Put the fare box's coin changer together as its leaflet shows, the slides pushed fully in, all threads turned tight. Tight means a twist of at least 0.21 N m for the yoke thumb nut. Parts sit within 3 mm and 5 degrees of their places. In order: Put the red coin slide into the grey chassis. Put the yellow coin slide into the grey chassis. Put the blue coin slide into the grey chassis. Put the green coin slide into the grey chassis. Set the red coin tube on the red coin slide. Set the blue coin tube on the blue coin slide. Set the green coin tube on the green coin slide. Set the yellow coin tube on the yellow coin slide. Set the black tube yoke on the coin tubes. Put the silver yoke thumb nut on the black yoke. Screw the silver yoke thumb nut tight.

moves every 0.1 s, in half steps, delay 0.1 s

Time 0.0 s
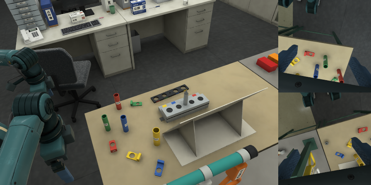C543 R445629315501600500467500594110e444588240 L403643382500600500466500594110e333600406

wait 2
L499500506499496498500
L499500511498488497500
L497500520495482494500
L496502528492476493500
L496504534490468493500e477534513
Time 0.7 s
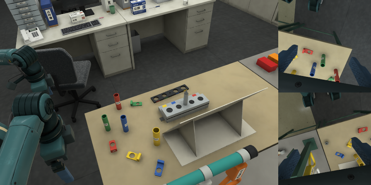C543 R445629315501600500467500594110e444588240 L402643385503600497458504590110e331603408

L495508536488464491500e474540512
L498512540485460491500e475552517
L499518541481456492500e481564522
L503524540480454493500e487570523
L510530535476454496500
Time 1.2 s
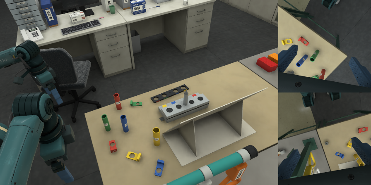C543 R445629315501600500467500594110e444588240 L402646395514598485429520567110e325617412

L516536531473454498500
L526542523473454501500e520584525
L537544515474458505500e535584526
L547546502475462510500e548580523
L555546490476464511500e567580522
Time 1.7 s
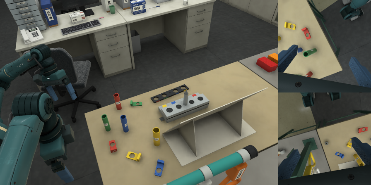C543 R445629315501600500467500594110e444588240 L409657401522593469409531527110e329638419

L565540480480468513500e573556517
L573536467485472519500e585542512
L575532457490472523500e599528507
L575530447494474525500e604520501
L574524443501474524500e602508495
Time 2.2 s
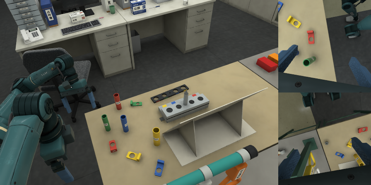C543 R445629315501600500467500594110e444588240 L428667392516591461401516496110e351653423

L569518442507476522500e594492491
L562514442511476521500e592482485
L554510446516476521500e588474480
L546508452521476517500e579468477
Re499500498 L539504459523478513500e566462477
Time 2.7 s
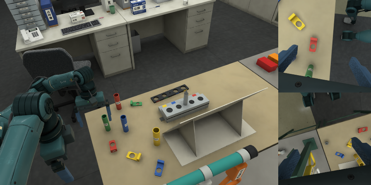C543 R445629315501600500467500594110e444587240 L445671376503597476404496472110e381648418

L534502466525478509500e559462478
L529500472522480506500e547464476
L524500479521484504500e537466479
L519498485517486502500e531474481
L514496489513490500500e522480486
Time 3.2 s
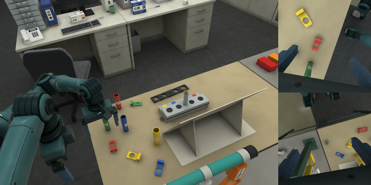C543 R445629315501600500467500594110e444588240 L452671369500600494410497456110e392641413

L510498493510494500500e517488489
L505500496e506490495
Le503498498
hold
hold
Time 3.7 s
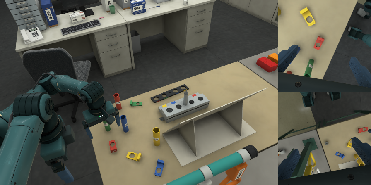C543 R445629315501600500467500594110e444587240 L454671368500600500412500452110e395637410

hold
L501502504500488500460e492488503
L502506509499474498460e485480507
L502514509498458497460e488492507
L502522509496448498460e490506507
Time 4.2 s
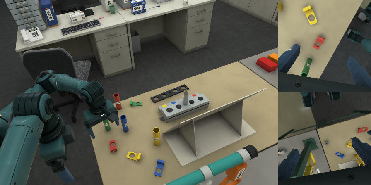C543 R445629315501600500467500594110e444588240 L454672369501600500419500441096e394635411

L502528509498438497464e490512507
L502530509498432497500e486508508
L502532506498430497500e486508508
L502530506499430496500e494514505
L502532506500428497500e494514505
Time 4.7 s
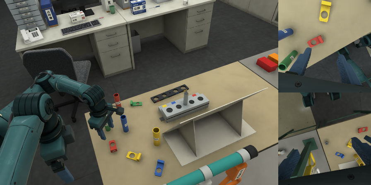C543 R445629315501600500467500594110e444588240 L455680371504600498467500406055e391637413

L502534506499428496500e495512504
Re501504502 L501534504501430494500e495510504
L500532503501428494500
L501532504502428496500
L501530504502428496500
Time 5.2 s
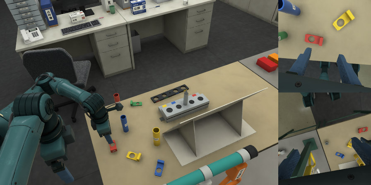C543 R445629315501600500467500594110e444588240 L455689372508600503538500408055e389641414

L501532502502430496500
L500532503503430498500
L500534503503428498500
L500534503503428498500
L500532503503428498500
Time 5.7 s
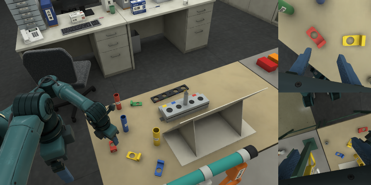C543 R445629315501600500467500594110e444588240 L455697373507599510584500445055e391644413

L497532502504428499500e512508493
L497532502504428499500e515506491
L498530501504432499500
L497528502504440499500
L497524500503450500500
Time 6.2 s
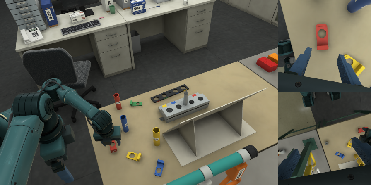C543 R445629315501600500467500594110e444588240 L455706374499599516600500507055e395647411

L499520498503466500500
L500516500503480500500
L498512501
L500504500500498500500
L500500500
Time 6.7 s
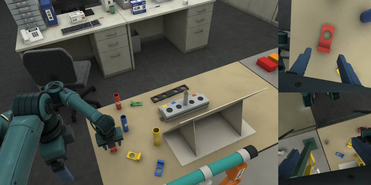C543 R445629315501600500467500594110e444588240 L454710374495598517596500529055e397650409

hold
L500502500
L499512498
L499526496
L499532496
L499532498498502501500
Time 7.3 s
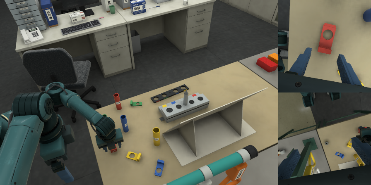C543 R445629315501600500467500594110e444588240 L454714373495598517596500529055e397651409

L499528498
L500524500
L500516500
L500508500
hold
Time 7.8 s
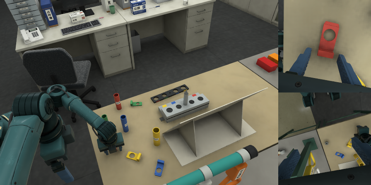C543 R445629315501600500467500594110e444588240 L454720373494599516596501529055e397655409

hold
L500500500502500499466
hold
hold
hold
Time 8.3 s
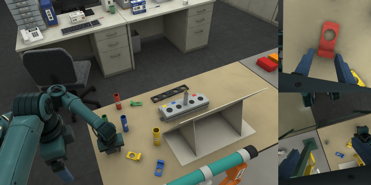C543 R445629315501600500467500594110e444588240 L454720373495598517596500529039e397655409

hold
hold
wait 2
L500488500
L500476500500506500500
L503470500500520500500
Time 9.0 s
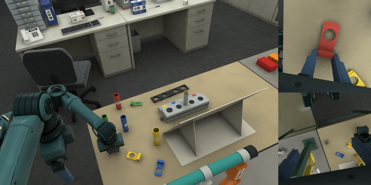C543 R445629315501600500467500594110e444588240 L454718373495598517596500528030e397654409

L503472500498536501500
L503468500498548501500
L503464500500556500500
L504460499500562500500
L506458498500564500500e487474510
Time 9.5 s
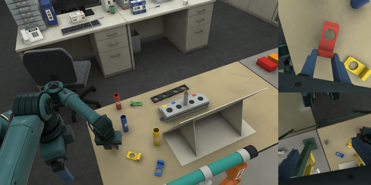C543 R445629315501600500467500594110e444588240 L454711373501599517600500494030e395650410

L506458498500566500500e490470507
L506460498500566500500
L508460497500566500500
L509458495500566500500
L509460495500566500500
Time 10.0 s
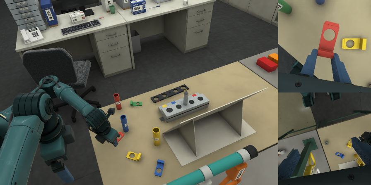C543 R445629315501600500467500594110e444588240 L456699372511599513578500438030e392644413

L511460494500566500500
L515460493500566500500
L518462491500566500500
L523466490500568500500
L524470489500566500500
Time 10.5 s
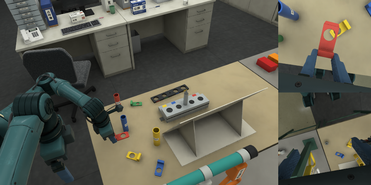C543 R445629315501600500467500594110e444588240 L460689371517598505528500404030e391640413

L524478489500556500500
L524486492500546500500
L518494494500534500500
L512498496500522500500
L508500497499512498500
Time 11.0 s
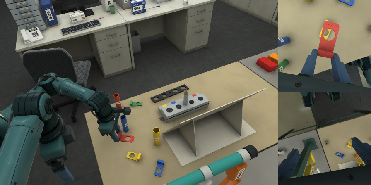C543 R445629315501600500467500594110e444588240 L466684368517599497480500402030e394640411

L503500498
hold
hold
hold
B500502499
B500505498
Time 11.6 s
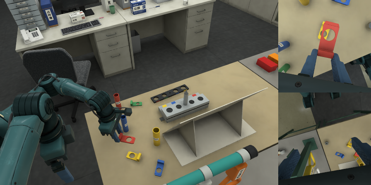C543 R445629315501600500467500594110e444588240 L467683367517598495475500403030e395640411

B500508496
B500511495
B499513494
B499515493
B500518492
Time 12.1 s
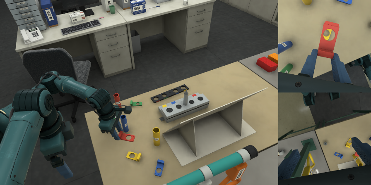C543 R443629319501600500469500595110e441588244 L466683371517598495473500404030e395640416

B500520491
B499522490
B499524489
B500527488
B500529487
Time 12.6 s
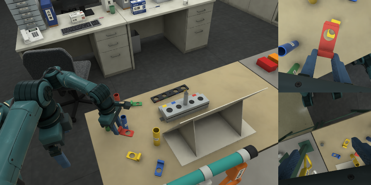C543 R440629326501600500472500596110e436588251 L465683378517598495470500405030e395640424

B499531486
B499532486
B499534485
B500535484
B500536484
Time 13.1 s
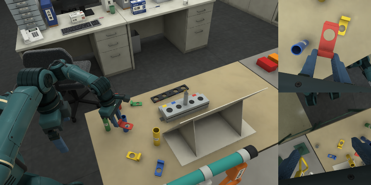C543 R436629338501600500477500597110e429588263 L464683388517598494465500406030e397640438

B499537484
B499538483
B499539482
B500540482
B500541482
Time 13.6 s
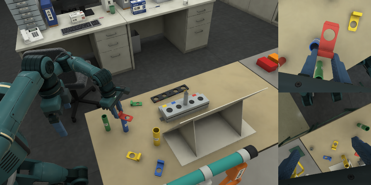C543 R433629352501600500484500599110e420588277 L463684401516598493459500409030e399640454

B499540482
B499540482
B499540481
B500541481
B500540482
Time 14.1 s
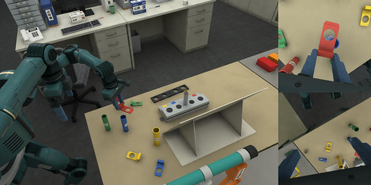C543 R430629368501600500491500600110e412588294 L464683414516598491453500412030e404640471

B499539483
B499538483
B499537483
B500536484
L500500500 B500535484
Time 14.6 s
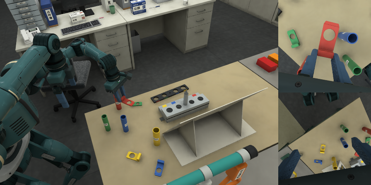C543 R428629383501600500497500600110e406588310 L465684427515598490447500415030e409640488

B500534485
B499533485
B499531486
B499528487
B499526488
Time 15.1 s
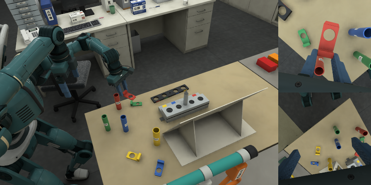C543 R427629396501600500503500600110e401588325 L466683437515598490442500418030e414640502

B500524489
B500523490
B500520491
B499518492
B499515493
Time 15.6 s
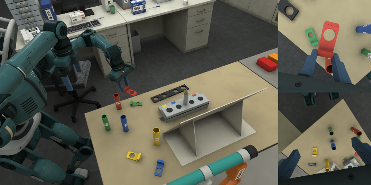C543 R427629404501600500506500600110e398588335 L468684445514598489439500421030e418640512

B499513494
B500510495
B500508497
B500505498
hold
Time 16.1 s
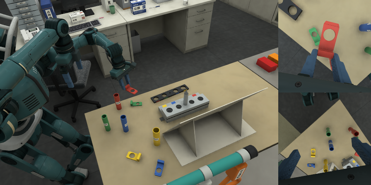C543 R427629408501600500508500600110e397588340 L469684448514598489438500422030e421640517

B500501500
B500501500
B500502499
B500503498
B500504498
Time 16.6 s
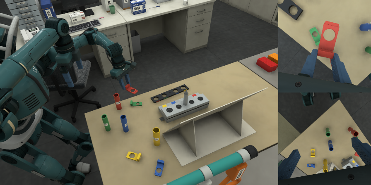C543 R427629409501600500508500600110e396588341 L469683448514598489438500422030e421640517

B500505498
B500506498
B500507497
B500507496
B500508496
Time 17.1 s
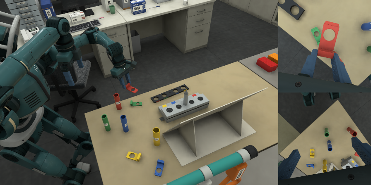C543 R428629411501600500509500600110e396588343 L469683450514598489437500422030e422640519

B499509496
B499509496
B500509496
B500510496
B500510496
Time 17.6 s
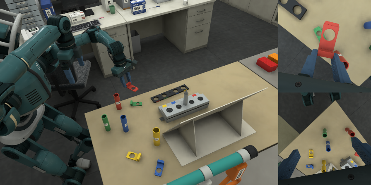C543 R428629415501600500511500599110e395588347 L470683453514598488436500423030e424640523

B500511495
B500511495
B499511495
B499511495
B500511495
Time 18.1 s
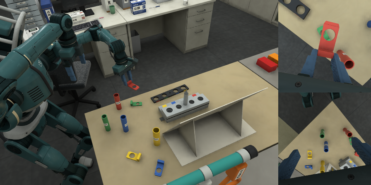C543 R428629419501600500513500599110e394588352 L471684456513598488434500425030e426640527

B500510495
B500510495
B500510496
B500510496
B499509496
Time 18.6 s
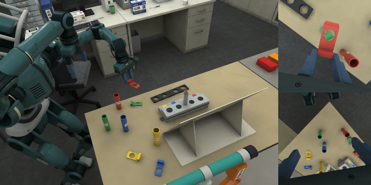C543 R428629423501600500514500599110e393588357 L472683460513598488433500426030e428640531

B499509496
B500508496
B500508496
B500507497
B500506498
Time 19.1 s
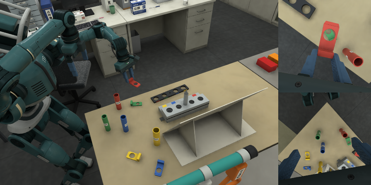C543 R429629426501600500516500599110e393588360 L473684462513598488432500427030e430640534

B500505498
B500504498
B500503498
B500502499
hold
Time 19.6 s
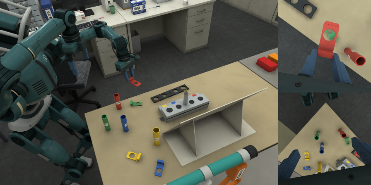C543 R429629428501600500517500599110e392588363 L473683464513598488431500427030e431640536

hold
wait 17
B499503497
B498508491
B497514485
B497519480
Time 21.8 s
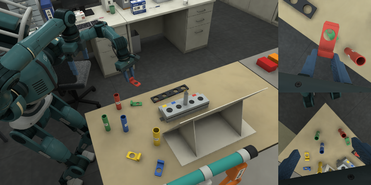C543 R428629428501600500518500598110e391588364 L473683463513598488431500428030e432640537

B496524476
B495528471
B494531467
B494534464
B494536463
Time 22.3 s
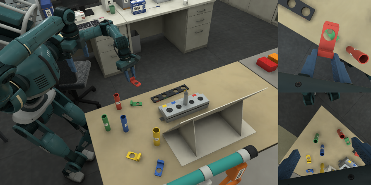C543 R427629433501600500527500596110e383588373 L475683464512598486424500435030e441640541

B494537462
B494537461
B494536462
B494535463
B494532466
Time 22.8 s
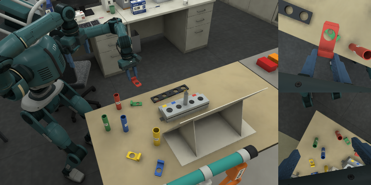C543 R425629441501600500541500591110e373588387 L477683465509598485415500447030e454640546

B494529469
B495525473
B496521478
B497517483
B498511488
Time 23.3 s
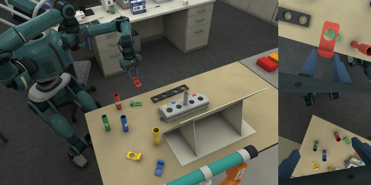C543 R424629448501600499550500586110e367588400 L479683465508598484410500456030e465640548

B499506494
B500503498
B501504499
B501508498
B502514497
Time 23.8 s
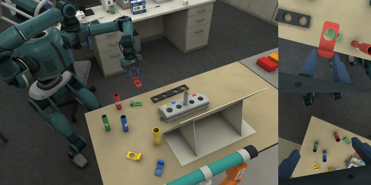C543 R424629449501600500552500585110e366588403 L479683466507598484409500458030e468640549

B502519496
B503523495
B504526494
B504529494
B505532493
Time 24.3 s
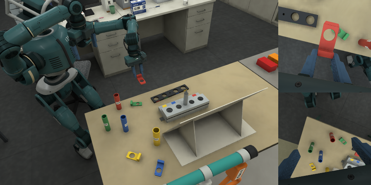C543 R430629456501600500554500584110e371588410 L485683472507598484408500460030e475640555

B505534492
B505536492
B505537492
B506538492
B506538491
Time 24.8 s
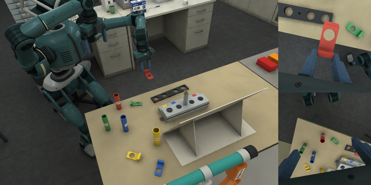C543 R441629468501600499556500583110e381588424 L497683482507598483407500462030e489640566

B505538491
B505537492
B505535493
B505533493
B504530493
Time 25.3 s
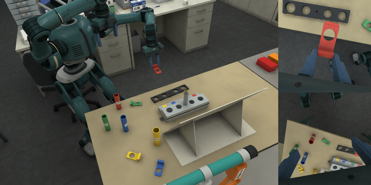C543 R453629481501600499559500581110e392588439 L509683493506598483406500465030e504640577

B504527494
B503523495
B503519496
B502515496
B502511497
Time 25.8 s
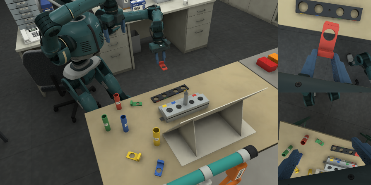C543 R462629489501600499560500580110e400588449 L518684500506598483405500467030e515640584

B501507499
B502503500
B509501499
B522502498
B536504497
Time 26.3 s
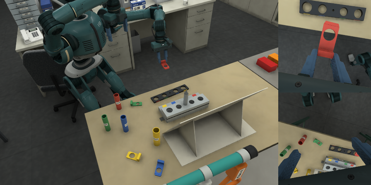C543 R465629491501600499561500579110e402588450 L521683501506598483405500468030e518640585

B548506496
B556507495
B560507494
B561507494
B558507495
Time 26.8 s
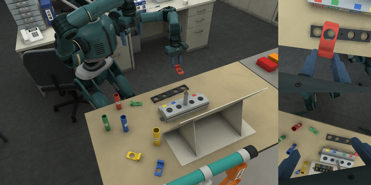C543 R486629476501600499562500578110e423588437 L543683486505598483405500469030e541640570

B551506496
B542505496
B530503497
B516502498
hold
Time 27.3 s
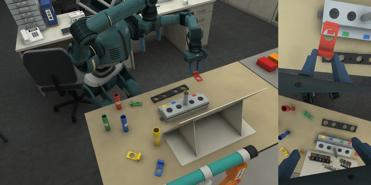C543 R508629461500600500563500577110e443588423 L564684470505598483404500471030e563640554

hold
hold
hold
hold
hold
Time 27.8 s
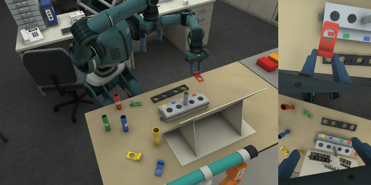C543 R508629461501600499563500577110e444588423 L565683470505598483404500471030e564640554

hold
L490504503
L478512504500498500500
L472528506500496500500
L472548506500494500500
L478568504500492500500
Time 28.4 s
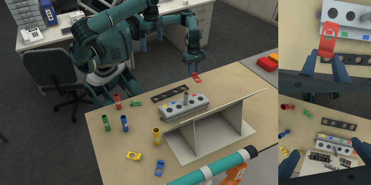C543 R508629461501600499564500577110e444588423 L561686470505598483405500470030e564641554

L487580503500492500500
L493578498500492500500
L500566493500494500500
L504550489500496500500
L505534491
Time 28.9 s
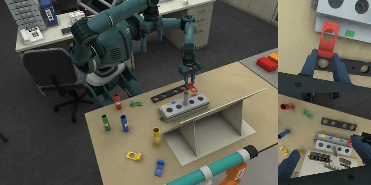C543 R508629461501600499564500577110e444588423 L557705470506598484407500463030e564649554

L501516494500498500500
hold
L500500500
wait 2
L502506499
L503512498502500499500
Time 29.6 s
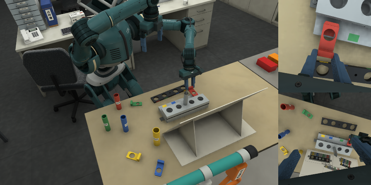C543 R508629461501600499564500577110e444588423 L558710469506598484408500462030e564651553

L502514493
L504508489
L506504488
L506502485
L507502480
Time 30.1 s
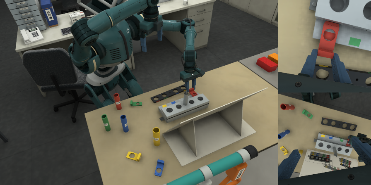C543 R508629461501600499564500577110e444588423 L559712467507598484408500462030e564653550

L512500473
L514500469
L514500466
L513500467
L512500470
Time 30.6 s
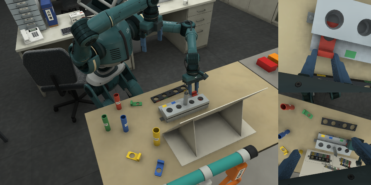C543 R508629461501600499564500577110e444588423 L562712460507599484408500462030e563653543

L510500477
L507500482
L504500489
L502500493
hold
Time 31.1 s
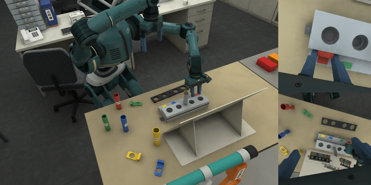C543 R508629461501600499563500577110e444588423 L564712454507599485408501462030e562653538

hold
L502500496499500498510
L502500499499500498509
hold
hold
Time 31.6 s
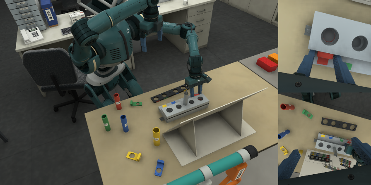C543 R508629461501600499564500577110e444588423 L564712454508598484408501462039e562653538

hold
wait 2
R497500482499510498460 L500484500
R492502460499522498460 L501464502
R488502436498536497460 L502442506
R487504417496546498460 L508430517e506462521
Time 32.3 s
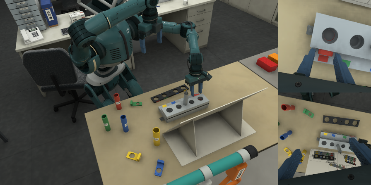C543 R507629455502600499572500570097e442588421 L565707454508598484408501462039e562651538

R484506404495554496466 L518428539e509460538
R482510395493560498500e452504477 L526434560
R480514392493562498500e456504479 L533448576500500503500
R480518392492562499500e463508478 L538462582
R480522392493562500500e470512480 L542474587
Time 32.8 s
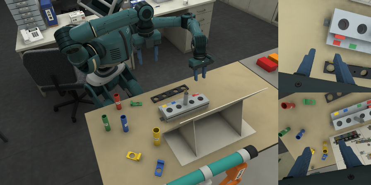C543 R502632428502600493597500524058e430590414 L571690469507598484408500462039e564643550

R480528392493562500500e477514483 L541478589
R481534396493562500500e482514483 L540484591
R480540399491562502500 L541488592
R480546399492562503500 L544492593
R481552403492560503500 L541496589
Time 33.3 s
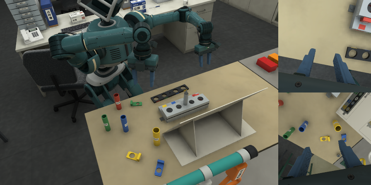C543 R496641399495599487594500466058e424594409 L583685493507598483408500462039e563642572

R480562409494562505500 L534496577
R482568418494562505500e513536475 L529498564
R484578424494562505500e516552468 L521500547
R485586431494562505500e517558467 L514502532
R485592441495562506500e522554473 L507500515
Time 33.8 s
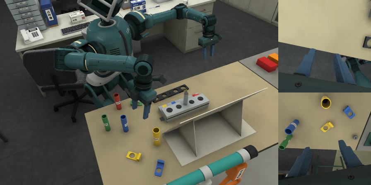C543 R491661375482598489555500416058e427607400 L591685510507598484408500462039e557643588

R487596450496562508500e524558476
R489600460498560507500e527560479
R491604469498562507500e527564482
R494606479498562507500e528568484 L500500500
R496606488498560507500e529566488
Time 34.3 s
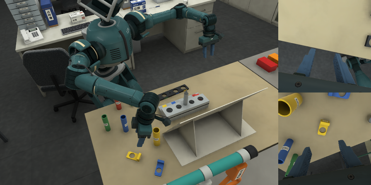C543 R488686365473596499505501400058e433620395 L591685511507598484408500462039e557643588

R498592494499552506500
R499576498501542504500
R500554500500528503500
R500538500498516501500
R500518500500508500500
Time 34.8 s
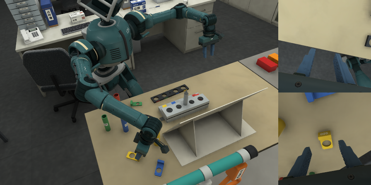C543 R487707364471595510467500406058e440634394 L591685511507598484408500462039e557642588

hold
hold
hold
R500500500
R500508500
R499522498500498500500
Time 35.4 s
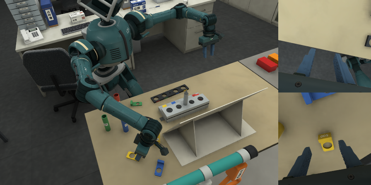C543 R487708364471595511464500407058e440635394 L591685511507598484408500462039e557642588

R499534498
R499538498
R499536498499500498500
R499530498
R500522500
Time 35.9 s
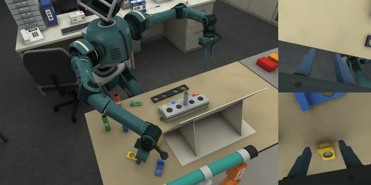C543 R487717364471595511465500406058e441640394 L591685511507598484408500462039e557642588

R500514500
hold
R500502500
R500500500500500500466
hold
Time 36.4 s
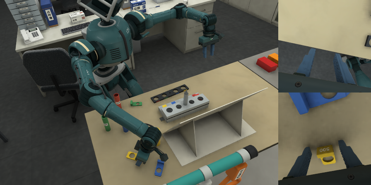C543 R487720364471595510465500406058e442641394 L591685511507598484408500462039e557642588

hold
hold
hold
hold
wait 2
R500486500
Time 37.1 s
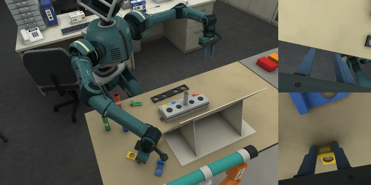C543 R487720364471595510465500406033e442641394 L591685511507598484408500462039e557642588

R500470500
R501450502
R501434502
R502418506
R504408515
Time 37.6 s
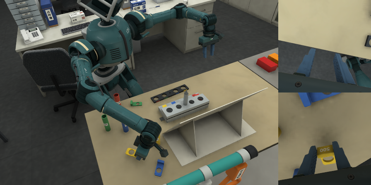C543 R487710364472595510465500406033e440636393 L591685511507598484408500462039e557642588

R508406530501498502500
R513410546501494502500
R517426565500470500500
R521444583500446500500
R524470593500432500500
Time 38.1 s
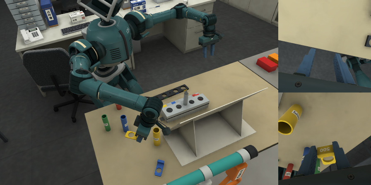C543 R490686374471595508474500403033e436623395 L591685511507598484408500462039e557642588

R527488598501430502500
R529498599501430502500e521476517
R530498598502430499500
R529500599502432499500
R530500598502432499500
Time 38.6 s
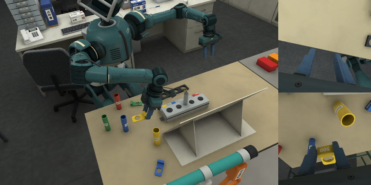C543 R497682400472595488538499408033e439616399 L591685511507598484408500462039e557643588

R531502600500430500500
R533504601501430502500
R531510600501432502500e550490532
R531518600502432499500
R532528597502430499500
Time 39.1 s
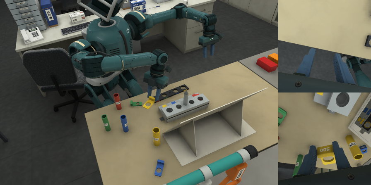C543 R506684427484595473586500449033e451614405 L591685511507598484408500462039e557643588

R529542594502430499500
R527562580502432499500
R523576563502434499500
R518578537502440499500
R513570513500452500500e516532501
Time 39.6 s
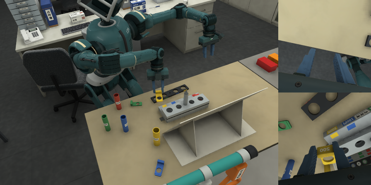C543 R514697449503595469599500512033e465619413 L591685511507598484408500462039e557643588

R509554498500468500500e506520498
R505538494500482500500
R502520493502492499500
hold
R500500500500500500500
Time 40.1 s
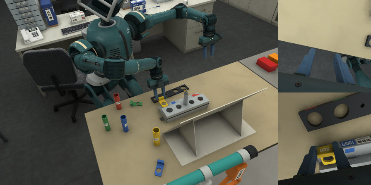C543 R516710450512595471592500538033e467625413 L591685511507598484408500462039e557643588

hold
R500500500
R502506499
R504512499498498501500
R506512495
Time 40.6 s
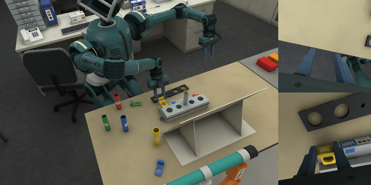C543 R516710450512595471592500538033e467625413 L591685511507598484408500462039e557643588

R504508492
R504504489
R506502485
R510500480
R510500474
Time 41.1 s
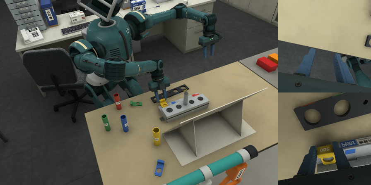C543 R518712448512595471592501539033e467627412 L591685511507598484408500462039e557643588

R513500467
R514500466
R514500469
R512500470
R510500477
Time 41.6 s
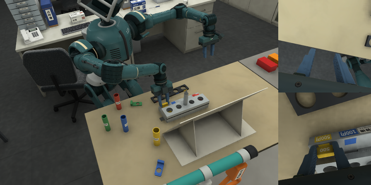C543 R521712440511595471592501539033e464628410 L591685511507598484408500462039e557643588

R508500484
R504500489
R504500492
hold
hold
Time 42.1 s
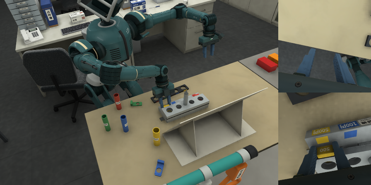C543 R523712436511595471592501540033e463628409 L591685511507598484408500462039e557643588

R502500496500502500510
R500500497500502500509
R500500500
hold
hold
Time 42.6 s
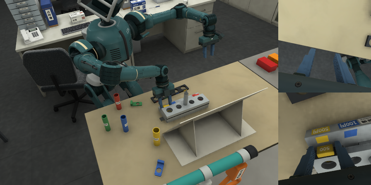C543 R523712436511595471592501539042e463628409 L591685511507598484408500462039e557643588

hold
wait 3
R500482500
R500462500500502500500
R499448498502522499500
R496442498503544500500
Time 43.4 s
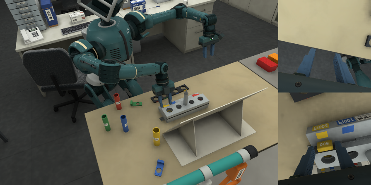C543 R523707436511595471593501537042e463626408 L591685511507598484408500462039e557643588

R496436495504560502500
R495432494506568501512
R493430490506572501500e495468509
R492432486506572501500e493470508
R494432482504572499500e489470506
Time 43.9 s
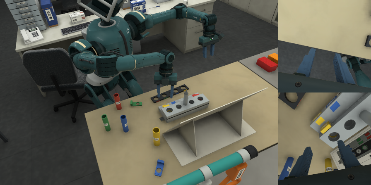C543 R521689434494596474598500478054e461619410 L591685511507598484408500462039e557643588

R494436476504570499500
R495438471505570496500
R493442465505572496500
R491448459503572498500
R492454453502570496500
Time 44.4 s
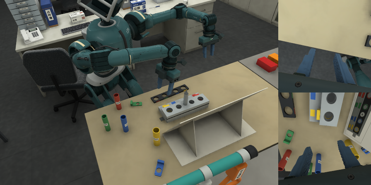C543 R519672426483598487563501422054e457612410 L591685511507598484408500462039e557643588

R493460448502570496500
R493468442502572496500
R495474438501572494500e477490490
R494480436498570494500
R493486435498570494500
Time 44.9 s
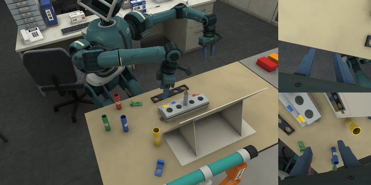C543 R517663411485599501500501400054e451610407 L591685511507598484408500462039e557643588

R493494432499570496500
R493498432498570497500
R495500431496572495500
R493500429495572496500
R493500429495570496500
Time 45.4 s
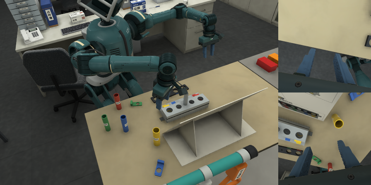C543 R515661393492599507438501421054e446611404 L591685511507598484408500462039e557643588

R493502429495570496500
R493502429493572498500
R493502429494572499500
R493502429494570499500
R493506429493570500500
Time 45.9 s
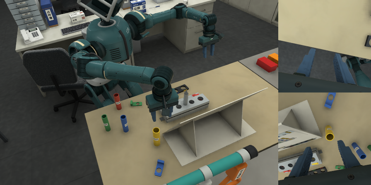C543 R513662374499600505403500477054e445613402 L591685511507598484408500462039e557642588

R492516433493568500500
R494544446494558502500
R496572462494544502500
R498594481496524501500
R498606494
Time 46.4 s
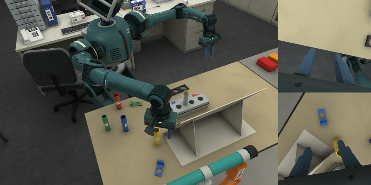C543 R511673360500600500404500528054e449620401 L591685511507598484408500462039e557642588

R498612501
R500608500
R500594500
R500578500
R500556500500500500500
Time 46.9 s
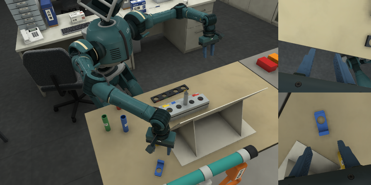C543 R511701359500600500404500529054e447631397 L591685511507598484408500462039e557642588

R500538500
R500518500
R500506500
hold
hold
R500514500
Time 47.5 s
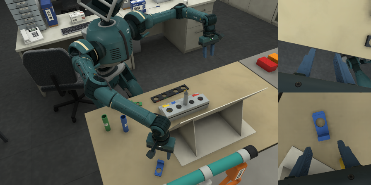C543 R511708359500600500404500529054e448636397 L591685511507598484408500462039e557642588

R499528498
R499536498
R500534497
R500530497
R499524498
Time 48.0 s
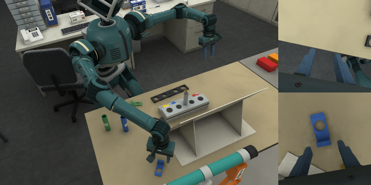C543 R511715359500600500404500529054e449640397 L591685511507598484408500462039e557642588

R500518500
R500510500
hold
hold
R499500498500500500466
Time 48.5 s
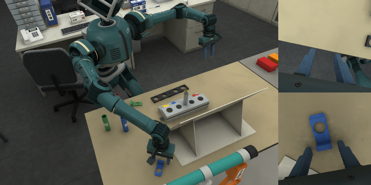C543 R511719359500600500404500529054e450642398 L591685511507598484408500462039e557642588

hold
R500500500
hold
hold
hold
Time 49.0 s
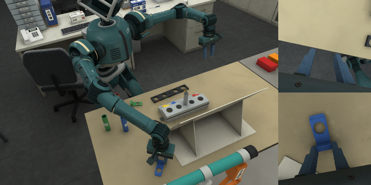C543 R511719359500600500404500529030e450642397 L591685511507598484408500462039e557642588

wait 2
R498488501
R492474503500498500500
R475460507500494500500
R457454516500492500500e432464474
R441452528502488499500e411458473
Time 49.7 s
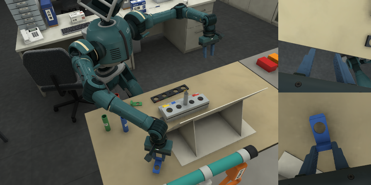C543 R507713360500600499404500526029e446638396 L591685511507598484408500462039e557642588

R432450543502486499500
R431450558500484500500
R435454573501484502500e410476491
R453458587501484502500e426488496
R470464596501484502500
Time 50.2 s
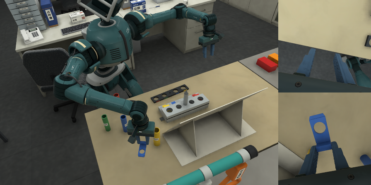C543 R490700375501600500401501513029e420627391 L591685511507598484408500462039e557643588

R495472602501484502500
R517478603501484502500
R535484604501484502500
R546488599501484502500
R555492594501484502500e573476517
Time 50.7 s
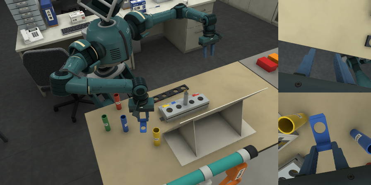C543 R494693402500600500400500498029e419623392 L591685511507598484408500462039e557643588

R561496592500484500500
R564498590502484499500
R564500587502484499500
R566502586502484499500
R563504588500484500500
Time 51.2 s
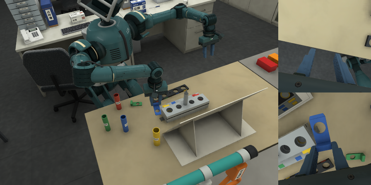C543 R510693426500600500401500483029e440619398 L591685511507598484408500462039e557643588

R562510591500484500500
R558516592500484500500
R548528589502484499500
R540540585500484497500e565516551
R528552562500486497500
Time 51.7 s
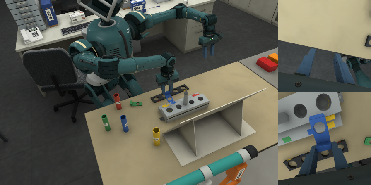C543 R526698450499600500405499469029e463622410 L591685511507598484408500462039e557643588

R516556533500490500500
R508548507500494500500
R506536495500496500500
R504520495
hold
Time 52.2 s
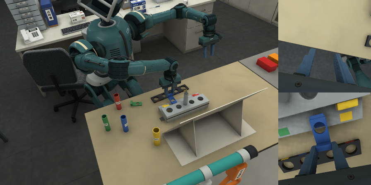C543 R529710456499600500408499462029e471628416 L591685511507598484408500462039e557643588

hold
hold
R500502497502498499500
R501506494500498497500
R501506492
R503504488
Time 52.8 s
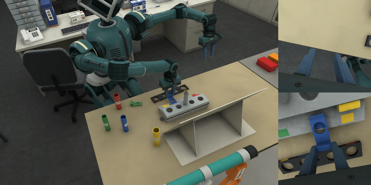C543 R529711456500600500408501461029e471629415 L591685511507598484408500462039e557643588

R506502485
R506502485
R508500481
R512498473
R514498469
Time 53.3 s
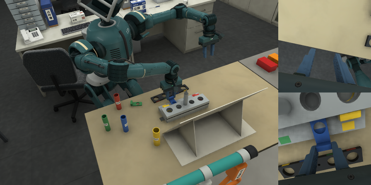C543 R531711452501600500408501461029e470630414 L591685511507598484408500462039e557643588

R516500468
R516500468
R512498470
R509498475
R507498482
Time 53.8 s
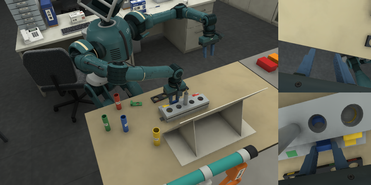C543 R535711443500600500408500461029e469632413 L591685511507598484408500462039e557643588

R506498488
R505498494
hold
hold
R502500496499500498510
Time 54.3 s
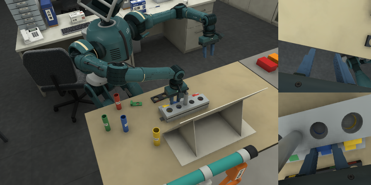C543 R535711441500600501408500461029e469633413 L591685511507598484408500462039e557643588

R500500497499500498509
hold
R500500500
hold
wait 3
R500482500 L484500492500508500514
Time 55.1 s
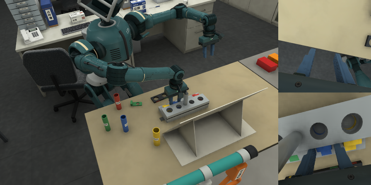C543 R535711441501600500408501461038e469632413 L591685511507598484408500462039e557643588

R500460500 L465500481503516500500
R500436500 L442500471503524500500
R500420500 L426500463503532500500
R500406500 L413500456503538500500
R499398496e494474502 L405502452503542500500e513492467
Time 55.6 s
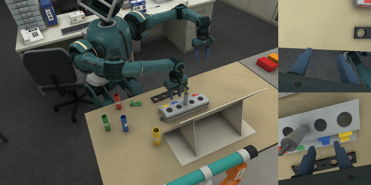C543 R535696441501600500408501461038e467626413 L577685505504599485402501482053e558643586

R490400480e476452498 L401502450504544502500
R478414461e465446491 L400502449504544502500
R462446438 L398502450503544500500
R451482417 L399504451503544500500
R447498405 L401504450504544499500
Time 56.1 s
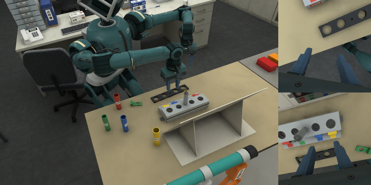C543 R529676431501600500408501461038e459615410 L550686492498599488403501522053e562641574

R445500406 L401506450504542499500
R444500407 L401506450503542500500
R445500406 L401506450503544500500
R445502406 L402508452503544498500
R445502406 L402510452503542498500
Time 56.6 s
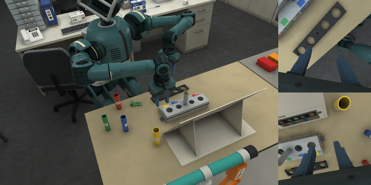C543 R514675405501600500408501461038e440618398 L524687479495600493419500559053e564640550

R445500406500500500500e443508481 L401512450502542499500
R448500409e449506486 L401512450502544499500
R453500420 L402514452503544498500
R463500435 L405518452503544498500
R473500452 L405522452500542497500
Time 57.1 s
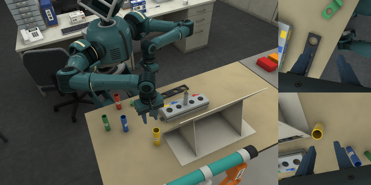C543 R500675382501600500408501461038e426621394 L497691467497600498450500586053e557640521

R482500466 L406526454500542497500
R489500483 L407534455500544497500
L413542456500542497500
L433550466499536498500
L457552477499530498500
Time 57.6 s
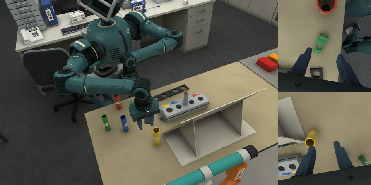C543 R497675376500600500408500461038e423622393 L473700455499600500487500599053e538644497

L480546490499520498500
L495536496499512498500
R500500500 L500520500
hold
hold
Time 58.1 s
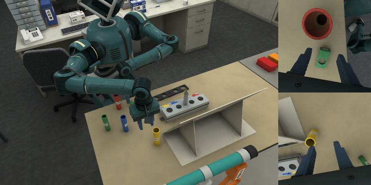C543 R497675376500600500408500461038e423622393 L469709453500600500501500600053e533648492

hold
L503516500
L504532502501500502500
L505538504
L505536504
L502532503
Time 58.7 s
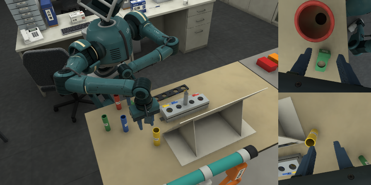C543 R497675376500600500408500461038e423622393 L469714453500600500501500600053e533651493

L501526502
L500518500
L502512499
hold
hold
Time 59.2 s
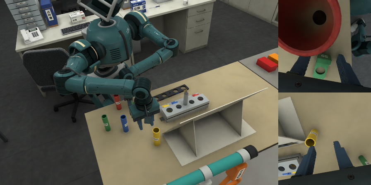C543 R497675376500600500408500461038e423622393 L470721454500600500501500600053e533654493

L500500500500500500466
hold
hold
hold
hold
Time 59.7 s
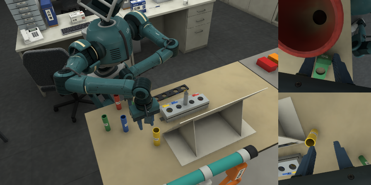C543 R497675376500600500408500461038e423622393 L470721454500600500501500600029e533654493

hold
hold
hold
L498486501
L503474500500502500500
L521466504500512500500
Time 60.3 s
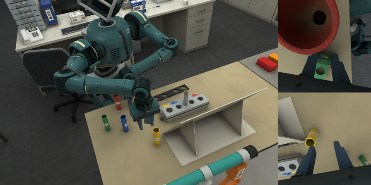C543 R497675376500600500408500461038e423622393 L470719454499600500501500600028e533654493

L543466507500522500500
L564472511500530500500
L578478513500536500500
L589484514500540500500
L596488517502542499500
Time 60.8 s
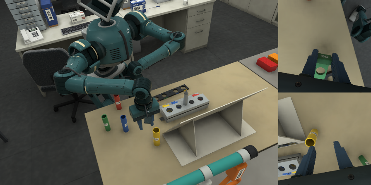C543 R497675376500600500408500461038e423622393 L485711456499600500526500597028e543648501

L597492518502542499500
L597494518502542499500
L596494517500542500500
L598494516500544500500
L598496516502544499500
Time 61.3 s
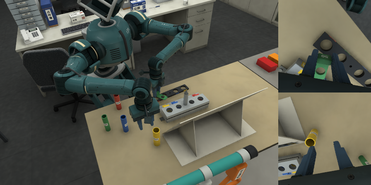C543 R497675376500600500408500461038e423622393 L511709460499600500561500579028e555646519

L599498517502542499500
L599498517500542500500
L596498517499542498500
L586500510499538498500
L570502502502530499500
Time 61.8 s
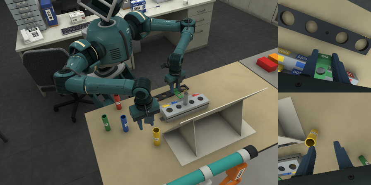C543 R497675376500600500408500461038e423622393 L537709464500600500586500550028e562645534

L545510496502520499500
L521516494500512500500
L505514496
hold
L500500500
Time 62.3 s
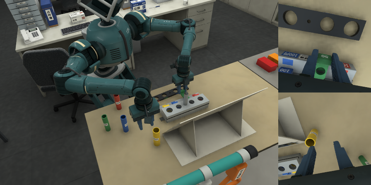C543 R497675376500600500408500461038e423622393 L545711463500600500592500538028e562646536

hold
L500500500
L502504499
L503510498502500499500
L502510496
L502506493
L504502489
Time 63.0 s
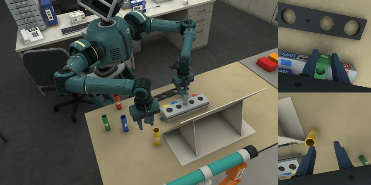C543 R497675376500600500408500461038e423622393 L546713462500600501592499538028e562647535

L505502486
L507500480
L510500474
L514500469
L514500466
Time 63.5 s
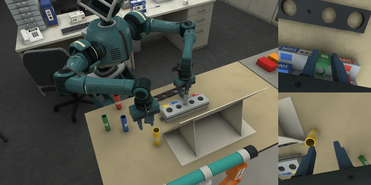C543 R497675376500600500408500461038e423622393 L548713458500600501592500538028e561647531

L514500469
L514500472
L510500477
L507500482
L504500489
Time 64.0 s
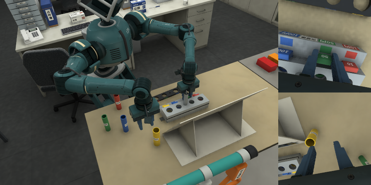C543 R497675376500600500408500461038e423622393 L551713450500600501592500538028e558648524

L502500493
hold
hold
L502500496500500500510
L502500499500500500509
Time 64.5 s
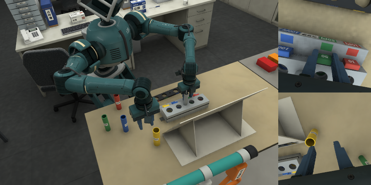C543 R497675376500600500408500461038e423622393 L551713449500600501593499538028e557648523

hold
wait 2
L502500499
hold
hold
R486500498 L502482499
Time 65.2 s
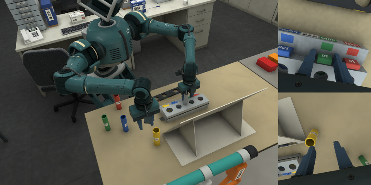C543 R497675376500600500408500461038e423622393 L551713449500600501593499538037e557648522

R469500496 L499462498500498500500
R448500492 L486440498501488502500
R439500489 L470430498502476503500e497460492
R437500490 L444434500506464505500
R444500493 L420444501509458505517
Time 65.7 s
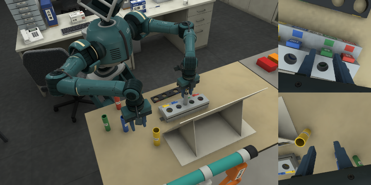C543 R487675374500600500408500461038e413623392 L549702448499600502589500546037e557642522

R457502493 L406458499509458505500
R471502495 L399468497508458507500
R486502498 L398474498506456508500
R494500499 L396478499506456508500
L395484498505458509500
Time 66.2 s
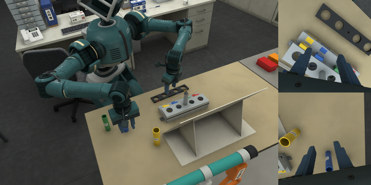C543 R477676373500600500408500461038e404625392 L524691449492599507564500577054e554637516

L394486496505456509500
L394488496503456510500e479486473
L395490495503456510500e476490468
L394492493503456510500e476496468
L394494493501456512500e473494468
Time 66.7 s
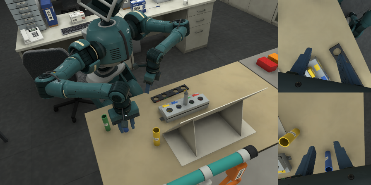C543 R477676373500600500408500461038e404625392 L496687448481598506528500596054e548634508

L394496493500458510500
L395496495500458510500
L394494493499456511500
L397496494497456510500
L410498494497462510500
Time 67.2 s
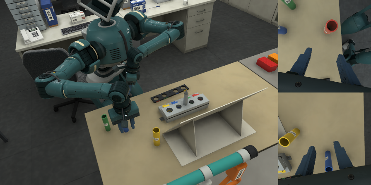C543 R477676373500600500408500461038e404625392 L467686447471596497489500599054e539632499

L428500495498470507500
L458508497498480504500
L482516499498488504500
L494514499
hold
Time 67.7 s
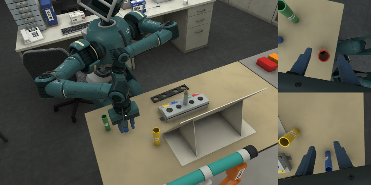C543 R477676373500600500408500461038e404625392 L451688447468594488464500593054e532630494

hold
hold
hold
L504518502
L505538504502500499500
L504546505
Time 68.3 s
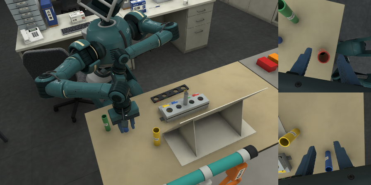C543 R477676373500600500408500461038e404625392 L451690447468594488465500594054e532631494

L502544503
L501540502
L502532499
L500522500
L500514500
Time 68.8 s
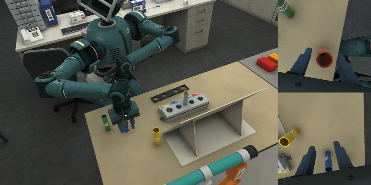C543 R477676373500600500408500461038e404625392 L452700447468594489465499594054e533636493

hold
hold
L500500500500498500466
hold
L500500500500500500500
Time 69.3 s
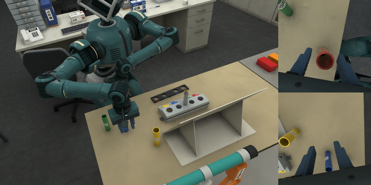C543 R477676373500600500408500461038e404625392 L452702447468594488464499593051e533637493

hold
hold
hold
hold
hold
L500486500
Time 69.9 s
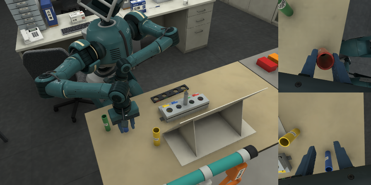C543 R477676373500600500408500461038e404625392 L452702447468594488464499593030e533637493

L501468502
L506448501
L510434500
L520420500
L533412500
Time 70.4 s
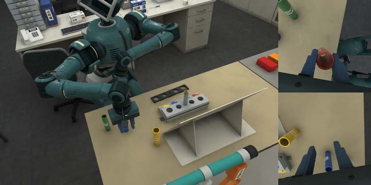C543 R477676373500600500408500461038e404625392 L453690448468594488464500593030e534632494

L553410500
L570418499
L586430500
L594442501
L600454499
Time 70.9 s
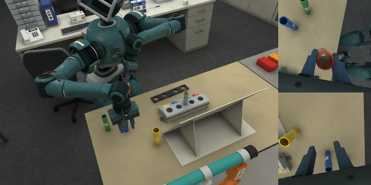C543 R477676373500600500408500461038e404625392 L471669447468594488464500593030e542624504

L604464498500498500500
L608474500
L611478500
L608484500e523502540
L610490499
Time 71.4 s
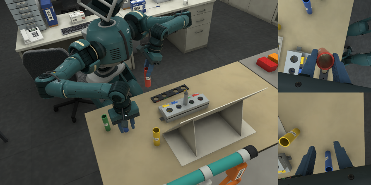C543 R477676373500600500408500461038e404625392 L500660446468594487463500593030e552625517

L613494499
L613496499
L611500500
L611506500
L610512499
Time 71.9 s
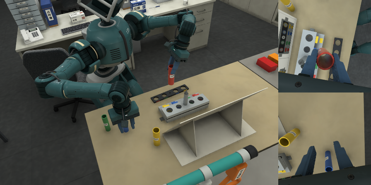C543 R477676373500600500408500461038e404625392 L530659445468594487463500593030e556627524

L608518500500498500500
L606530499
L603544499
L589562497
L572576498
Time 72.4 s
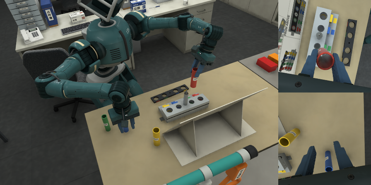C543 R477676373500600500408500461038e404625392 L558667445468594487462500593030e556632523

L547580499
L524572499
L509556498
L502538499
L500518500
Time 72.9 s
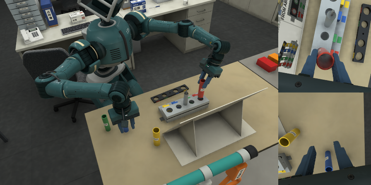C543 R477676373500600500408500461038e404625392 L567685444468594487463500593030e556641521

hold
L500500500
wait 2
L502504499502498499500
L503508498
L503512498502498499500
L502512499
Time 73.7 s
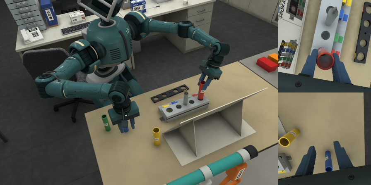C543 R477676373500600500408500461038e404625392 L568687444469594487462500592030e556642520

L500512500
L498510501
L500510500
L500512500
L500512500
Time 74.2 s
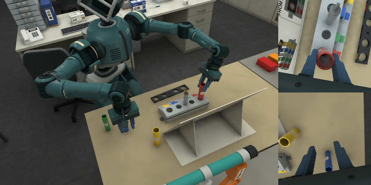C543 R477676373500600500408500461038e404625392 L568690444469594487461500592030e556644520

L500512500
L500510500
hold
hold
L500504500500500500510
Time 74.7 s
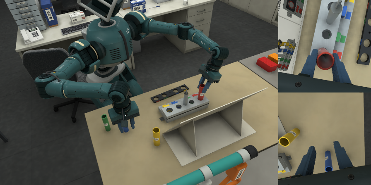C543 R477676373500600500408500461038e404625392 L568692444469594487461500592030e557644521

L500502500500500500509
hold
hold
hold
hold
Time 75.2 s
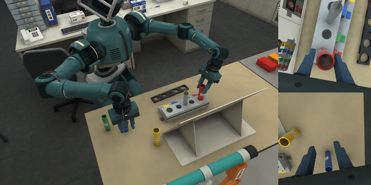C543 R477676373500600500408500461038e404625392 L568692444469594487461500592039e557645521

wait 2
R499500508500488500515 L500482500
R495500519500474500500 L500464500
R491500527500460500500e484498502 L498442501
R488500534502450499500e482498503 L493430508
R487500543502440499500 L482426526
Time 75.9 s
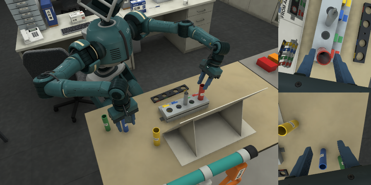C543 R476676377500600500419500442053e402625392 L567683444469594487461500592039e556641521

R487502548500434500500 L468432547e522468559
R486502551500432500500 L456444564e525470579
R485504549500430500500 L451458573e523482586
R484508548500432500500 L449472577
R487508548500432500500 L444476578
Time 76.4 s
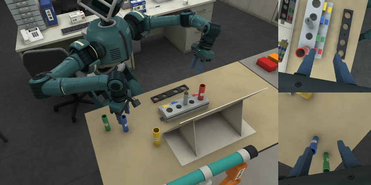C543 R472677390500600500468500405053e397627393 L557668459470594487461500592039e562634537

R487512548502432499500 L444482581
R485514547502432499500 L444486581
R486520544500430500500 L444490581
R488526540500432500500e496506501 L443492580
R494530528500442500500e494506499 L444496581
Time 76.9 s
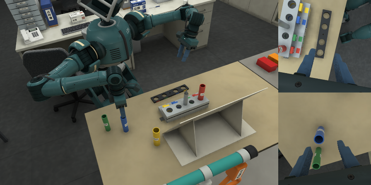C543 R469681403500600500532500405053e394630393 L543664481470594487461500592039e564634559

R497530515502454499500e500506500 L444496578
R498526507503468500500 L450498569
R498522501500480500500 L458500557
L472500542
R500504500500498500500 L481500527
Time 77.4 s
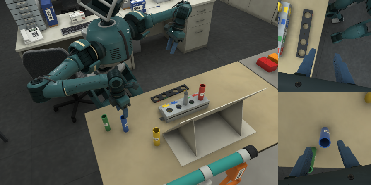C543 R468688406500600500561500421053e393631393 L530664500470594487461500592039e561635576

L489500516
L496500505500500500500
Le498494504
hold
hold
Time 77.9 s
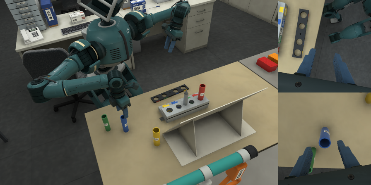C543 R468688406500600500561500421053e393632393 L528664503469594487461500592039e560635580

R500518500
R499538498
R499546498
R499544498
R500540500
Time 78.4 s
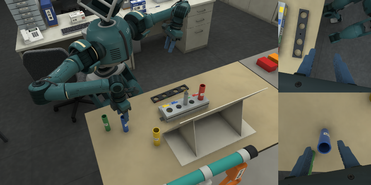C543 R468695406500600500561500421053e393634393 L528664503469594487461500592039e560634580

R500532500
R500520500
R500512500
hold
R500502500
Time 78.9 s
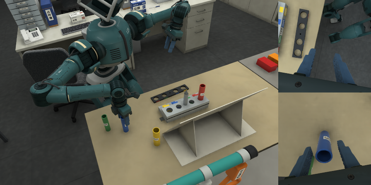C543 R468702406500600500561500421053e394636392 L528664503469594487461500592039e560634580

R500500500499500498466
hold
hold
hold
hold
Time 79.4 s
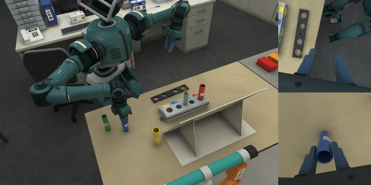C543 R468702406501600499561499421029e394636392 L528664503469594487461500592039e560634580

hold
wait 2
R500486500
R503472500
R514458505500508500500
R529452511501516502500e530468497
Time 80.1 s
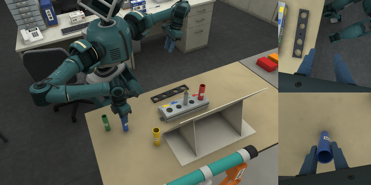C543 R468699406501600499561499421029e393635392 L528664503469594487461500592039e560634580

R553454520501520502500e558462493
R571462526500524500500e582464495
R584470531500526500500
R594476534500528500500
R595482535500528500500
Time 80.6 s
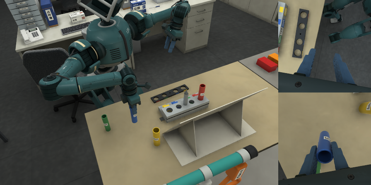C543 R483688411500600500545500410029e410627391 L528664503469594487461500592039e560634580

R595486535500528500500
R596490537500528500500
R596492537499528498500e597486531
R598494536499528498500e593484539
R597496534502528499500
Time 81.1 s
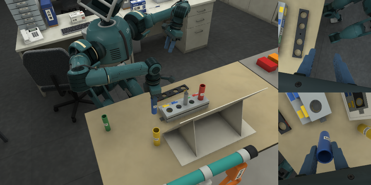C543 R509684421499600500519500402029e438622396 L528664503469594487461500592039e560634580

R595496535502528499500
R594496534499526498500
R583498529499522498500
R567502524499518498500
R540510512499514498500
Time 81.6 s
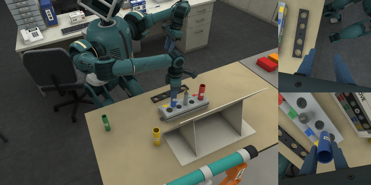C543 R534683430499600500495500400029e462622409 L528664503469594487461500592039e560634580

R516518505500508500500
R504514499
hold
hold
hold
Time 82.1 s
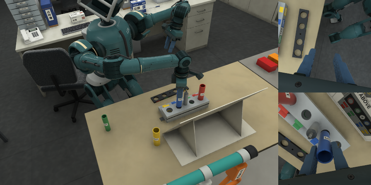C543 R540686432500600500488500401029e467624413 L528664503469594487461500592039e560634580

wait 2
R500502500499502498500
R499506498
R499510498
R499512498
R500512500
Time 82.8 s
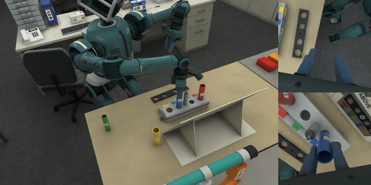C543 R539688432500600500487500401029e466624413 L528664503469594487461500592039e560634580

R500510500
R500510500
R500510500
R500512500
R500512500
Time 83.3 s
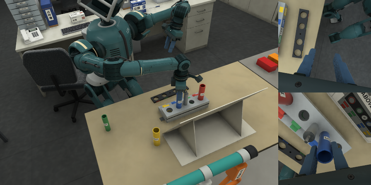C543 R539691431500600500487500401029e467626412 L528664503469594487461500592039e560634580

R500510500
hold
hold
R500502500500500500510
R500502500500500500509
hold
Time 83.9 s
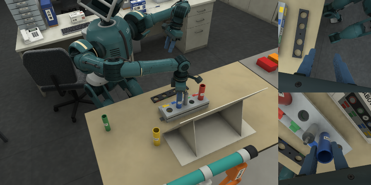C543 R539692432501600499487500401029e467627412 L528664503469594487461500592039e560634580

hold
hold
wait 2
R500482500
R497462500
R490446497499490498500
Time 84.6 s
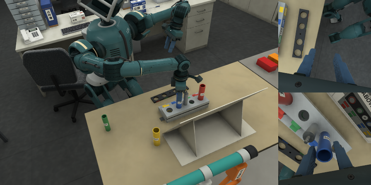C543 R539690431500600499487500401038e467626412 L528664503469594487461500592039e560634580

R475444494499476496500
R449458486501458494500
R427474481501442492514
R414486478503434490500
R411492480504434492500e404502448
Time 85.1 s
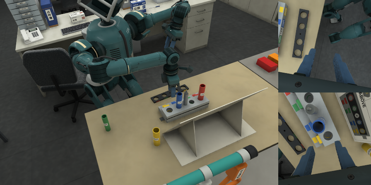C543 R527679428506600500523499403048e455620405 L528664503469594487461500592039e560634580

R411496480505434494500e405508455
R411498480505434494500
R409500480506434495500
R409500480506434495500
R409500480509434495500
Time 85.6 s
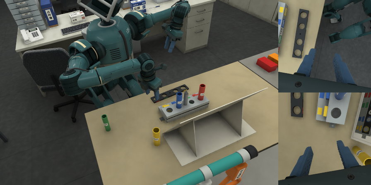C543 R503678423510599510575499433052e429624393 L528664503469594487461500592039e560634580

R409502480510434497500
R407504481509434498500
R407504481509432498500e420524501
R407504481510434500500e426520506
R406504479510434503500e432518510
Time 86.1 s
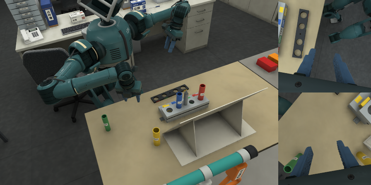C543 R478678418504598522599499489052e404632390 L528664503469594487461500592039e560634580

R404506478510434503500 L500500500
R406508476510434503500
R406512476509434505500
R407518478508434507500
R423524481506442505500
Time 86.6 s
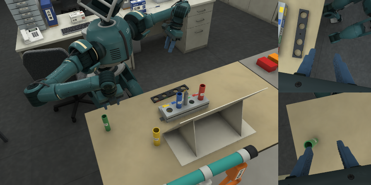C543 R453680412486595526588499548052e387638394 L528663503469594487461500592039e560634580

R442528484505454506500
R467530490504468505500
R488528497502482503500
R497516500
R499506498498498501500
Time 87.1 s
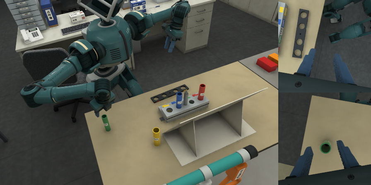C543 R442688409475594524568500573052e380641397 L528664503469594487461500592039e560634580

hold
hold
R502518499
R502536499
R502546499
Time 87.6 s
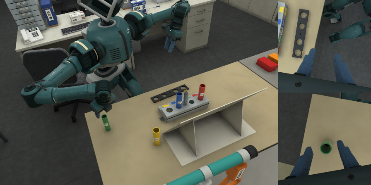C543 R442690409475594523568500574052e380642397 L528664503469594487461500592039e560634580

R500546500
R500540500
R500532500
R500522500
R500512500
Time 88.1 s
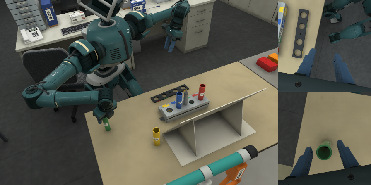C543 R442701409474594523568500574052e381644397 L528664503469594487461500592039e560634580

hold
hold
R500500500502500499466
hold
hold
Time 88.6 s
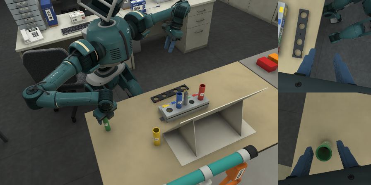C543 R442702409475594523568500574046e381644397 L528664503469594487461500592039e560634580

hold
hold
hold
hold
hold
R500486500
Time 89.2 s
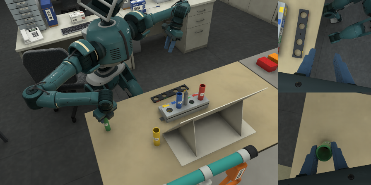C543 R442702409475594524568500574027e380644397 L528664503469594487461500592039e560634580

R502470499
R506450501
R508436504e509482498
R518422507e520472493
R532412508e539474485
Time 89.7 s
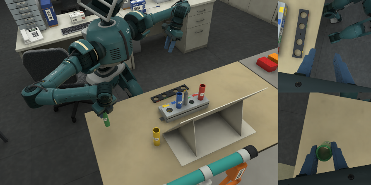C543 R443690409475594523568499573027e381642396 L528664503469594487461500592039e560634580

R550414512e558468480
R565422518500502500500
R580430525498516501500
R590440529500532500500
R599454530500546500500
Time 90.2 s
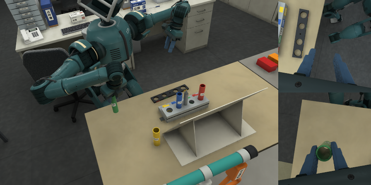C543 R463667415478594526576500565027e402631391 L528664503469594487461500592039e560634580

R604464531500558500500
R608472533500564500500e569466505
R608478533500566500500e565466508
R610484531499566498500
R613488532500566497500
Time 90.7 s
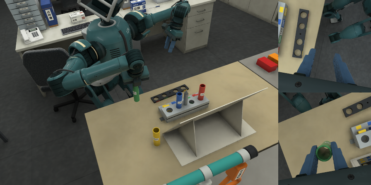C543 R489660423492594533598501519027e418624392 L528663503469594487461500592039e560634580

R613494532500566497500
R612498530500566500500
R613500529500566500500e568474529
R612500527499566498500
R612500527499566498500
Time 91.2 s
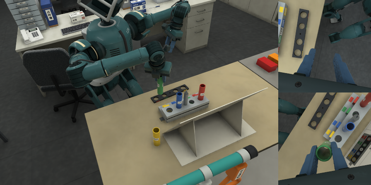C543 R519658431513594532592501460027e436618397 L528664503469594488461500592039e560634580

R611502526499566498500
R612504525499564498500
R611506523499564498500
R604520523497566500500
R591538520497566500500
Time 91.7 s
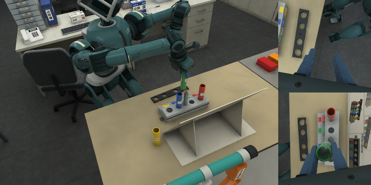C543 R548659438528594519553501415027e457613410 L528664503469594487461500592039e560634580

R560570509499566498500e545502541
R528596496499564498500
R507596492500556500500
R499580496500546500500
R498558497498532501500
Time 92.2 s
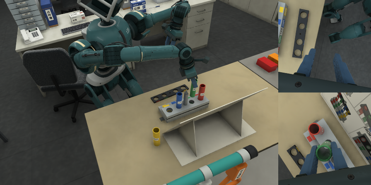C543 R559679440534594501500501400027e468614420 L528664503469594487461500592039e560634580

R498540497498518501500
R499522498500508500500
hold
R499500498
hold
hold
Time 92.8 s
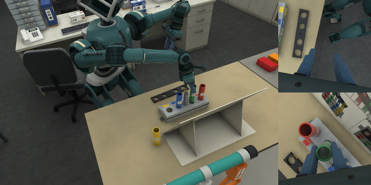C543 R559686439534594496487500401027e470615421 L528664503469594487461500592039e560634580

hold
R500500500499500498500
R500502500498500497500
R500506500498498497500
R500508500
R500512500
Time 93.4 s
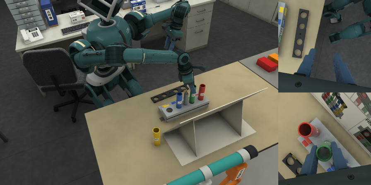C543 R559687439536593495488499401027e470615421 L528664503469594487461500592039e560634580

R500512500
R500512500
R500512500
R500512500
R500512500
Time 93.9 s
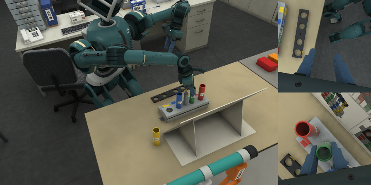C543 R559690439535593495488499401027e470616421 L528664503469594487461500592039e560634580

R500510500
R500506500
R500504500
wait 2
R500504500500502500510
R500502500500502500509
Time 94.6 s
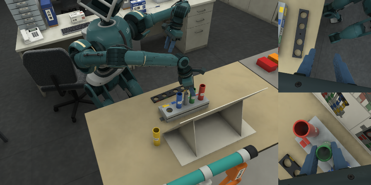C543 R559691439536593495488499401027e471617421 L528664503469594487461500592039e560634580

hold
R500500500500500500500
hold
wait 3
R500480500
R500460500
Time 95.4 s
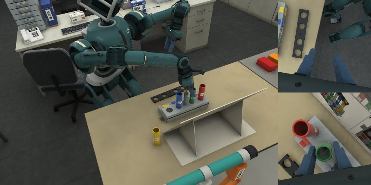C543 R559692439535593494488499401036e471617421 L528664503469594487461500592039e560634580

R495438494500498503500
R486428485499494506500
R466434463502492509500
R444450440501490512521e451478462
R431468424503488513500e443484456
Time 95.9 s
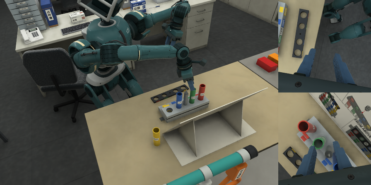C543 R554675434531595496492499400036e466611419 L528664503469594487461500592039e560634580

R427482422503488513500
R426494421501488514500
R427498418501488514500
R425502419501490514500
R425506419498490514500
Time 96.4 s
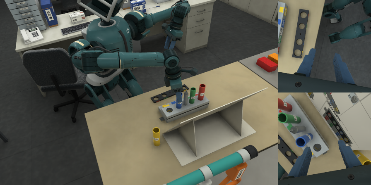C543 R534672412519598500503500400057e450610407 L528664503469594487461500592039e560634580

R427510418498488514500
R427514418499488516500e454510477
R428526419499490516500e459514479
R434536427498490514500e464520480
R449548443499490511500e478520484
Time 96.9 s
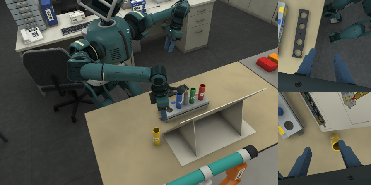C543 R514676391506600501513500401057e437613399 L528664503469594487461500592039e560634580

R468554464499492508500e491522489
R485546484499496506500
R494536495498498504500
R500518500
R501506502
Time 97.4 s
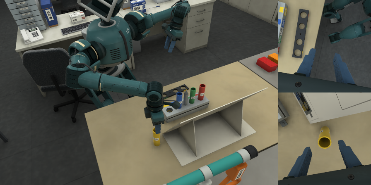C543 R507688384500600500518500402057e434619396 L528663503469594487461500592039e560634580

hold
hold
R500518500
R497536500
R496546498501502502500
R499544498500502500500
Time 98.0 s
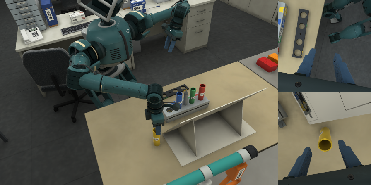C543 R507692384500600500518500402057e435621395 L528664503469594487461500592039e560634580

R500538500
R500530500
R500520500
R500512500
hold
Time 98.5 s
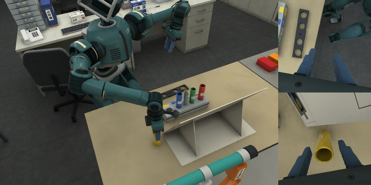C543 R507701384500600500517500402057e436625394 L528664503469594487461500592039e560634580

hold
R500500500500500500466
hold
hold
hold
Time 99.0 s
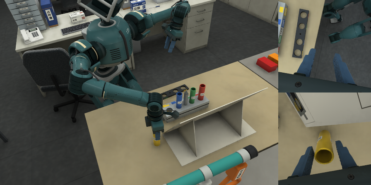C543 R507702384500600500517500402038e436625394 L528664503469594487461500592039e560634580

hold
hold
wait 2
R500488500
R500472500
R504452505
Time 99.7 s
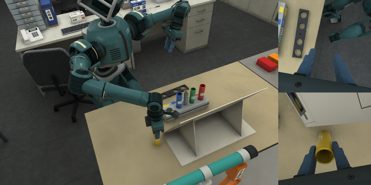C543 R507701384500600500517500402033e435625394 L528664503469594487461500592039e560634580

R507440512
R513432530e505462514
R521434550500496500500
R530444568500478500500
R537458580500460500500
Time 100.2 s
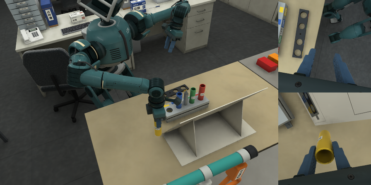C543 R510685390500600500518500402033e436617397 L528663503469594487461500592039e560634580

R540474588501450502500
R542484591500448500500
R542496594500448500500e549492528
R540504591502448499500e550496529
R533516576502454499500
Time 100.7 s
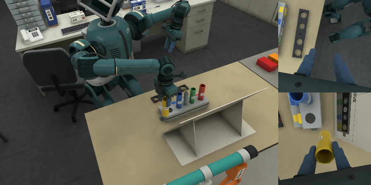C543 R521679413500600499558500419033e447613403 L528664503469594487461500592039e560634580

R526528556502464499500
R513532530502476499500
R506530511500486500500
R500518500
hold
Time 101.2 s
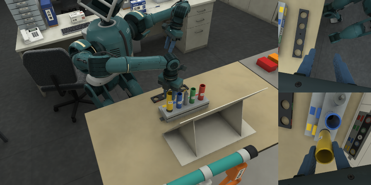C543 R527685426500600500580500439033e455616407 L528663503469594487461500592039e560634580

hold
hold
R500502500
R500506497
R499508498
R499510498
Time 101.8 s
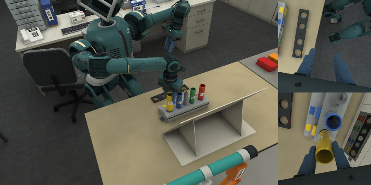C543 R527687426500600500580500440033e455617406 L528664503469594487461500592039e560634580

R500512500
R500512500
R500510500
R500510500
R500512500
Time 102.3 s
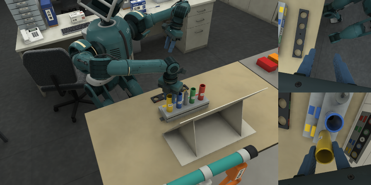C543 R526690426500600500580500440033e456618406 L528664503469594487461500592039e560634580

R500512500
R500512500
hold
hold
hold
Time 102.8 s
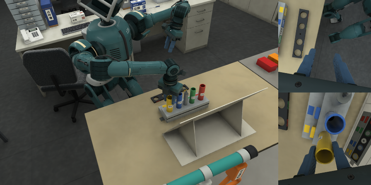C543 R526692426500600500580500440033e456619406 L528663503469594487461500592039e560634580

R500504500501500502510
R500502500501500502509
hold
hold
hold
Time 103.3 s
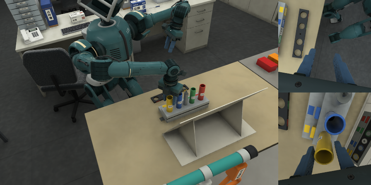C543 R526692426499600500580501440042e456620406 L528664503469594487461500592039e560634580

hold
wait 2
R500484500 L501502484500500497531
R499464498 L500504464502500496500
R492448493 L500508444504498492500
R481442485 L502516430504498489500
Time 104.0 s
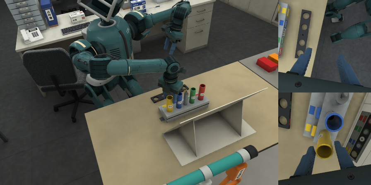C543 R526687426499600500580501440042e455618406 L528664498471595488461500592058e561634576

R457454467e448472482 L503532422506498488500
R434472450 L503548422506498488500
R422488441500500500500 L502564430506498485500
R419494441 L502576440505498484500
R420498443 L505586454505498486500e500518447
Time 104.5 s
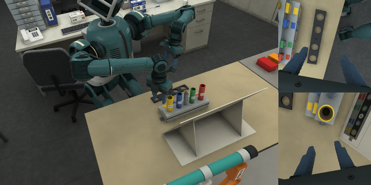C543 R511678414500600500580500439042e440613400 L528676478483598494460499591070e564633554

R420500443 L506592468505498486500
R422502441e415510482 L506596478506498485500
R421502440e416512486 L503594485506496485500
R421504440e416518489 L502582493505498486500
R420506443500500500500e417524493 L503568498503498490500
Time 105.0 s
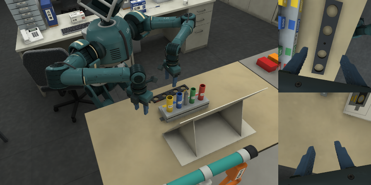C543 R489678398500600500580500440042e417616394 L529701471496600499457499590070e563640541

R422510444 L503550500502498493500
R424514445 L501534502
R435518452 L500516500
R449522461
R468522474
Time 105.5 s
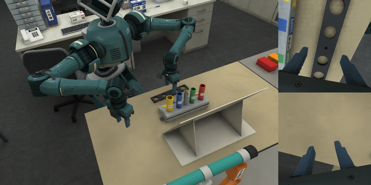C543 R470682384500600500580500439042e396624394 L530710471500600500457500590070e563645538

R482522486
R491514495
hold
hold
R503500500
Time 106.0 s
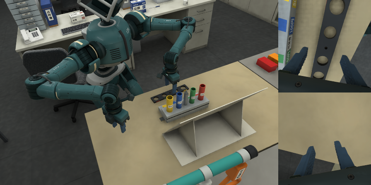C543 R466686382499600500580500439042e392628394 L530710471500600500457500590070e563645538

L500504500
L498516501
L497528502500502500500
L497536502
L498536504
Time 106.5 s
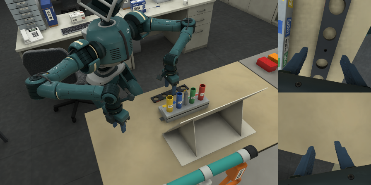C543 R466686382499600500580500439042e392628394 L529714471500600500457500590070e563646538

L500532503
L500526500
L500518500
L500510500
hold
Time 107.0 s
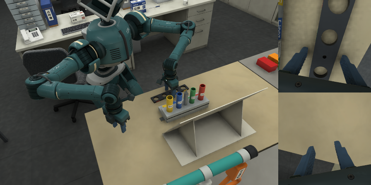C543 R466686382499600500580500439042e392628394 L529721472500600500457500591070e562650537

hold
L500500500500500500466
hold
hold
hold
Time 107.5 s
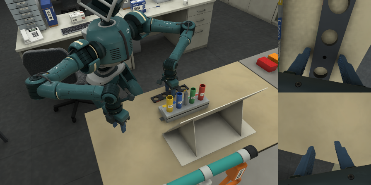C543 R466686382499600500580500439042e392628394 L529722472500600500457500590055e562650537

hold
hold
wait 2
L500486500499498498500
L500472500499494498500
L500460500500478500500
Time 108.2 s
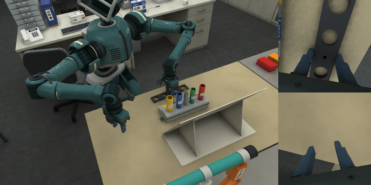C543 R466686382499600500580501439042e392628394 L529721472500600500457500590046e562650538

L498452501501460502500
L499442498500448500500
L499436498500440500500
L500430500500432500500e500462503
L500428500500428500500e498460501
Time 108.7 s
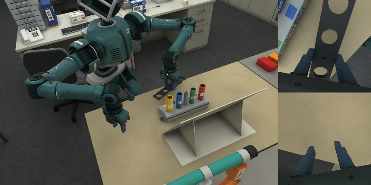C543 R466686382499600500580500439042e392628394 L529707472500600500427500568046e563644539

L499426498500428500500e497462500
L499426498500430500500e497458502
L502426493500428500500
L504428489498428501500
L507432482500428500500
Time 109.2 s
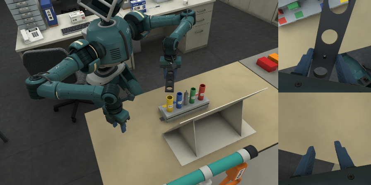C543 R466686382499600500580500439042e392628394 L530686471501600500400501501046e562631539

L513432475500428500500
L518438464500430500500
L521448456500428500500
L525460448500428500500
L529472442500430500500
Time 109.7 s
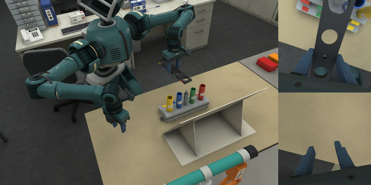C543 R466686382499600500580500439042e392628394 L534669462500600501422501438046e557622531

L531484438499428498500
L532494437499428498500
L534502436499428498500
L532508437500430500500
L529524442499430498500
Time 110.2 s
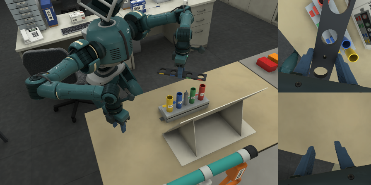C543 R466686382499600500580500439042e392628394 L541667446500600501471501404046e552621520

L523540452499430498500
L517548469499438498500
L509548485499450498500
L504538495499466498500
L502530499500480500500e501504502
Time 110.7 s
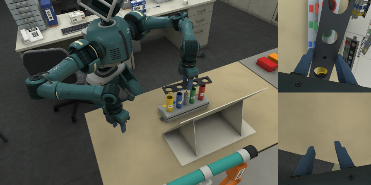C543 R466686382499600500580500439042e392628394 L547676435501600500529500404046e547625511

L500516500
L500504500498498501500
hold
L498500501500500500500
hold
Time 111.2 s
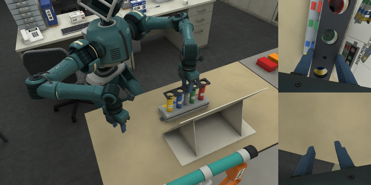C543 R466686382499600500580500439042e392628394 L547680435500600500538500408046e548626511

hold
L500500500
L498504501
L498508501
L498512501
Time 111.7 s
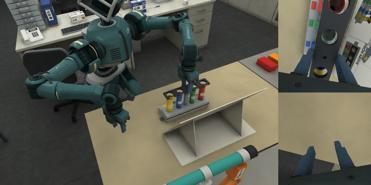C543 R466686382499600500580500439042e392628394 L546681436500600500538500408046e548626511

L500512500
L500510500
L500510500
L500512500
L500512500
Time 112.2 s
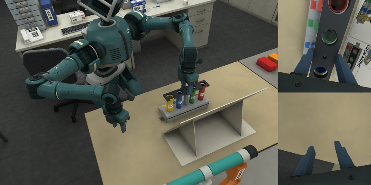C543 R466686382499600500580500439042e392628394 L546684436500600500538500408046e548627511

L500510500
L500510500
L500512500
L500512500
L500510500
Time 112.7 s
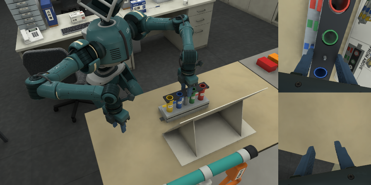C543 R466686382499600500580500439042e392628394 L546688436500600500538500408046e549629511

hold
hold
L500502500502500499510
L500502500502500499508
hold
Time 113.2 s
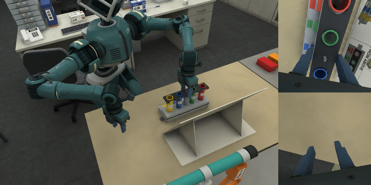C543 R466686382499600500580500439042e392628394 L546688436501600500538500408053e549629511

hold
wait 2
R504500482498496501509 L501480502498502501500
R511500461495492504500 L498460504
R518502438492490506500e536484495 L491442517500504500500
R525504420489486506500e548484493 L480436536502506499500
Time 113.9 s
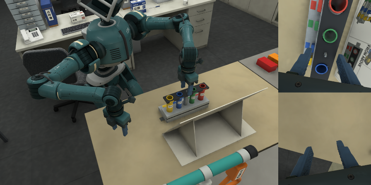C543 R468686376498600498582501442051e394627394 L546683436500600500537500407054e549627511

R528506405486482505500e558486493 L467436558500508500500
R531508396485482507500 L456448577501508502500
R533512392483482508500 L450460586501508502500
R533518392483480508500 L447470592500510500500
R532526394484480505500 L446478594501510502500
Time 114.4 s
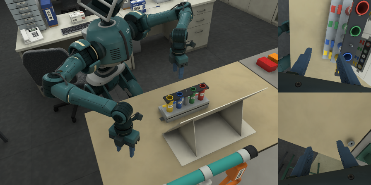C543 R476688347492598484591501458051e415625391 L534668457501600500529499404054e555617530

R532532394484480505500 L445484596501508502500
R530546401482480506500 L445488596501508502500
R527560414481480505500 L445490596501510502500
R520566437484484502500 L443492597501510502500
R511564461487486503500 L446496594503508500500
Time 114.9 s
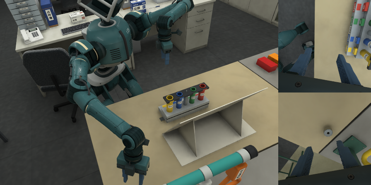C543 R483700324491595470596501473051e432634392 L521665481501600499522499402054e558615545

R505552481490490500500 L452498582503508500500
R502538493494494499500 L461498568501506502500e496490544
R500520497497498500500 L469500549501504502500
L478500534
R500502500 L491500517501502502500
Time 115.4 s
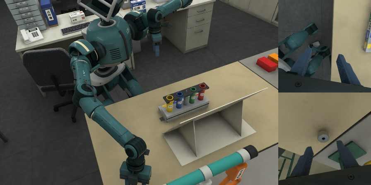C543 R484710321492593464598500479051e436641392 L511664499501600500516500401054e558612558

L496500505
hold
hold
R501512502
R501522502
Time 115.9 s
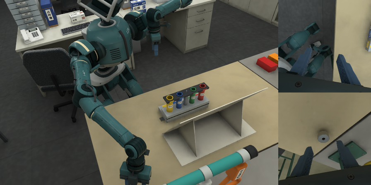C543 R484710321492593464598500479051e436641392 L510664501500600500516500401054e557612559

R501530502500498500500
R500528500
R498524501
R500518500
R501514502
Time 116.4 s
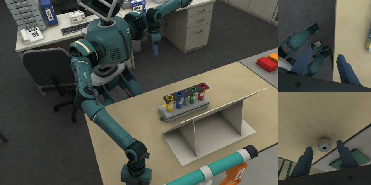C543 R484717321492593464598500480051e436645392 L510664501500600500516500401054e557612559

R501510502
hold
R499500498
R499500498498500501466
R500500500
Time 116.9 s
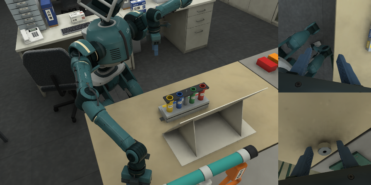C543 R484719321492593464598500480051e437646392 L510664501500600500516500401054e557612559

hold
hold
hold
hold
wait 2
R500486500
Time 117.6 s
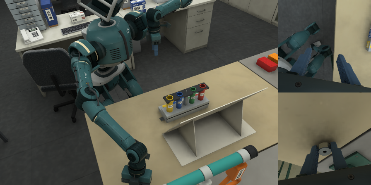C543 R484719321492593463598500480027e437646392 L510664501500600500516500401054e557612559

R500470500
R501450502500496500500
R505436506502492499500
R509422515502490499500e479444499
R515414526500490500500e477444500
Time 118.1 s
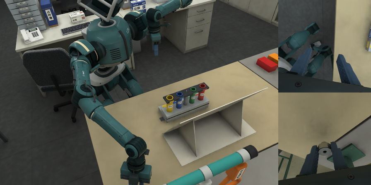C543 R485709322493593463598500482027e434640391 L510664501500600500516500401054e557612559

R523412540500490500500e477446503
R530416552500488500500
R537424565500488500500
R542434574500488500500
R544444580501488502500
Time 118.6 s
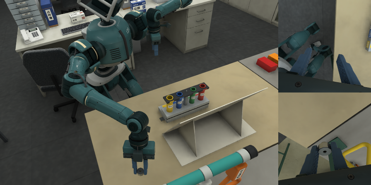C543 R491687333498593462600500493027e428626392 L510664501500600500516500401054e558612559

R546454583501488502500
R550462588500488500500
R550468591500488500500e518468517
R550472591502488499500
R550478591503488500500
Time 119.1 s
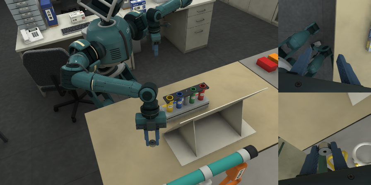C543 R504675356502592462600500504027e430617396 L510664501500600500516500401054e558612559

R551484592501488502500
R554486593500488500500
R552488594500488500500
R552490594500488500500e545482529
R552494594500488500500e547482532
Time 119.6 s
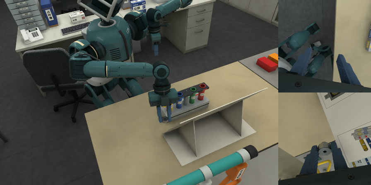C543 R518670381505593463599500515027e440612401 L510664501500600500516500401054e558612559

R552496594502488499500e550488532
R552498594502488499500e552490535
R552500591500488500500
R552500594500488500500
R552504594500488500500
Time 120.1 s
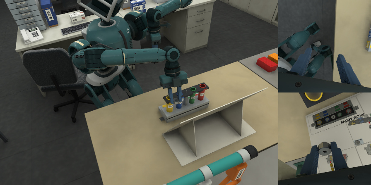C543 R533669406510593464597500526027e454609410 L510664501501600500516500401054e557612559

R552506594502488499500
R550510591500488500500
R543516578500490500500
R532520558500492500500
R520526533502494499500
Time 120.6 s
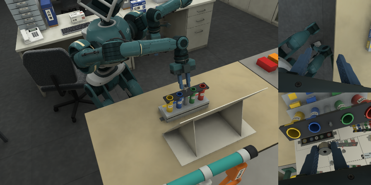C543 R546672430513593465593501536027e469611423 L510664501500600500516500401054e557612559

R508526514
R501518502
hold
hold
hold
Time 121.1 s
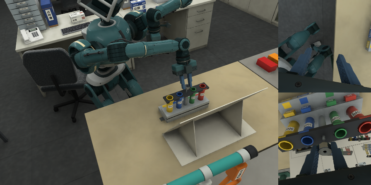C543 R549677435514593466592500538027e472613425 L510664501500600500516500401054e557612559

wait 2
R500504500
R501508502499498498500
R501512502
R500512500
R500512500
R500510500
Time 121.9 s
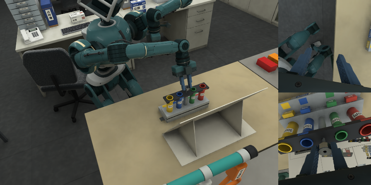C543 R549679435515593466592500539027e472614424 L510664501500600500516500401054e557612559

R500510500
R502514499
R502510499
hold
R500504497
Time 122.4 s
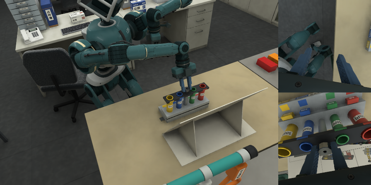C543 R549682435515593466592500539027e473615424 L510664501500600500516500401054e557612559

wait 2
R499502498500502500510
R499502498501498502508
R500500503509486505500
R500498503520472510500
R500500503531458517500
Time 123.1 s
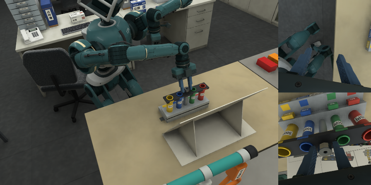C543 R549682435514594469590500543035e472616423 L510664501500600500516500401054e558612559

R500500503534448524500
R500498503530444525500
R498498504524444522500
R498500501513456513500
R500500500504472505482
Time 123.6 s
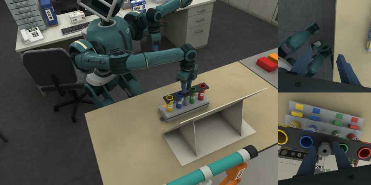C543 R548682436502600499562500578035e473625420 L510664501500600500516500401054e557612559

R500500500500486500500
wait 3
R500502500
R500504500
hold
hold
R500504500500526500500
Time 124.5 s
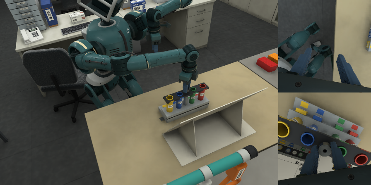C543 R548682436500600500551500586026e474626421 L510664501500600500516500401054e557612559

R501504502498554501500e499490506
R500504500498580501500
R500504500498598501500
R500504500500606503500
R500504500500608503500
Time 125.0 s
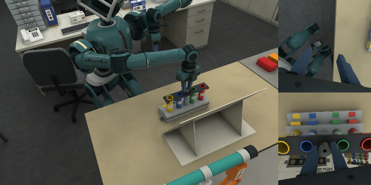C543 R548682436500600500588500547026e474624421 L510664501500600500516500401054e557612559

R498504501500608503500
R497504500500608503500e500484507
R497504500500608503500
R497504500499608506500
R496504501499606506500
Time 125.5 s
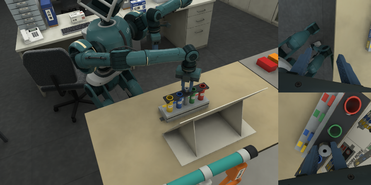C543 R549682436501600500583499444026e474620423 L510664501500600500516500401054e558612559

R496504501501606504500
R496504501500608503500 L500500500
R494504502501608504500
R494504502501608504500e503484513
R495504504501606504500
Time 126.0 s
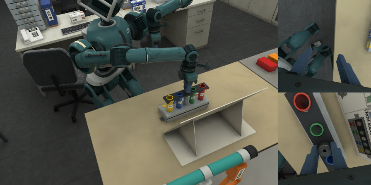C543 R549682436501600500510500400026e474618424 L510664501500600500516500401054e558612559

R494504505501606504500
R494504505501606504500
R494504505501608504500
R495504506501608504500
R495504506501606504500
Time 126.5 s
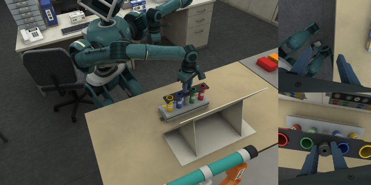C543 R549682435501600500423501437026e474614427 L510664501500600500516500401054e558612559

R495504506501606504500e503498508
R495504506501606504500e502506499
R498504507501608504500e501504502
R498504507501608504500e503504500
R498504507502604503500
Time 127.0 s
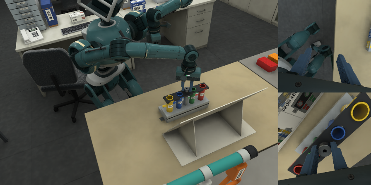C543 R548682435501600499404501529026e474613429 L510664501500600500516500401054e557613559

R498504507502588503500
R499504506502570503500
R499504506502540503500
hold
hold
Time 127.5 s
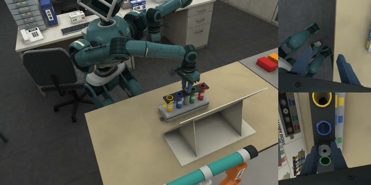C543 R548682435501600499446501584026e474611430 L510664501501600500516500401054e558612559

R500500500500500500500
hold
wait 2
R500500500500500500510
R500502503500500500509
R499504506501502502500
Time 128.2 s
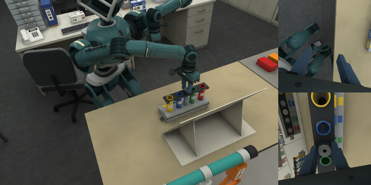C543 R548682435500600499446501584034e474611430 L510664501500600500516500401054e558612559

hold
R498502501502498499500
R500500500502480499500
R500498500500456500500
R500500500500428500500
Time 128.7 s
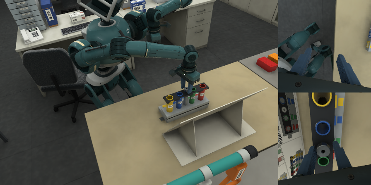C543 R548682436500600500438500579035e474612429 L510664501500600500516500401054e558612559

R500502500502406499500
R500500500502396499500
R500500500500394497500
R502500499500394497500
R500500500502394499500
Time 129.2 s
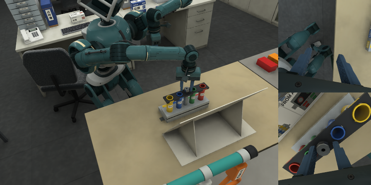C543 R548682436500600500400500501035e474615426 L510664501500600500516500401054e558612559

R500500500502392499500
R500500500500392497500
R500500500500394497500e499504496
R500500500500394497500
R500500500500392497500
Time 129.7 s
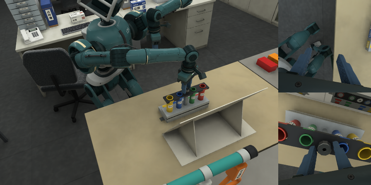C543 R548682436500600500444500417035e474619424 L510664501500600500516500401054e558612559

R500500500500392500500
R502500499500392500500
R502500499502394499500
R499500498502394499500
R500500500502392499500
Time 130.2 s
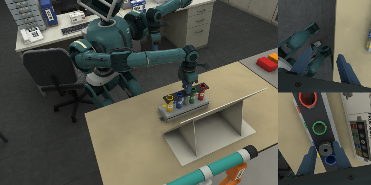C543 R548682436500600500539500408035e474622422 L510664501500600500516500401054e558612559

R500500500500392497500
R500502500500394497500
R500500500502392499500
R500500500500392500500e501502502
R500500500500392500500
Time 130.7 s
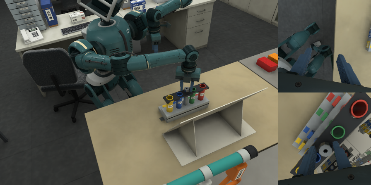C543 R548682436500600501599500484035e474626420 L510664501500600500516500401054e558612559

R500500500502394499500
R500500500502402499500
R500500500500414497500
R500500500500434500500
R500500500500456500500
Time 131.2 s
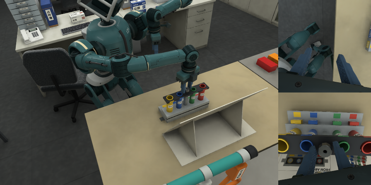C543 R548682436500600500575500566035e474627420 L510664501500600500516500401054e558612559

R500500500500476500500
hold
hold
R500500500500500500481
hold
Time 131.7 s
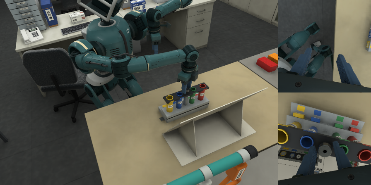C543 R548682436500600500564500577035e474628420 L510664501500600500516500401054e558612559

hold
hold
R500500500500502500500
R500500500500522500500
R500500500500548500500
R500500500498574501500
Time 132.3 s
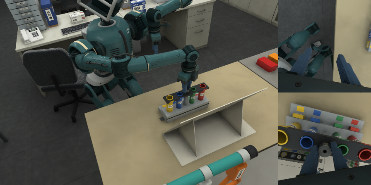C543 R548682436500600500572500569027e474628420 L510664501500600500516500401054e558612559

R500500500498594501500
R500500500500602503500
R497500500500606503500e498486504
R497500500500606503500
R497500500500606503500
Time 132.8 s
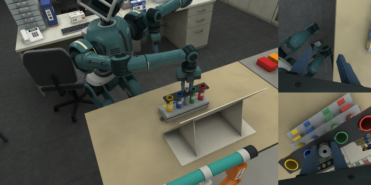C543 R548682436501600501600499498027e474626420 L510664501500600500516500401054e558612559

R497500500498606504500
R496500501498606504500
R496500501500606503500
R494500502501604504500
R494500502501606504500e499484508
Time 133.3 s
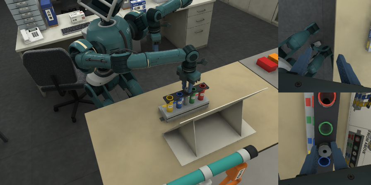C543 R549682436501600500554499416027e474623421 L511664501500600500516500401054e558612559

R494500502501606504500
R492500503501604504500
R492500503501604504500
R494500505501604504500
R494500505501606504500
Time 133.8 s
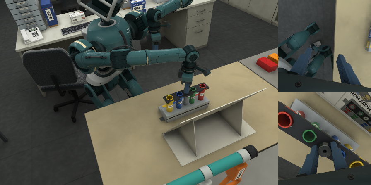C543 R549682435501600500460500408027e474620423 L511664501500600500516500401054e558612559

R494500505501606504500
R495500506501606504500
R495500506501604504500
R495500506500604503500e501482514
R495500506500604503500e502480516
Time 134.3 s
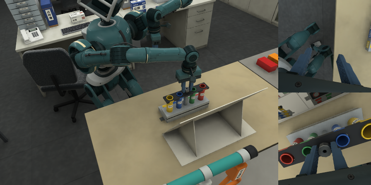C543 R549682435501600500402501483027e474617425 L510664501500600500516500401054e558612559

R496500508501606504500e503484518
R496500508501606504500
R498500507501604504500
R498500507502590503500
R498500507501572502500
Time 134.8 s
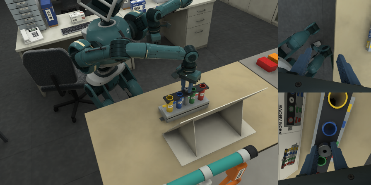C543 R548682435501600499437501578027e474612429 L510664501500600500516500401054e558612559

R498500507501544502500
hold
R499500506
hold
R499500506501500502510
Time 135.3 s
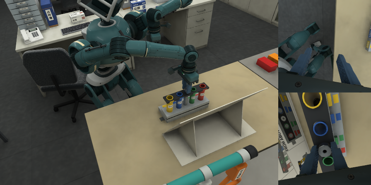C543 R548682435501600499460501592027e474611430 L510664501500600500516500401054e558612559

R499502506501500502508
hold
hold
R500500500501498502500
R500500500500480500500
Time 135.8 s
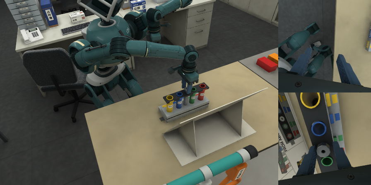C543 R548682436500600500460500592035e475611430 L510664501500600500516500401054e558612559

R500500500502456499500
R500500500502430499500
R500500500502408499500
R500500500500398497500
R500500500500396497500
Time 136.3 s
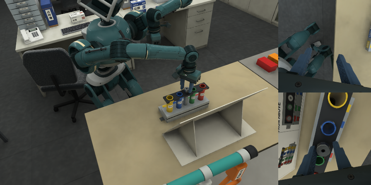C543 R548682436500600501416500555035e474614428 L510664501500600500516500401054e558612559

R500500500502396499500
R500500500500396500500
R500500500499396498500
R500500500500396497500e500506493
R500500500502396499500
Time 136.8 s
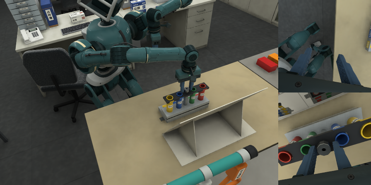C543 R548682436500600500408500462035e474618425 L510664501500600500516500401054e558612559

R500500500502396499500
R500500500502396499500
R500500500500396497500
R500500500500396497500
R500500500502396499500
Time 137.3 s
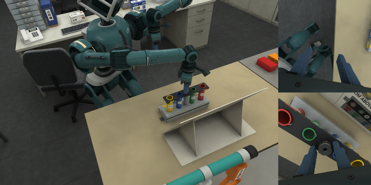C543 R548682436500600500479500402035e474621423 L510664501500600500516500401054e558612559

R502500499500396500500
R502500499500396500500
R500500500502396499500e499504498
R498500501502396499500
R500500500500396497500
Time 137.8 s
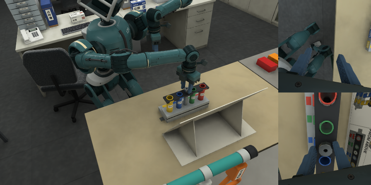C543 R548682436500600500568500427035e474624422 L510664501500600500516500401054e558612559

R500502500502396499500
R500500500502396499500
R500500500502396499500
R500500500499396498500
R500500500499396498500
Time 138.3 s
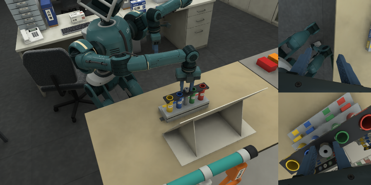C543 R548683436500600500599500515035e474626420 L510664501500600500516500401054e558612559

R500500500502396499500
R500500500502396499500
R500500500500404500500e500504500
R500500500500416500500
R500500500500436500500
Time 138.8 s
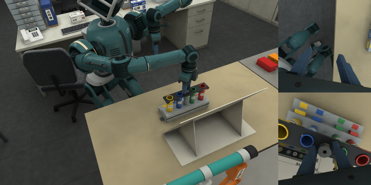C543 R548682436500600500547500588035e474629420 L510664501500600500516500401054e558612559

R500500500502456499500
R500500500500478500500
R500500500500492500500
hold
R500500500500500500482
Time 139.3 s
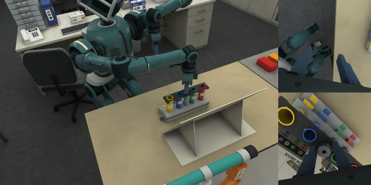C543 R548682436500600500521500598035e474629419 L510664501500600500516500401054e558612559

hold
hold
R501500502
R501500502500502500500
R501500502500522500500
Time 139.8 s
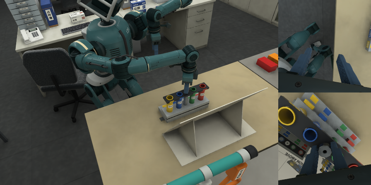C543 R548682436500600500521500598027e474629419 L510664501500600500516500401054e558612559

R501500502500548500500
R501500502500576500500
R501500502500596500500e500488503
R500500500498604501500
R500500500500606503500
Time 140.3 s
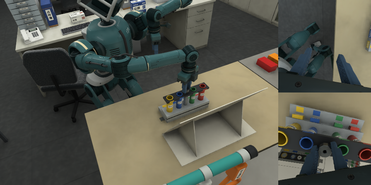C543 R548682436500600500574500568027e474628420 L510664501500600500516500401054e558612559

R500500500500608503500
R499500498498608501500
R497500500498606501500
R497500500500608503500
R497500500500608503500
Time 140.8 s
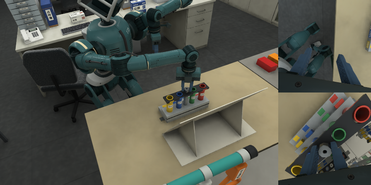C543 R549682436501600500597499476027e474626420 L511664501500600500516500401054e558612559

R494500499501608504500e503484508
R494500499499606506500
R493500500499606506500
R493500500501608504500
R494500502501608504500
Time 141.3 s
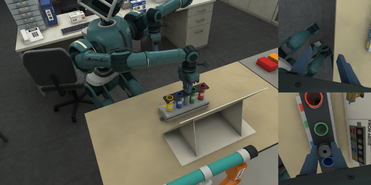C543 R549682436501600500532499405027e474623422 L511664501500600500516500401054e558612559

R492500503501606504500
R492500503501606504500
R492500503501606504500
R494500505501606504500
R492500506501606504500e501482512
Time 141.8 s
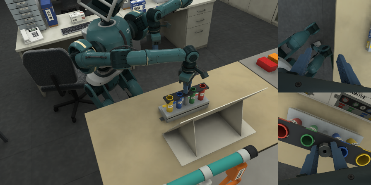C543 R549682435501600500438500421027e474620423 L511664501500600500516500401054e558612559

R493500508501608504500
R493500508501608504500
R495500506501606504500
R496500508501606504500
R496500508500606503500
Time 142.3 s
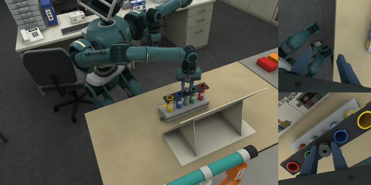C543 R548682435501600500400501509027e474616426 L510664501500600500516500401054e558612559

R496500508501608502500
R498500507502606503500
R498500507502592503500
R498500507501572502500
R498500507501544502500
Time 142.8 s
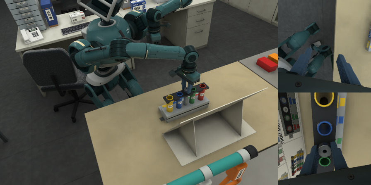C543 R548682435501600500447501585027e474613428 L510664501500600500516500401054e558612559

R499500506501518502500
hold
hold
R499500506501498502510
R499502506501498502508
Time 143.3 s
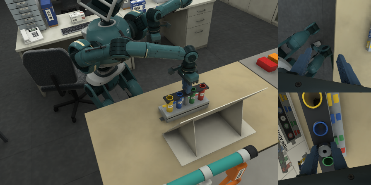C543 R548682435501600500460501591027e474612429 L510664501500600500516500401054e558612559

hold
hold
R500500500500492500500
R500500500500470500500
R500500500500444500500
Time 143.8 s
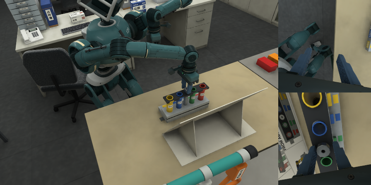C543 R548683436500600500455500589035e474612429 L510664501500600500516500401054e558612559

R500500500502418499500
R500500500502402499500e498510491
R499500498502396499500
R500500500500396497500
R500500500500396497500
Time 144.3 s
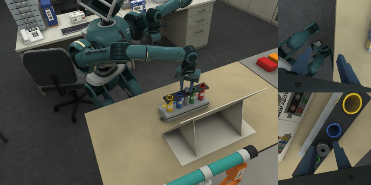C543 R548683436500600500404500528035e474615427 L510664501500600500516500401054e558612559

R500500500500396500500
R502500499500396500500
R502500499500396497500
R500500500500396497500
R500500500502396499500e499506496
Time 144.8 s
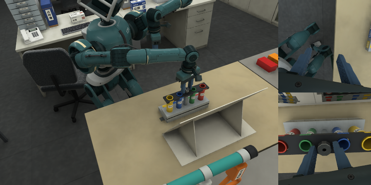C543 R548683436500600500423500437035e474619424 L510664501500600500516500401054e558612559

R500500500502394499500
R500500500502396499500
R498500501502396499500
R500500500500396497500
R500500500500396497500
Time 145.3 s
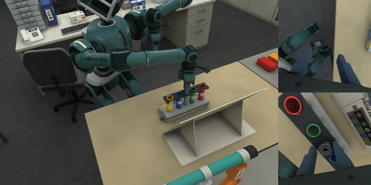C543 R548683436500600501509501400035e474622422 L510664501500600500516500401054e558612559

R500500500500396500500
R500500500500396500500
R500500500502396499500
R500500500502396499500
R500500500500396497500
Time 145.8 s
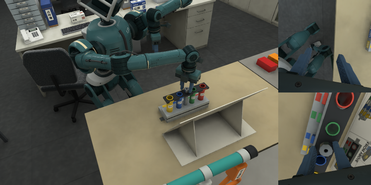C543 R548683436500600500587500451035e474625421 L510664501500600500516500401054e558612559

R500500500502396499500e500502500
R500500500502396499500
R502500499500396497500
R500500500499396498500
R500500500500396500500
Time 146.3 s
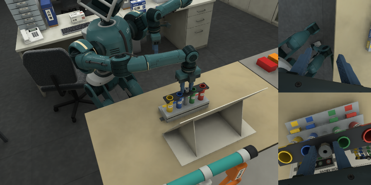C543 R548683436500600500590499544035e474627420 L510664501500600500516500401054e558612559

R500500500500400500500
R500500500502410499500
R500500500502426499500
R500500500500446500500
R500500500500466500500
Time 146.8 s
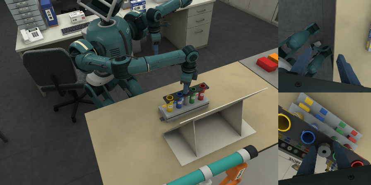C543 R548683436500600500531500595035e474629419 L510664501500600500516500401054e558612559

R500500500
hold
R500500500500500500482
hold
hold
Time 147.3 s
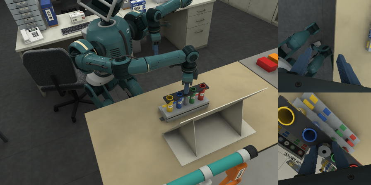C543 R548683436500600500520500598028e474630419 L510664501500600500516500401054e558612559

hold
R501500502500502500500
R501500502500522500500
R501500502500548500500
R501500502500574500500
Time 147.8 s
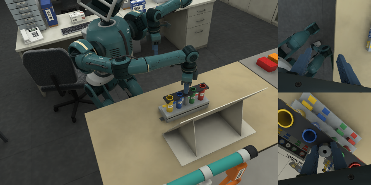C543 R548683436500600500531500595026e474630419 L510664501500600500516500401054e558612559

R501500502498594501500e498486504
R500500500498604501500
R500500500500606503500
R500500500500608503500
R500500500500608503500
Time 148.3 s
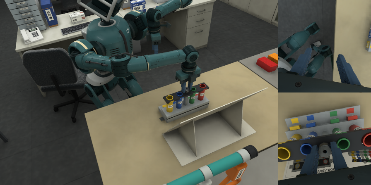C543 R548683436500600501594500535026e474627420 L510664501500600500516500401054e558612559

R497500500500608503500
R497500500498606504500
R497500500498606504500
R496500501498608504500
R496500501500608503500e500484507
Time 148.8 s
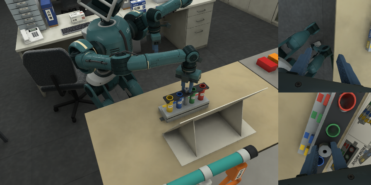C543 R549683436501600500581499441026e474625420 L510664501500600500516500401054e558612559

R494500499501608504500
R494500502501606504500
R494500502501606504500
R492500503501608504500
R492500503501608504500
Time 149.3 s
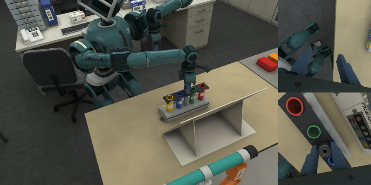C543 R549683436502600499494500400026e474622422 L511664501500600500516500401054e558612559

R492500503502606506500
R494500505502606506500e500484513
R494500505501606504500
R495500506501606504500
R495500506501606504500
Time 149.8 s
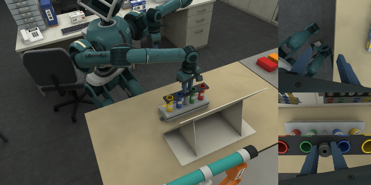C543 R549683435501600500413501451026e474618424 L510664501500600500516500401054e558612559

R495500506500606503500
R495500506500606503500
R496500508501606504500
R496500508501606504500
R498500507501606504500
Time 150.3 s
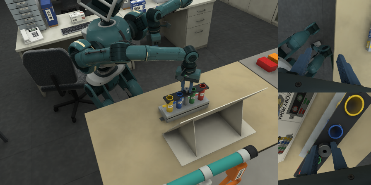C543 R548683435501600500411501546026e474615426 L510664501500600500516500401054e558612559

R498500507502592503500
R498500507501574502500
R498500507501546502500
hold
R499500506
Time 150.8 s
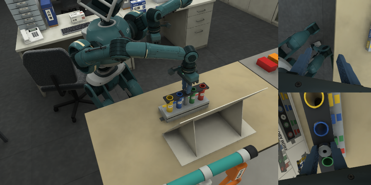C543 R548683435501600499458501591026e474612429 L510664501500600500516500401054e558612559

hold
R499500506501498502510
R499500506501498502509
R499502506
R498502501501500502500
R500502500501498502500
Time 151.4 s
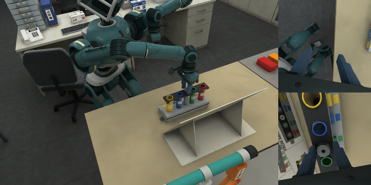C543 R548683436500600500457500591035e474612429 L510664501500600500516500401054e558612559

R500500500500480500500
R501500502502456499500
R500500500502428499500
R500500497500406497500
R500500500500396497500e500506493
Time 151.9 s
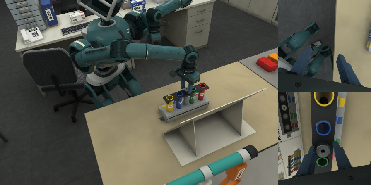C543 R548683436500600501432500573035e474614428 L510664501500600500516500401054e558612559

R500500500500394500500
R500498500500392500500
R500500500502392499500
R500500500500394497500
R500500500500392497500
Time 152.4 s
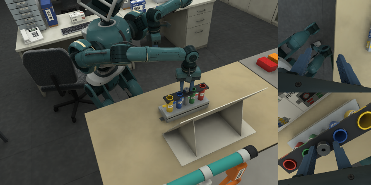C543 R548683436500600500401500484035e474617425 L510664501500600500516500401054e558612559

R500500500502392499500
R500500500502394499500
R500500500502394499500
R500500500500392497500
R502500499500392497500
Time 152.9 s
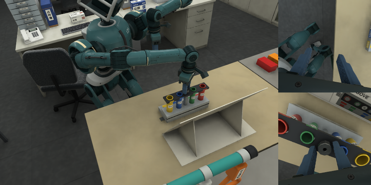C543 R548683436500600500460500408035e474621423 L510664501500600500516500401054e558612559

R500502500502392499500e500506497
R500500500502394499500
R500498500500394497500
R499500498499392498500
R500500500500392500500
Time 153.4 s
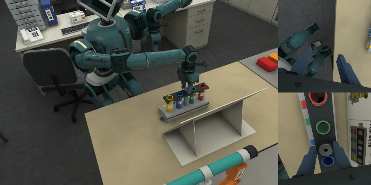C543 R548683436500600500555500417035e474624421 L510664501500600500516500401054e558612559

R500500500502392499500
R500500500502392499500
R500502500502394499500
R500500500500394500500
R500500500499402498500
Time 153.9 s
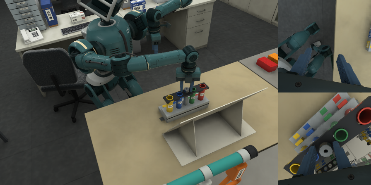C543 R548683436500600500600500501035e474627420 L510664501500600500516500401054e558612559

R500500500500414497500
R500500500502434499500
R502500499500456500500
R500500500500476500500
R500500500
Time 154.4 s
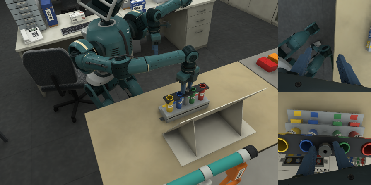C543 R548683436500600500575500566035e474629419 L510664501500600500516500401054e558612559

hold
R500500500500500500481
hold
hold
hold
hold
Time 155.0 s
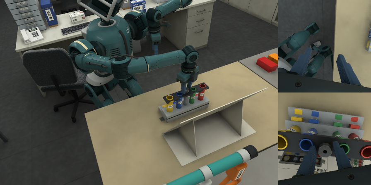C543 R548683436500600500573500569034e474629419 L510664501500600500516500401054e558612559

hold
R500500500500502500500
R500500500498522501500e502490506
R500500500498548501500
R500500500500576503500
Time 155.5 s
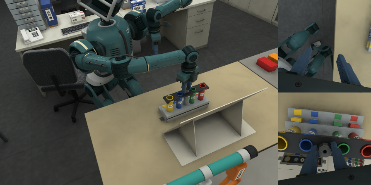C543 R548683436500600500577500564027e474628420 L510664501500600500516500401054e558612559

R500500500500596503500
R499500498498606501500
R497500500498608501500
R497500500500608503500
R497500500500608503500
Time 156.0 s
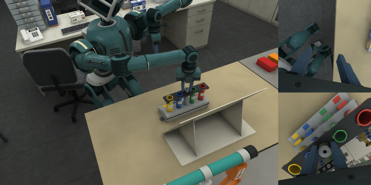C543 R549683436501600500599499484027e474626420 L511664501500600500516500401054e558612559

R494500499500608503500
R494500499501608504500e500484507
R493500500501608504500
R494500502499608506500
R494500502499608506500
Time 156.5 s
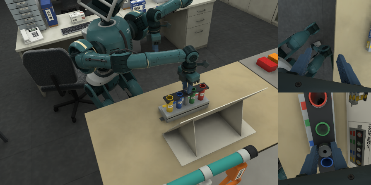C543 R549683436502600500539500408027e474623421 L511664501500600500516500401054e558612559

R492500503501608504500
R492500503501608504500
R492500503501606504500
R494500505501606504500
R492500506501608504500
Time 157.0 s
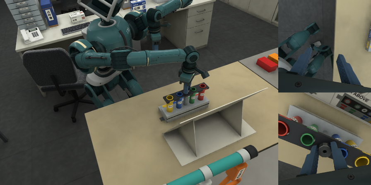C543 R549683435501600500444500417027e474621423 L511664501500600500516500401054e558612559

R493500508501608504500
R493500508501608504500e501480514
R495500506501606504500
R496500508501604504500
R495500504500580503500
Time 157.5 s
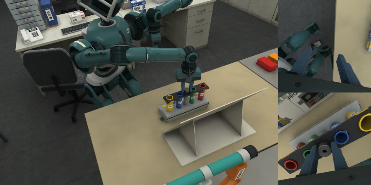C543 R548683436501600500400501502027e474617425 L510664501500600500516500401054e558612559

R497500502500548503500
R499500498500490500500
hold
hold
hold
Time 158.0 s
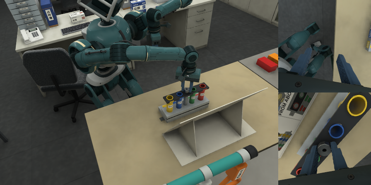C543 R549683436501600500405501530026e474616426 L510664501500600500516500401054e558612559

hold
R500500500501518502500
R500500500500540503500
R498500501498552501500
R498500501500552500500
R498500501501546502500
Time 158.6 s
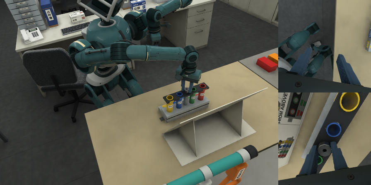C543 R549683436501600500414501550027e474615427 L510664501500600500516500401054e558612559

R497500500501536502500
R498500501501520502500
hold
R498500501500502500500
hold
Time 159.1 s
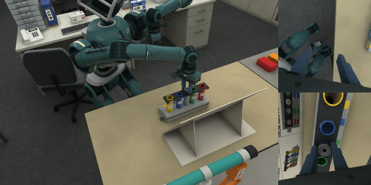C543 R549683436501600500429501571027e474614428 L510664501500600500516500401054e558612559

hold
R498500501500500500514
hold
hold
hold
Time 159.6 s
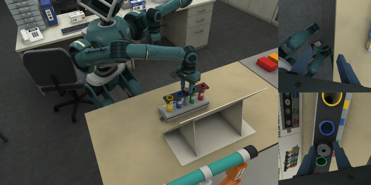C543 R548683436501600500430501571039e474614427 L510664501500600500516500401054e558612559

R500496500
R500482500
R500466500
R496446501
R487432503
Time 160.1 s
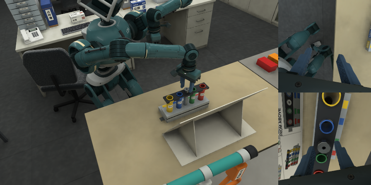C543 R548679436501600500430501571041e474612428 L510664501500600500516500401054e558612559

R468424507
R449428512
R430442514
R419458517
R422476517
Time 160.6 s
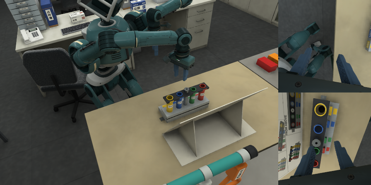C543 R538661438502600500430501571041e463600425 L510664501500600500516500401054e558612559

R435488514e447466487
R452494509
R466498506500500503500
R482500503
hold
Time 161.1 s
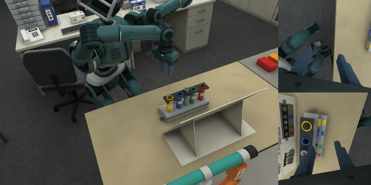C543 R522657441501600500430501571041e450592422 L510664501500600500516500401054e558612559

hold
R500502500
hold
hold
hold
hold
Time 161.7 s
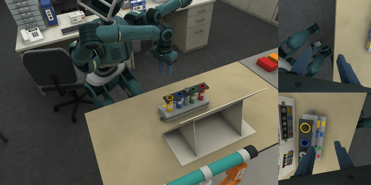C543 R522658442500600500430500571041e449592422 L510664501500600500516500401054e558612559

hold
hold
hold
hold
hold
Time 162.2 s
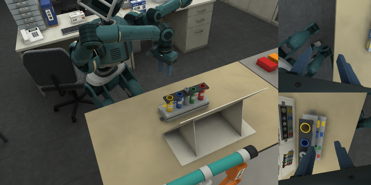C543 R522658442500600500430500571041e449592422 L510664501500600500516500401054e558612559

done
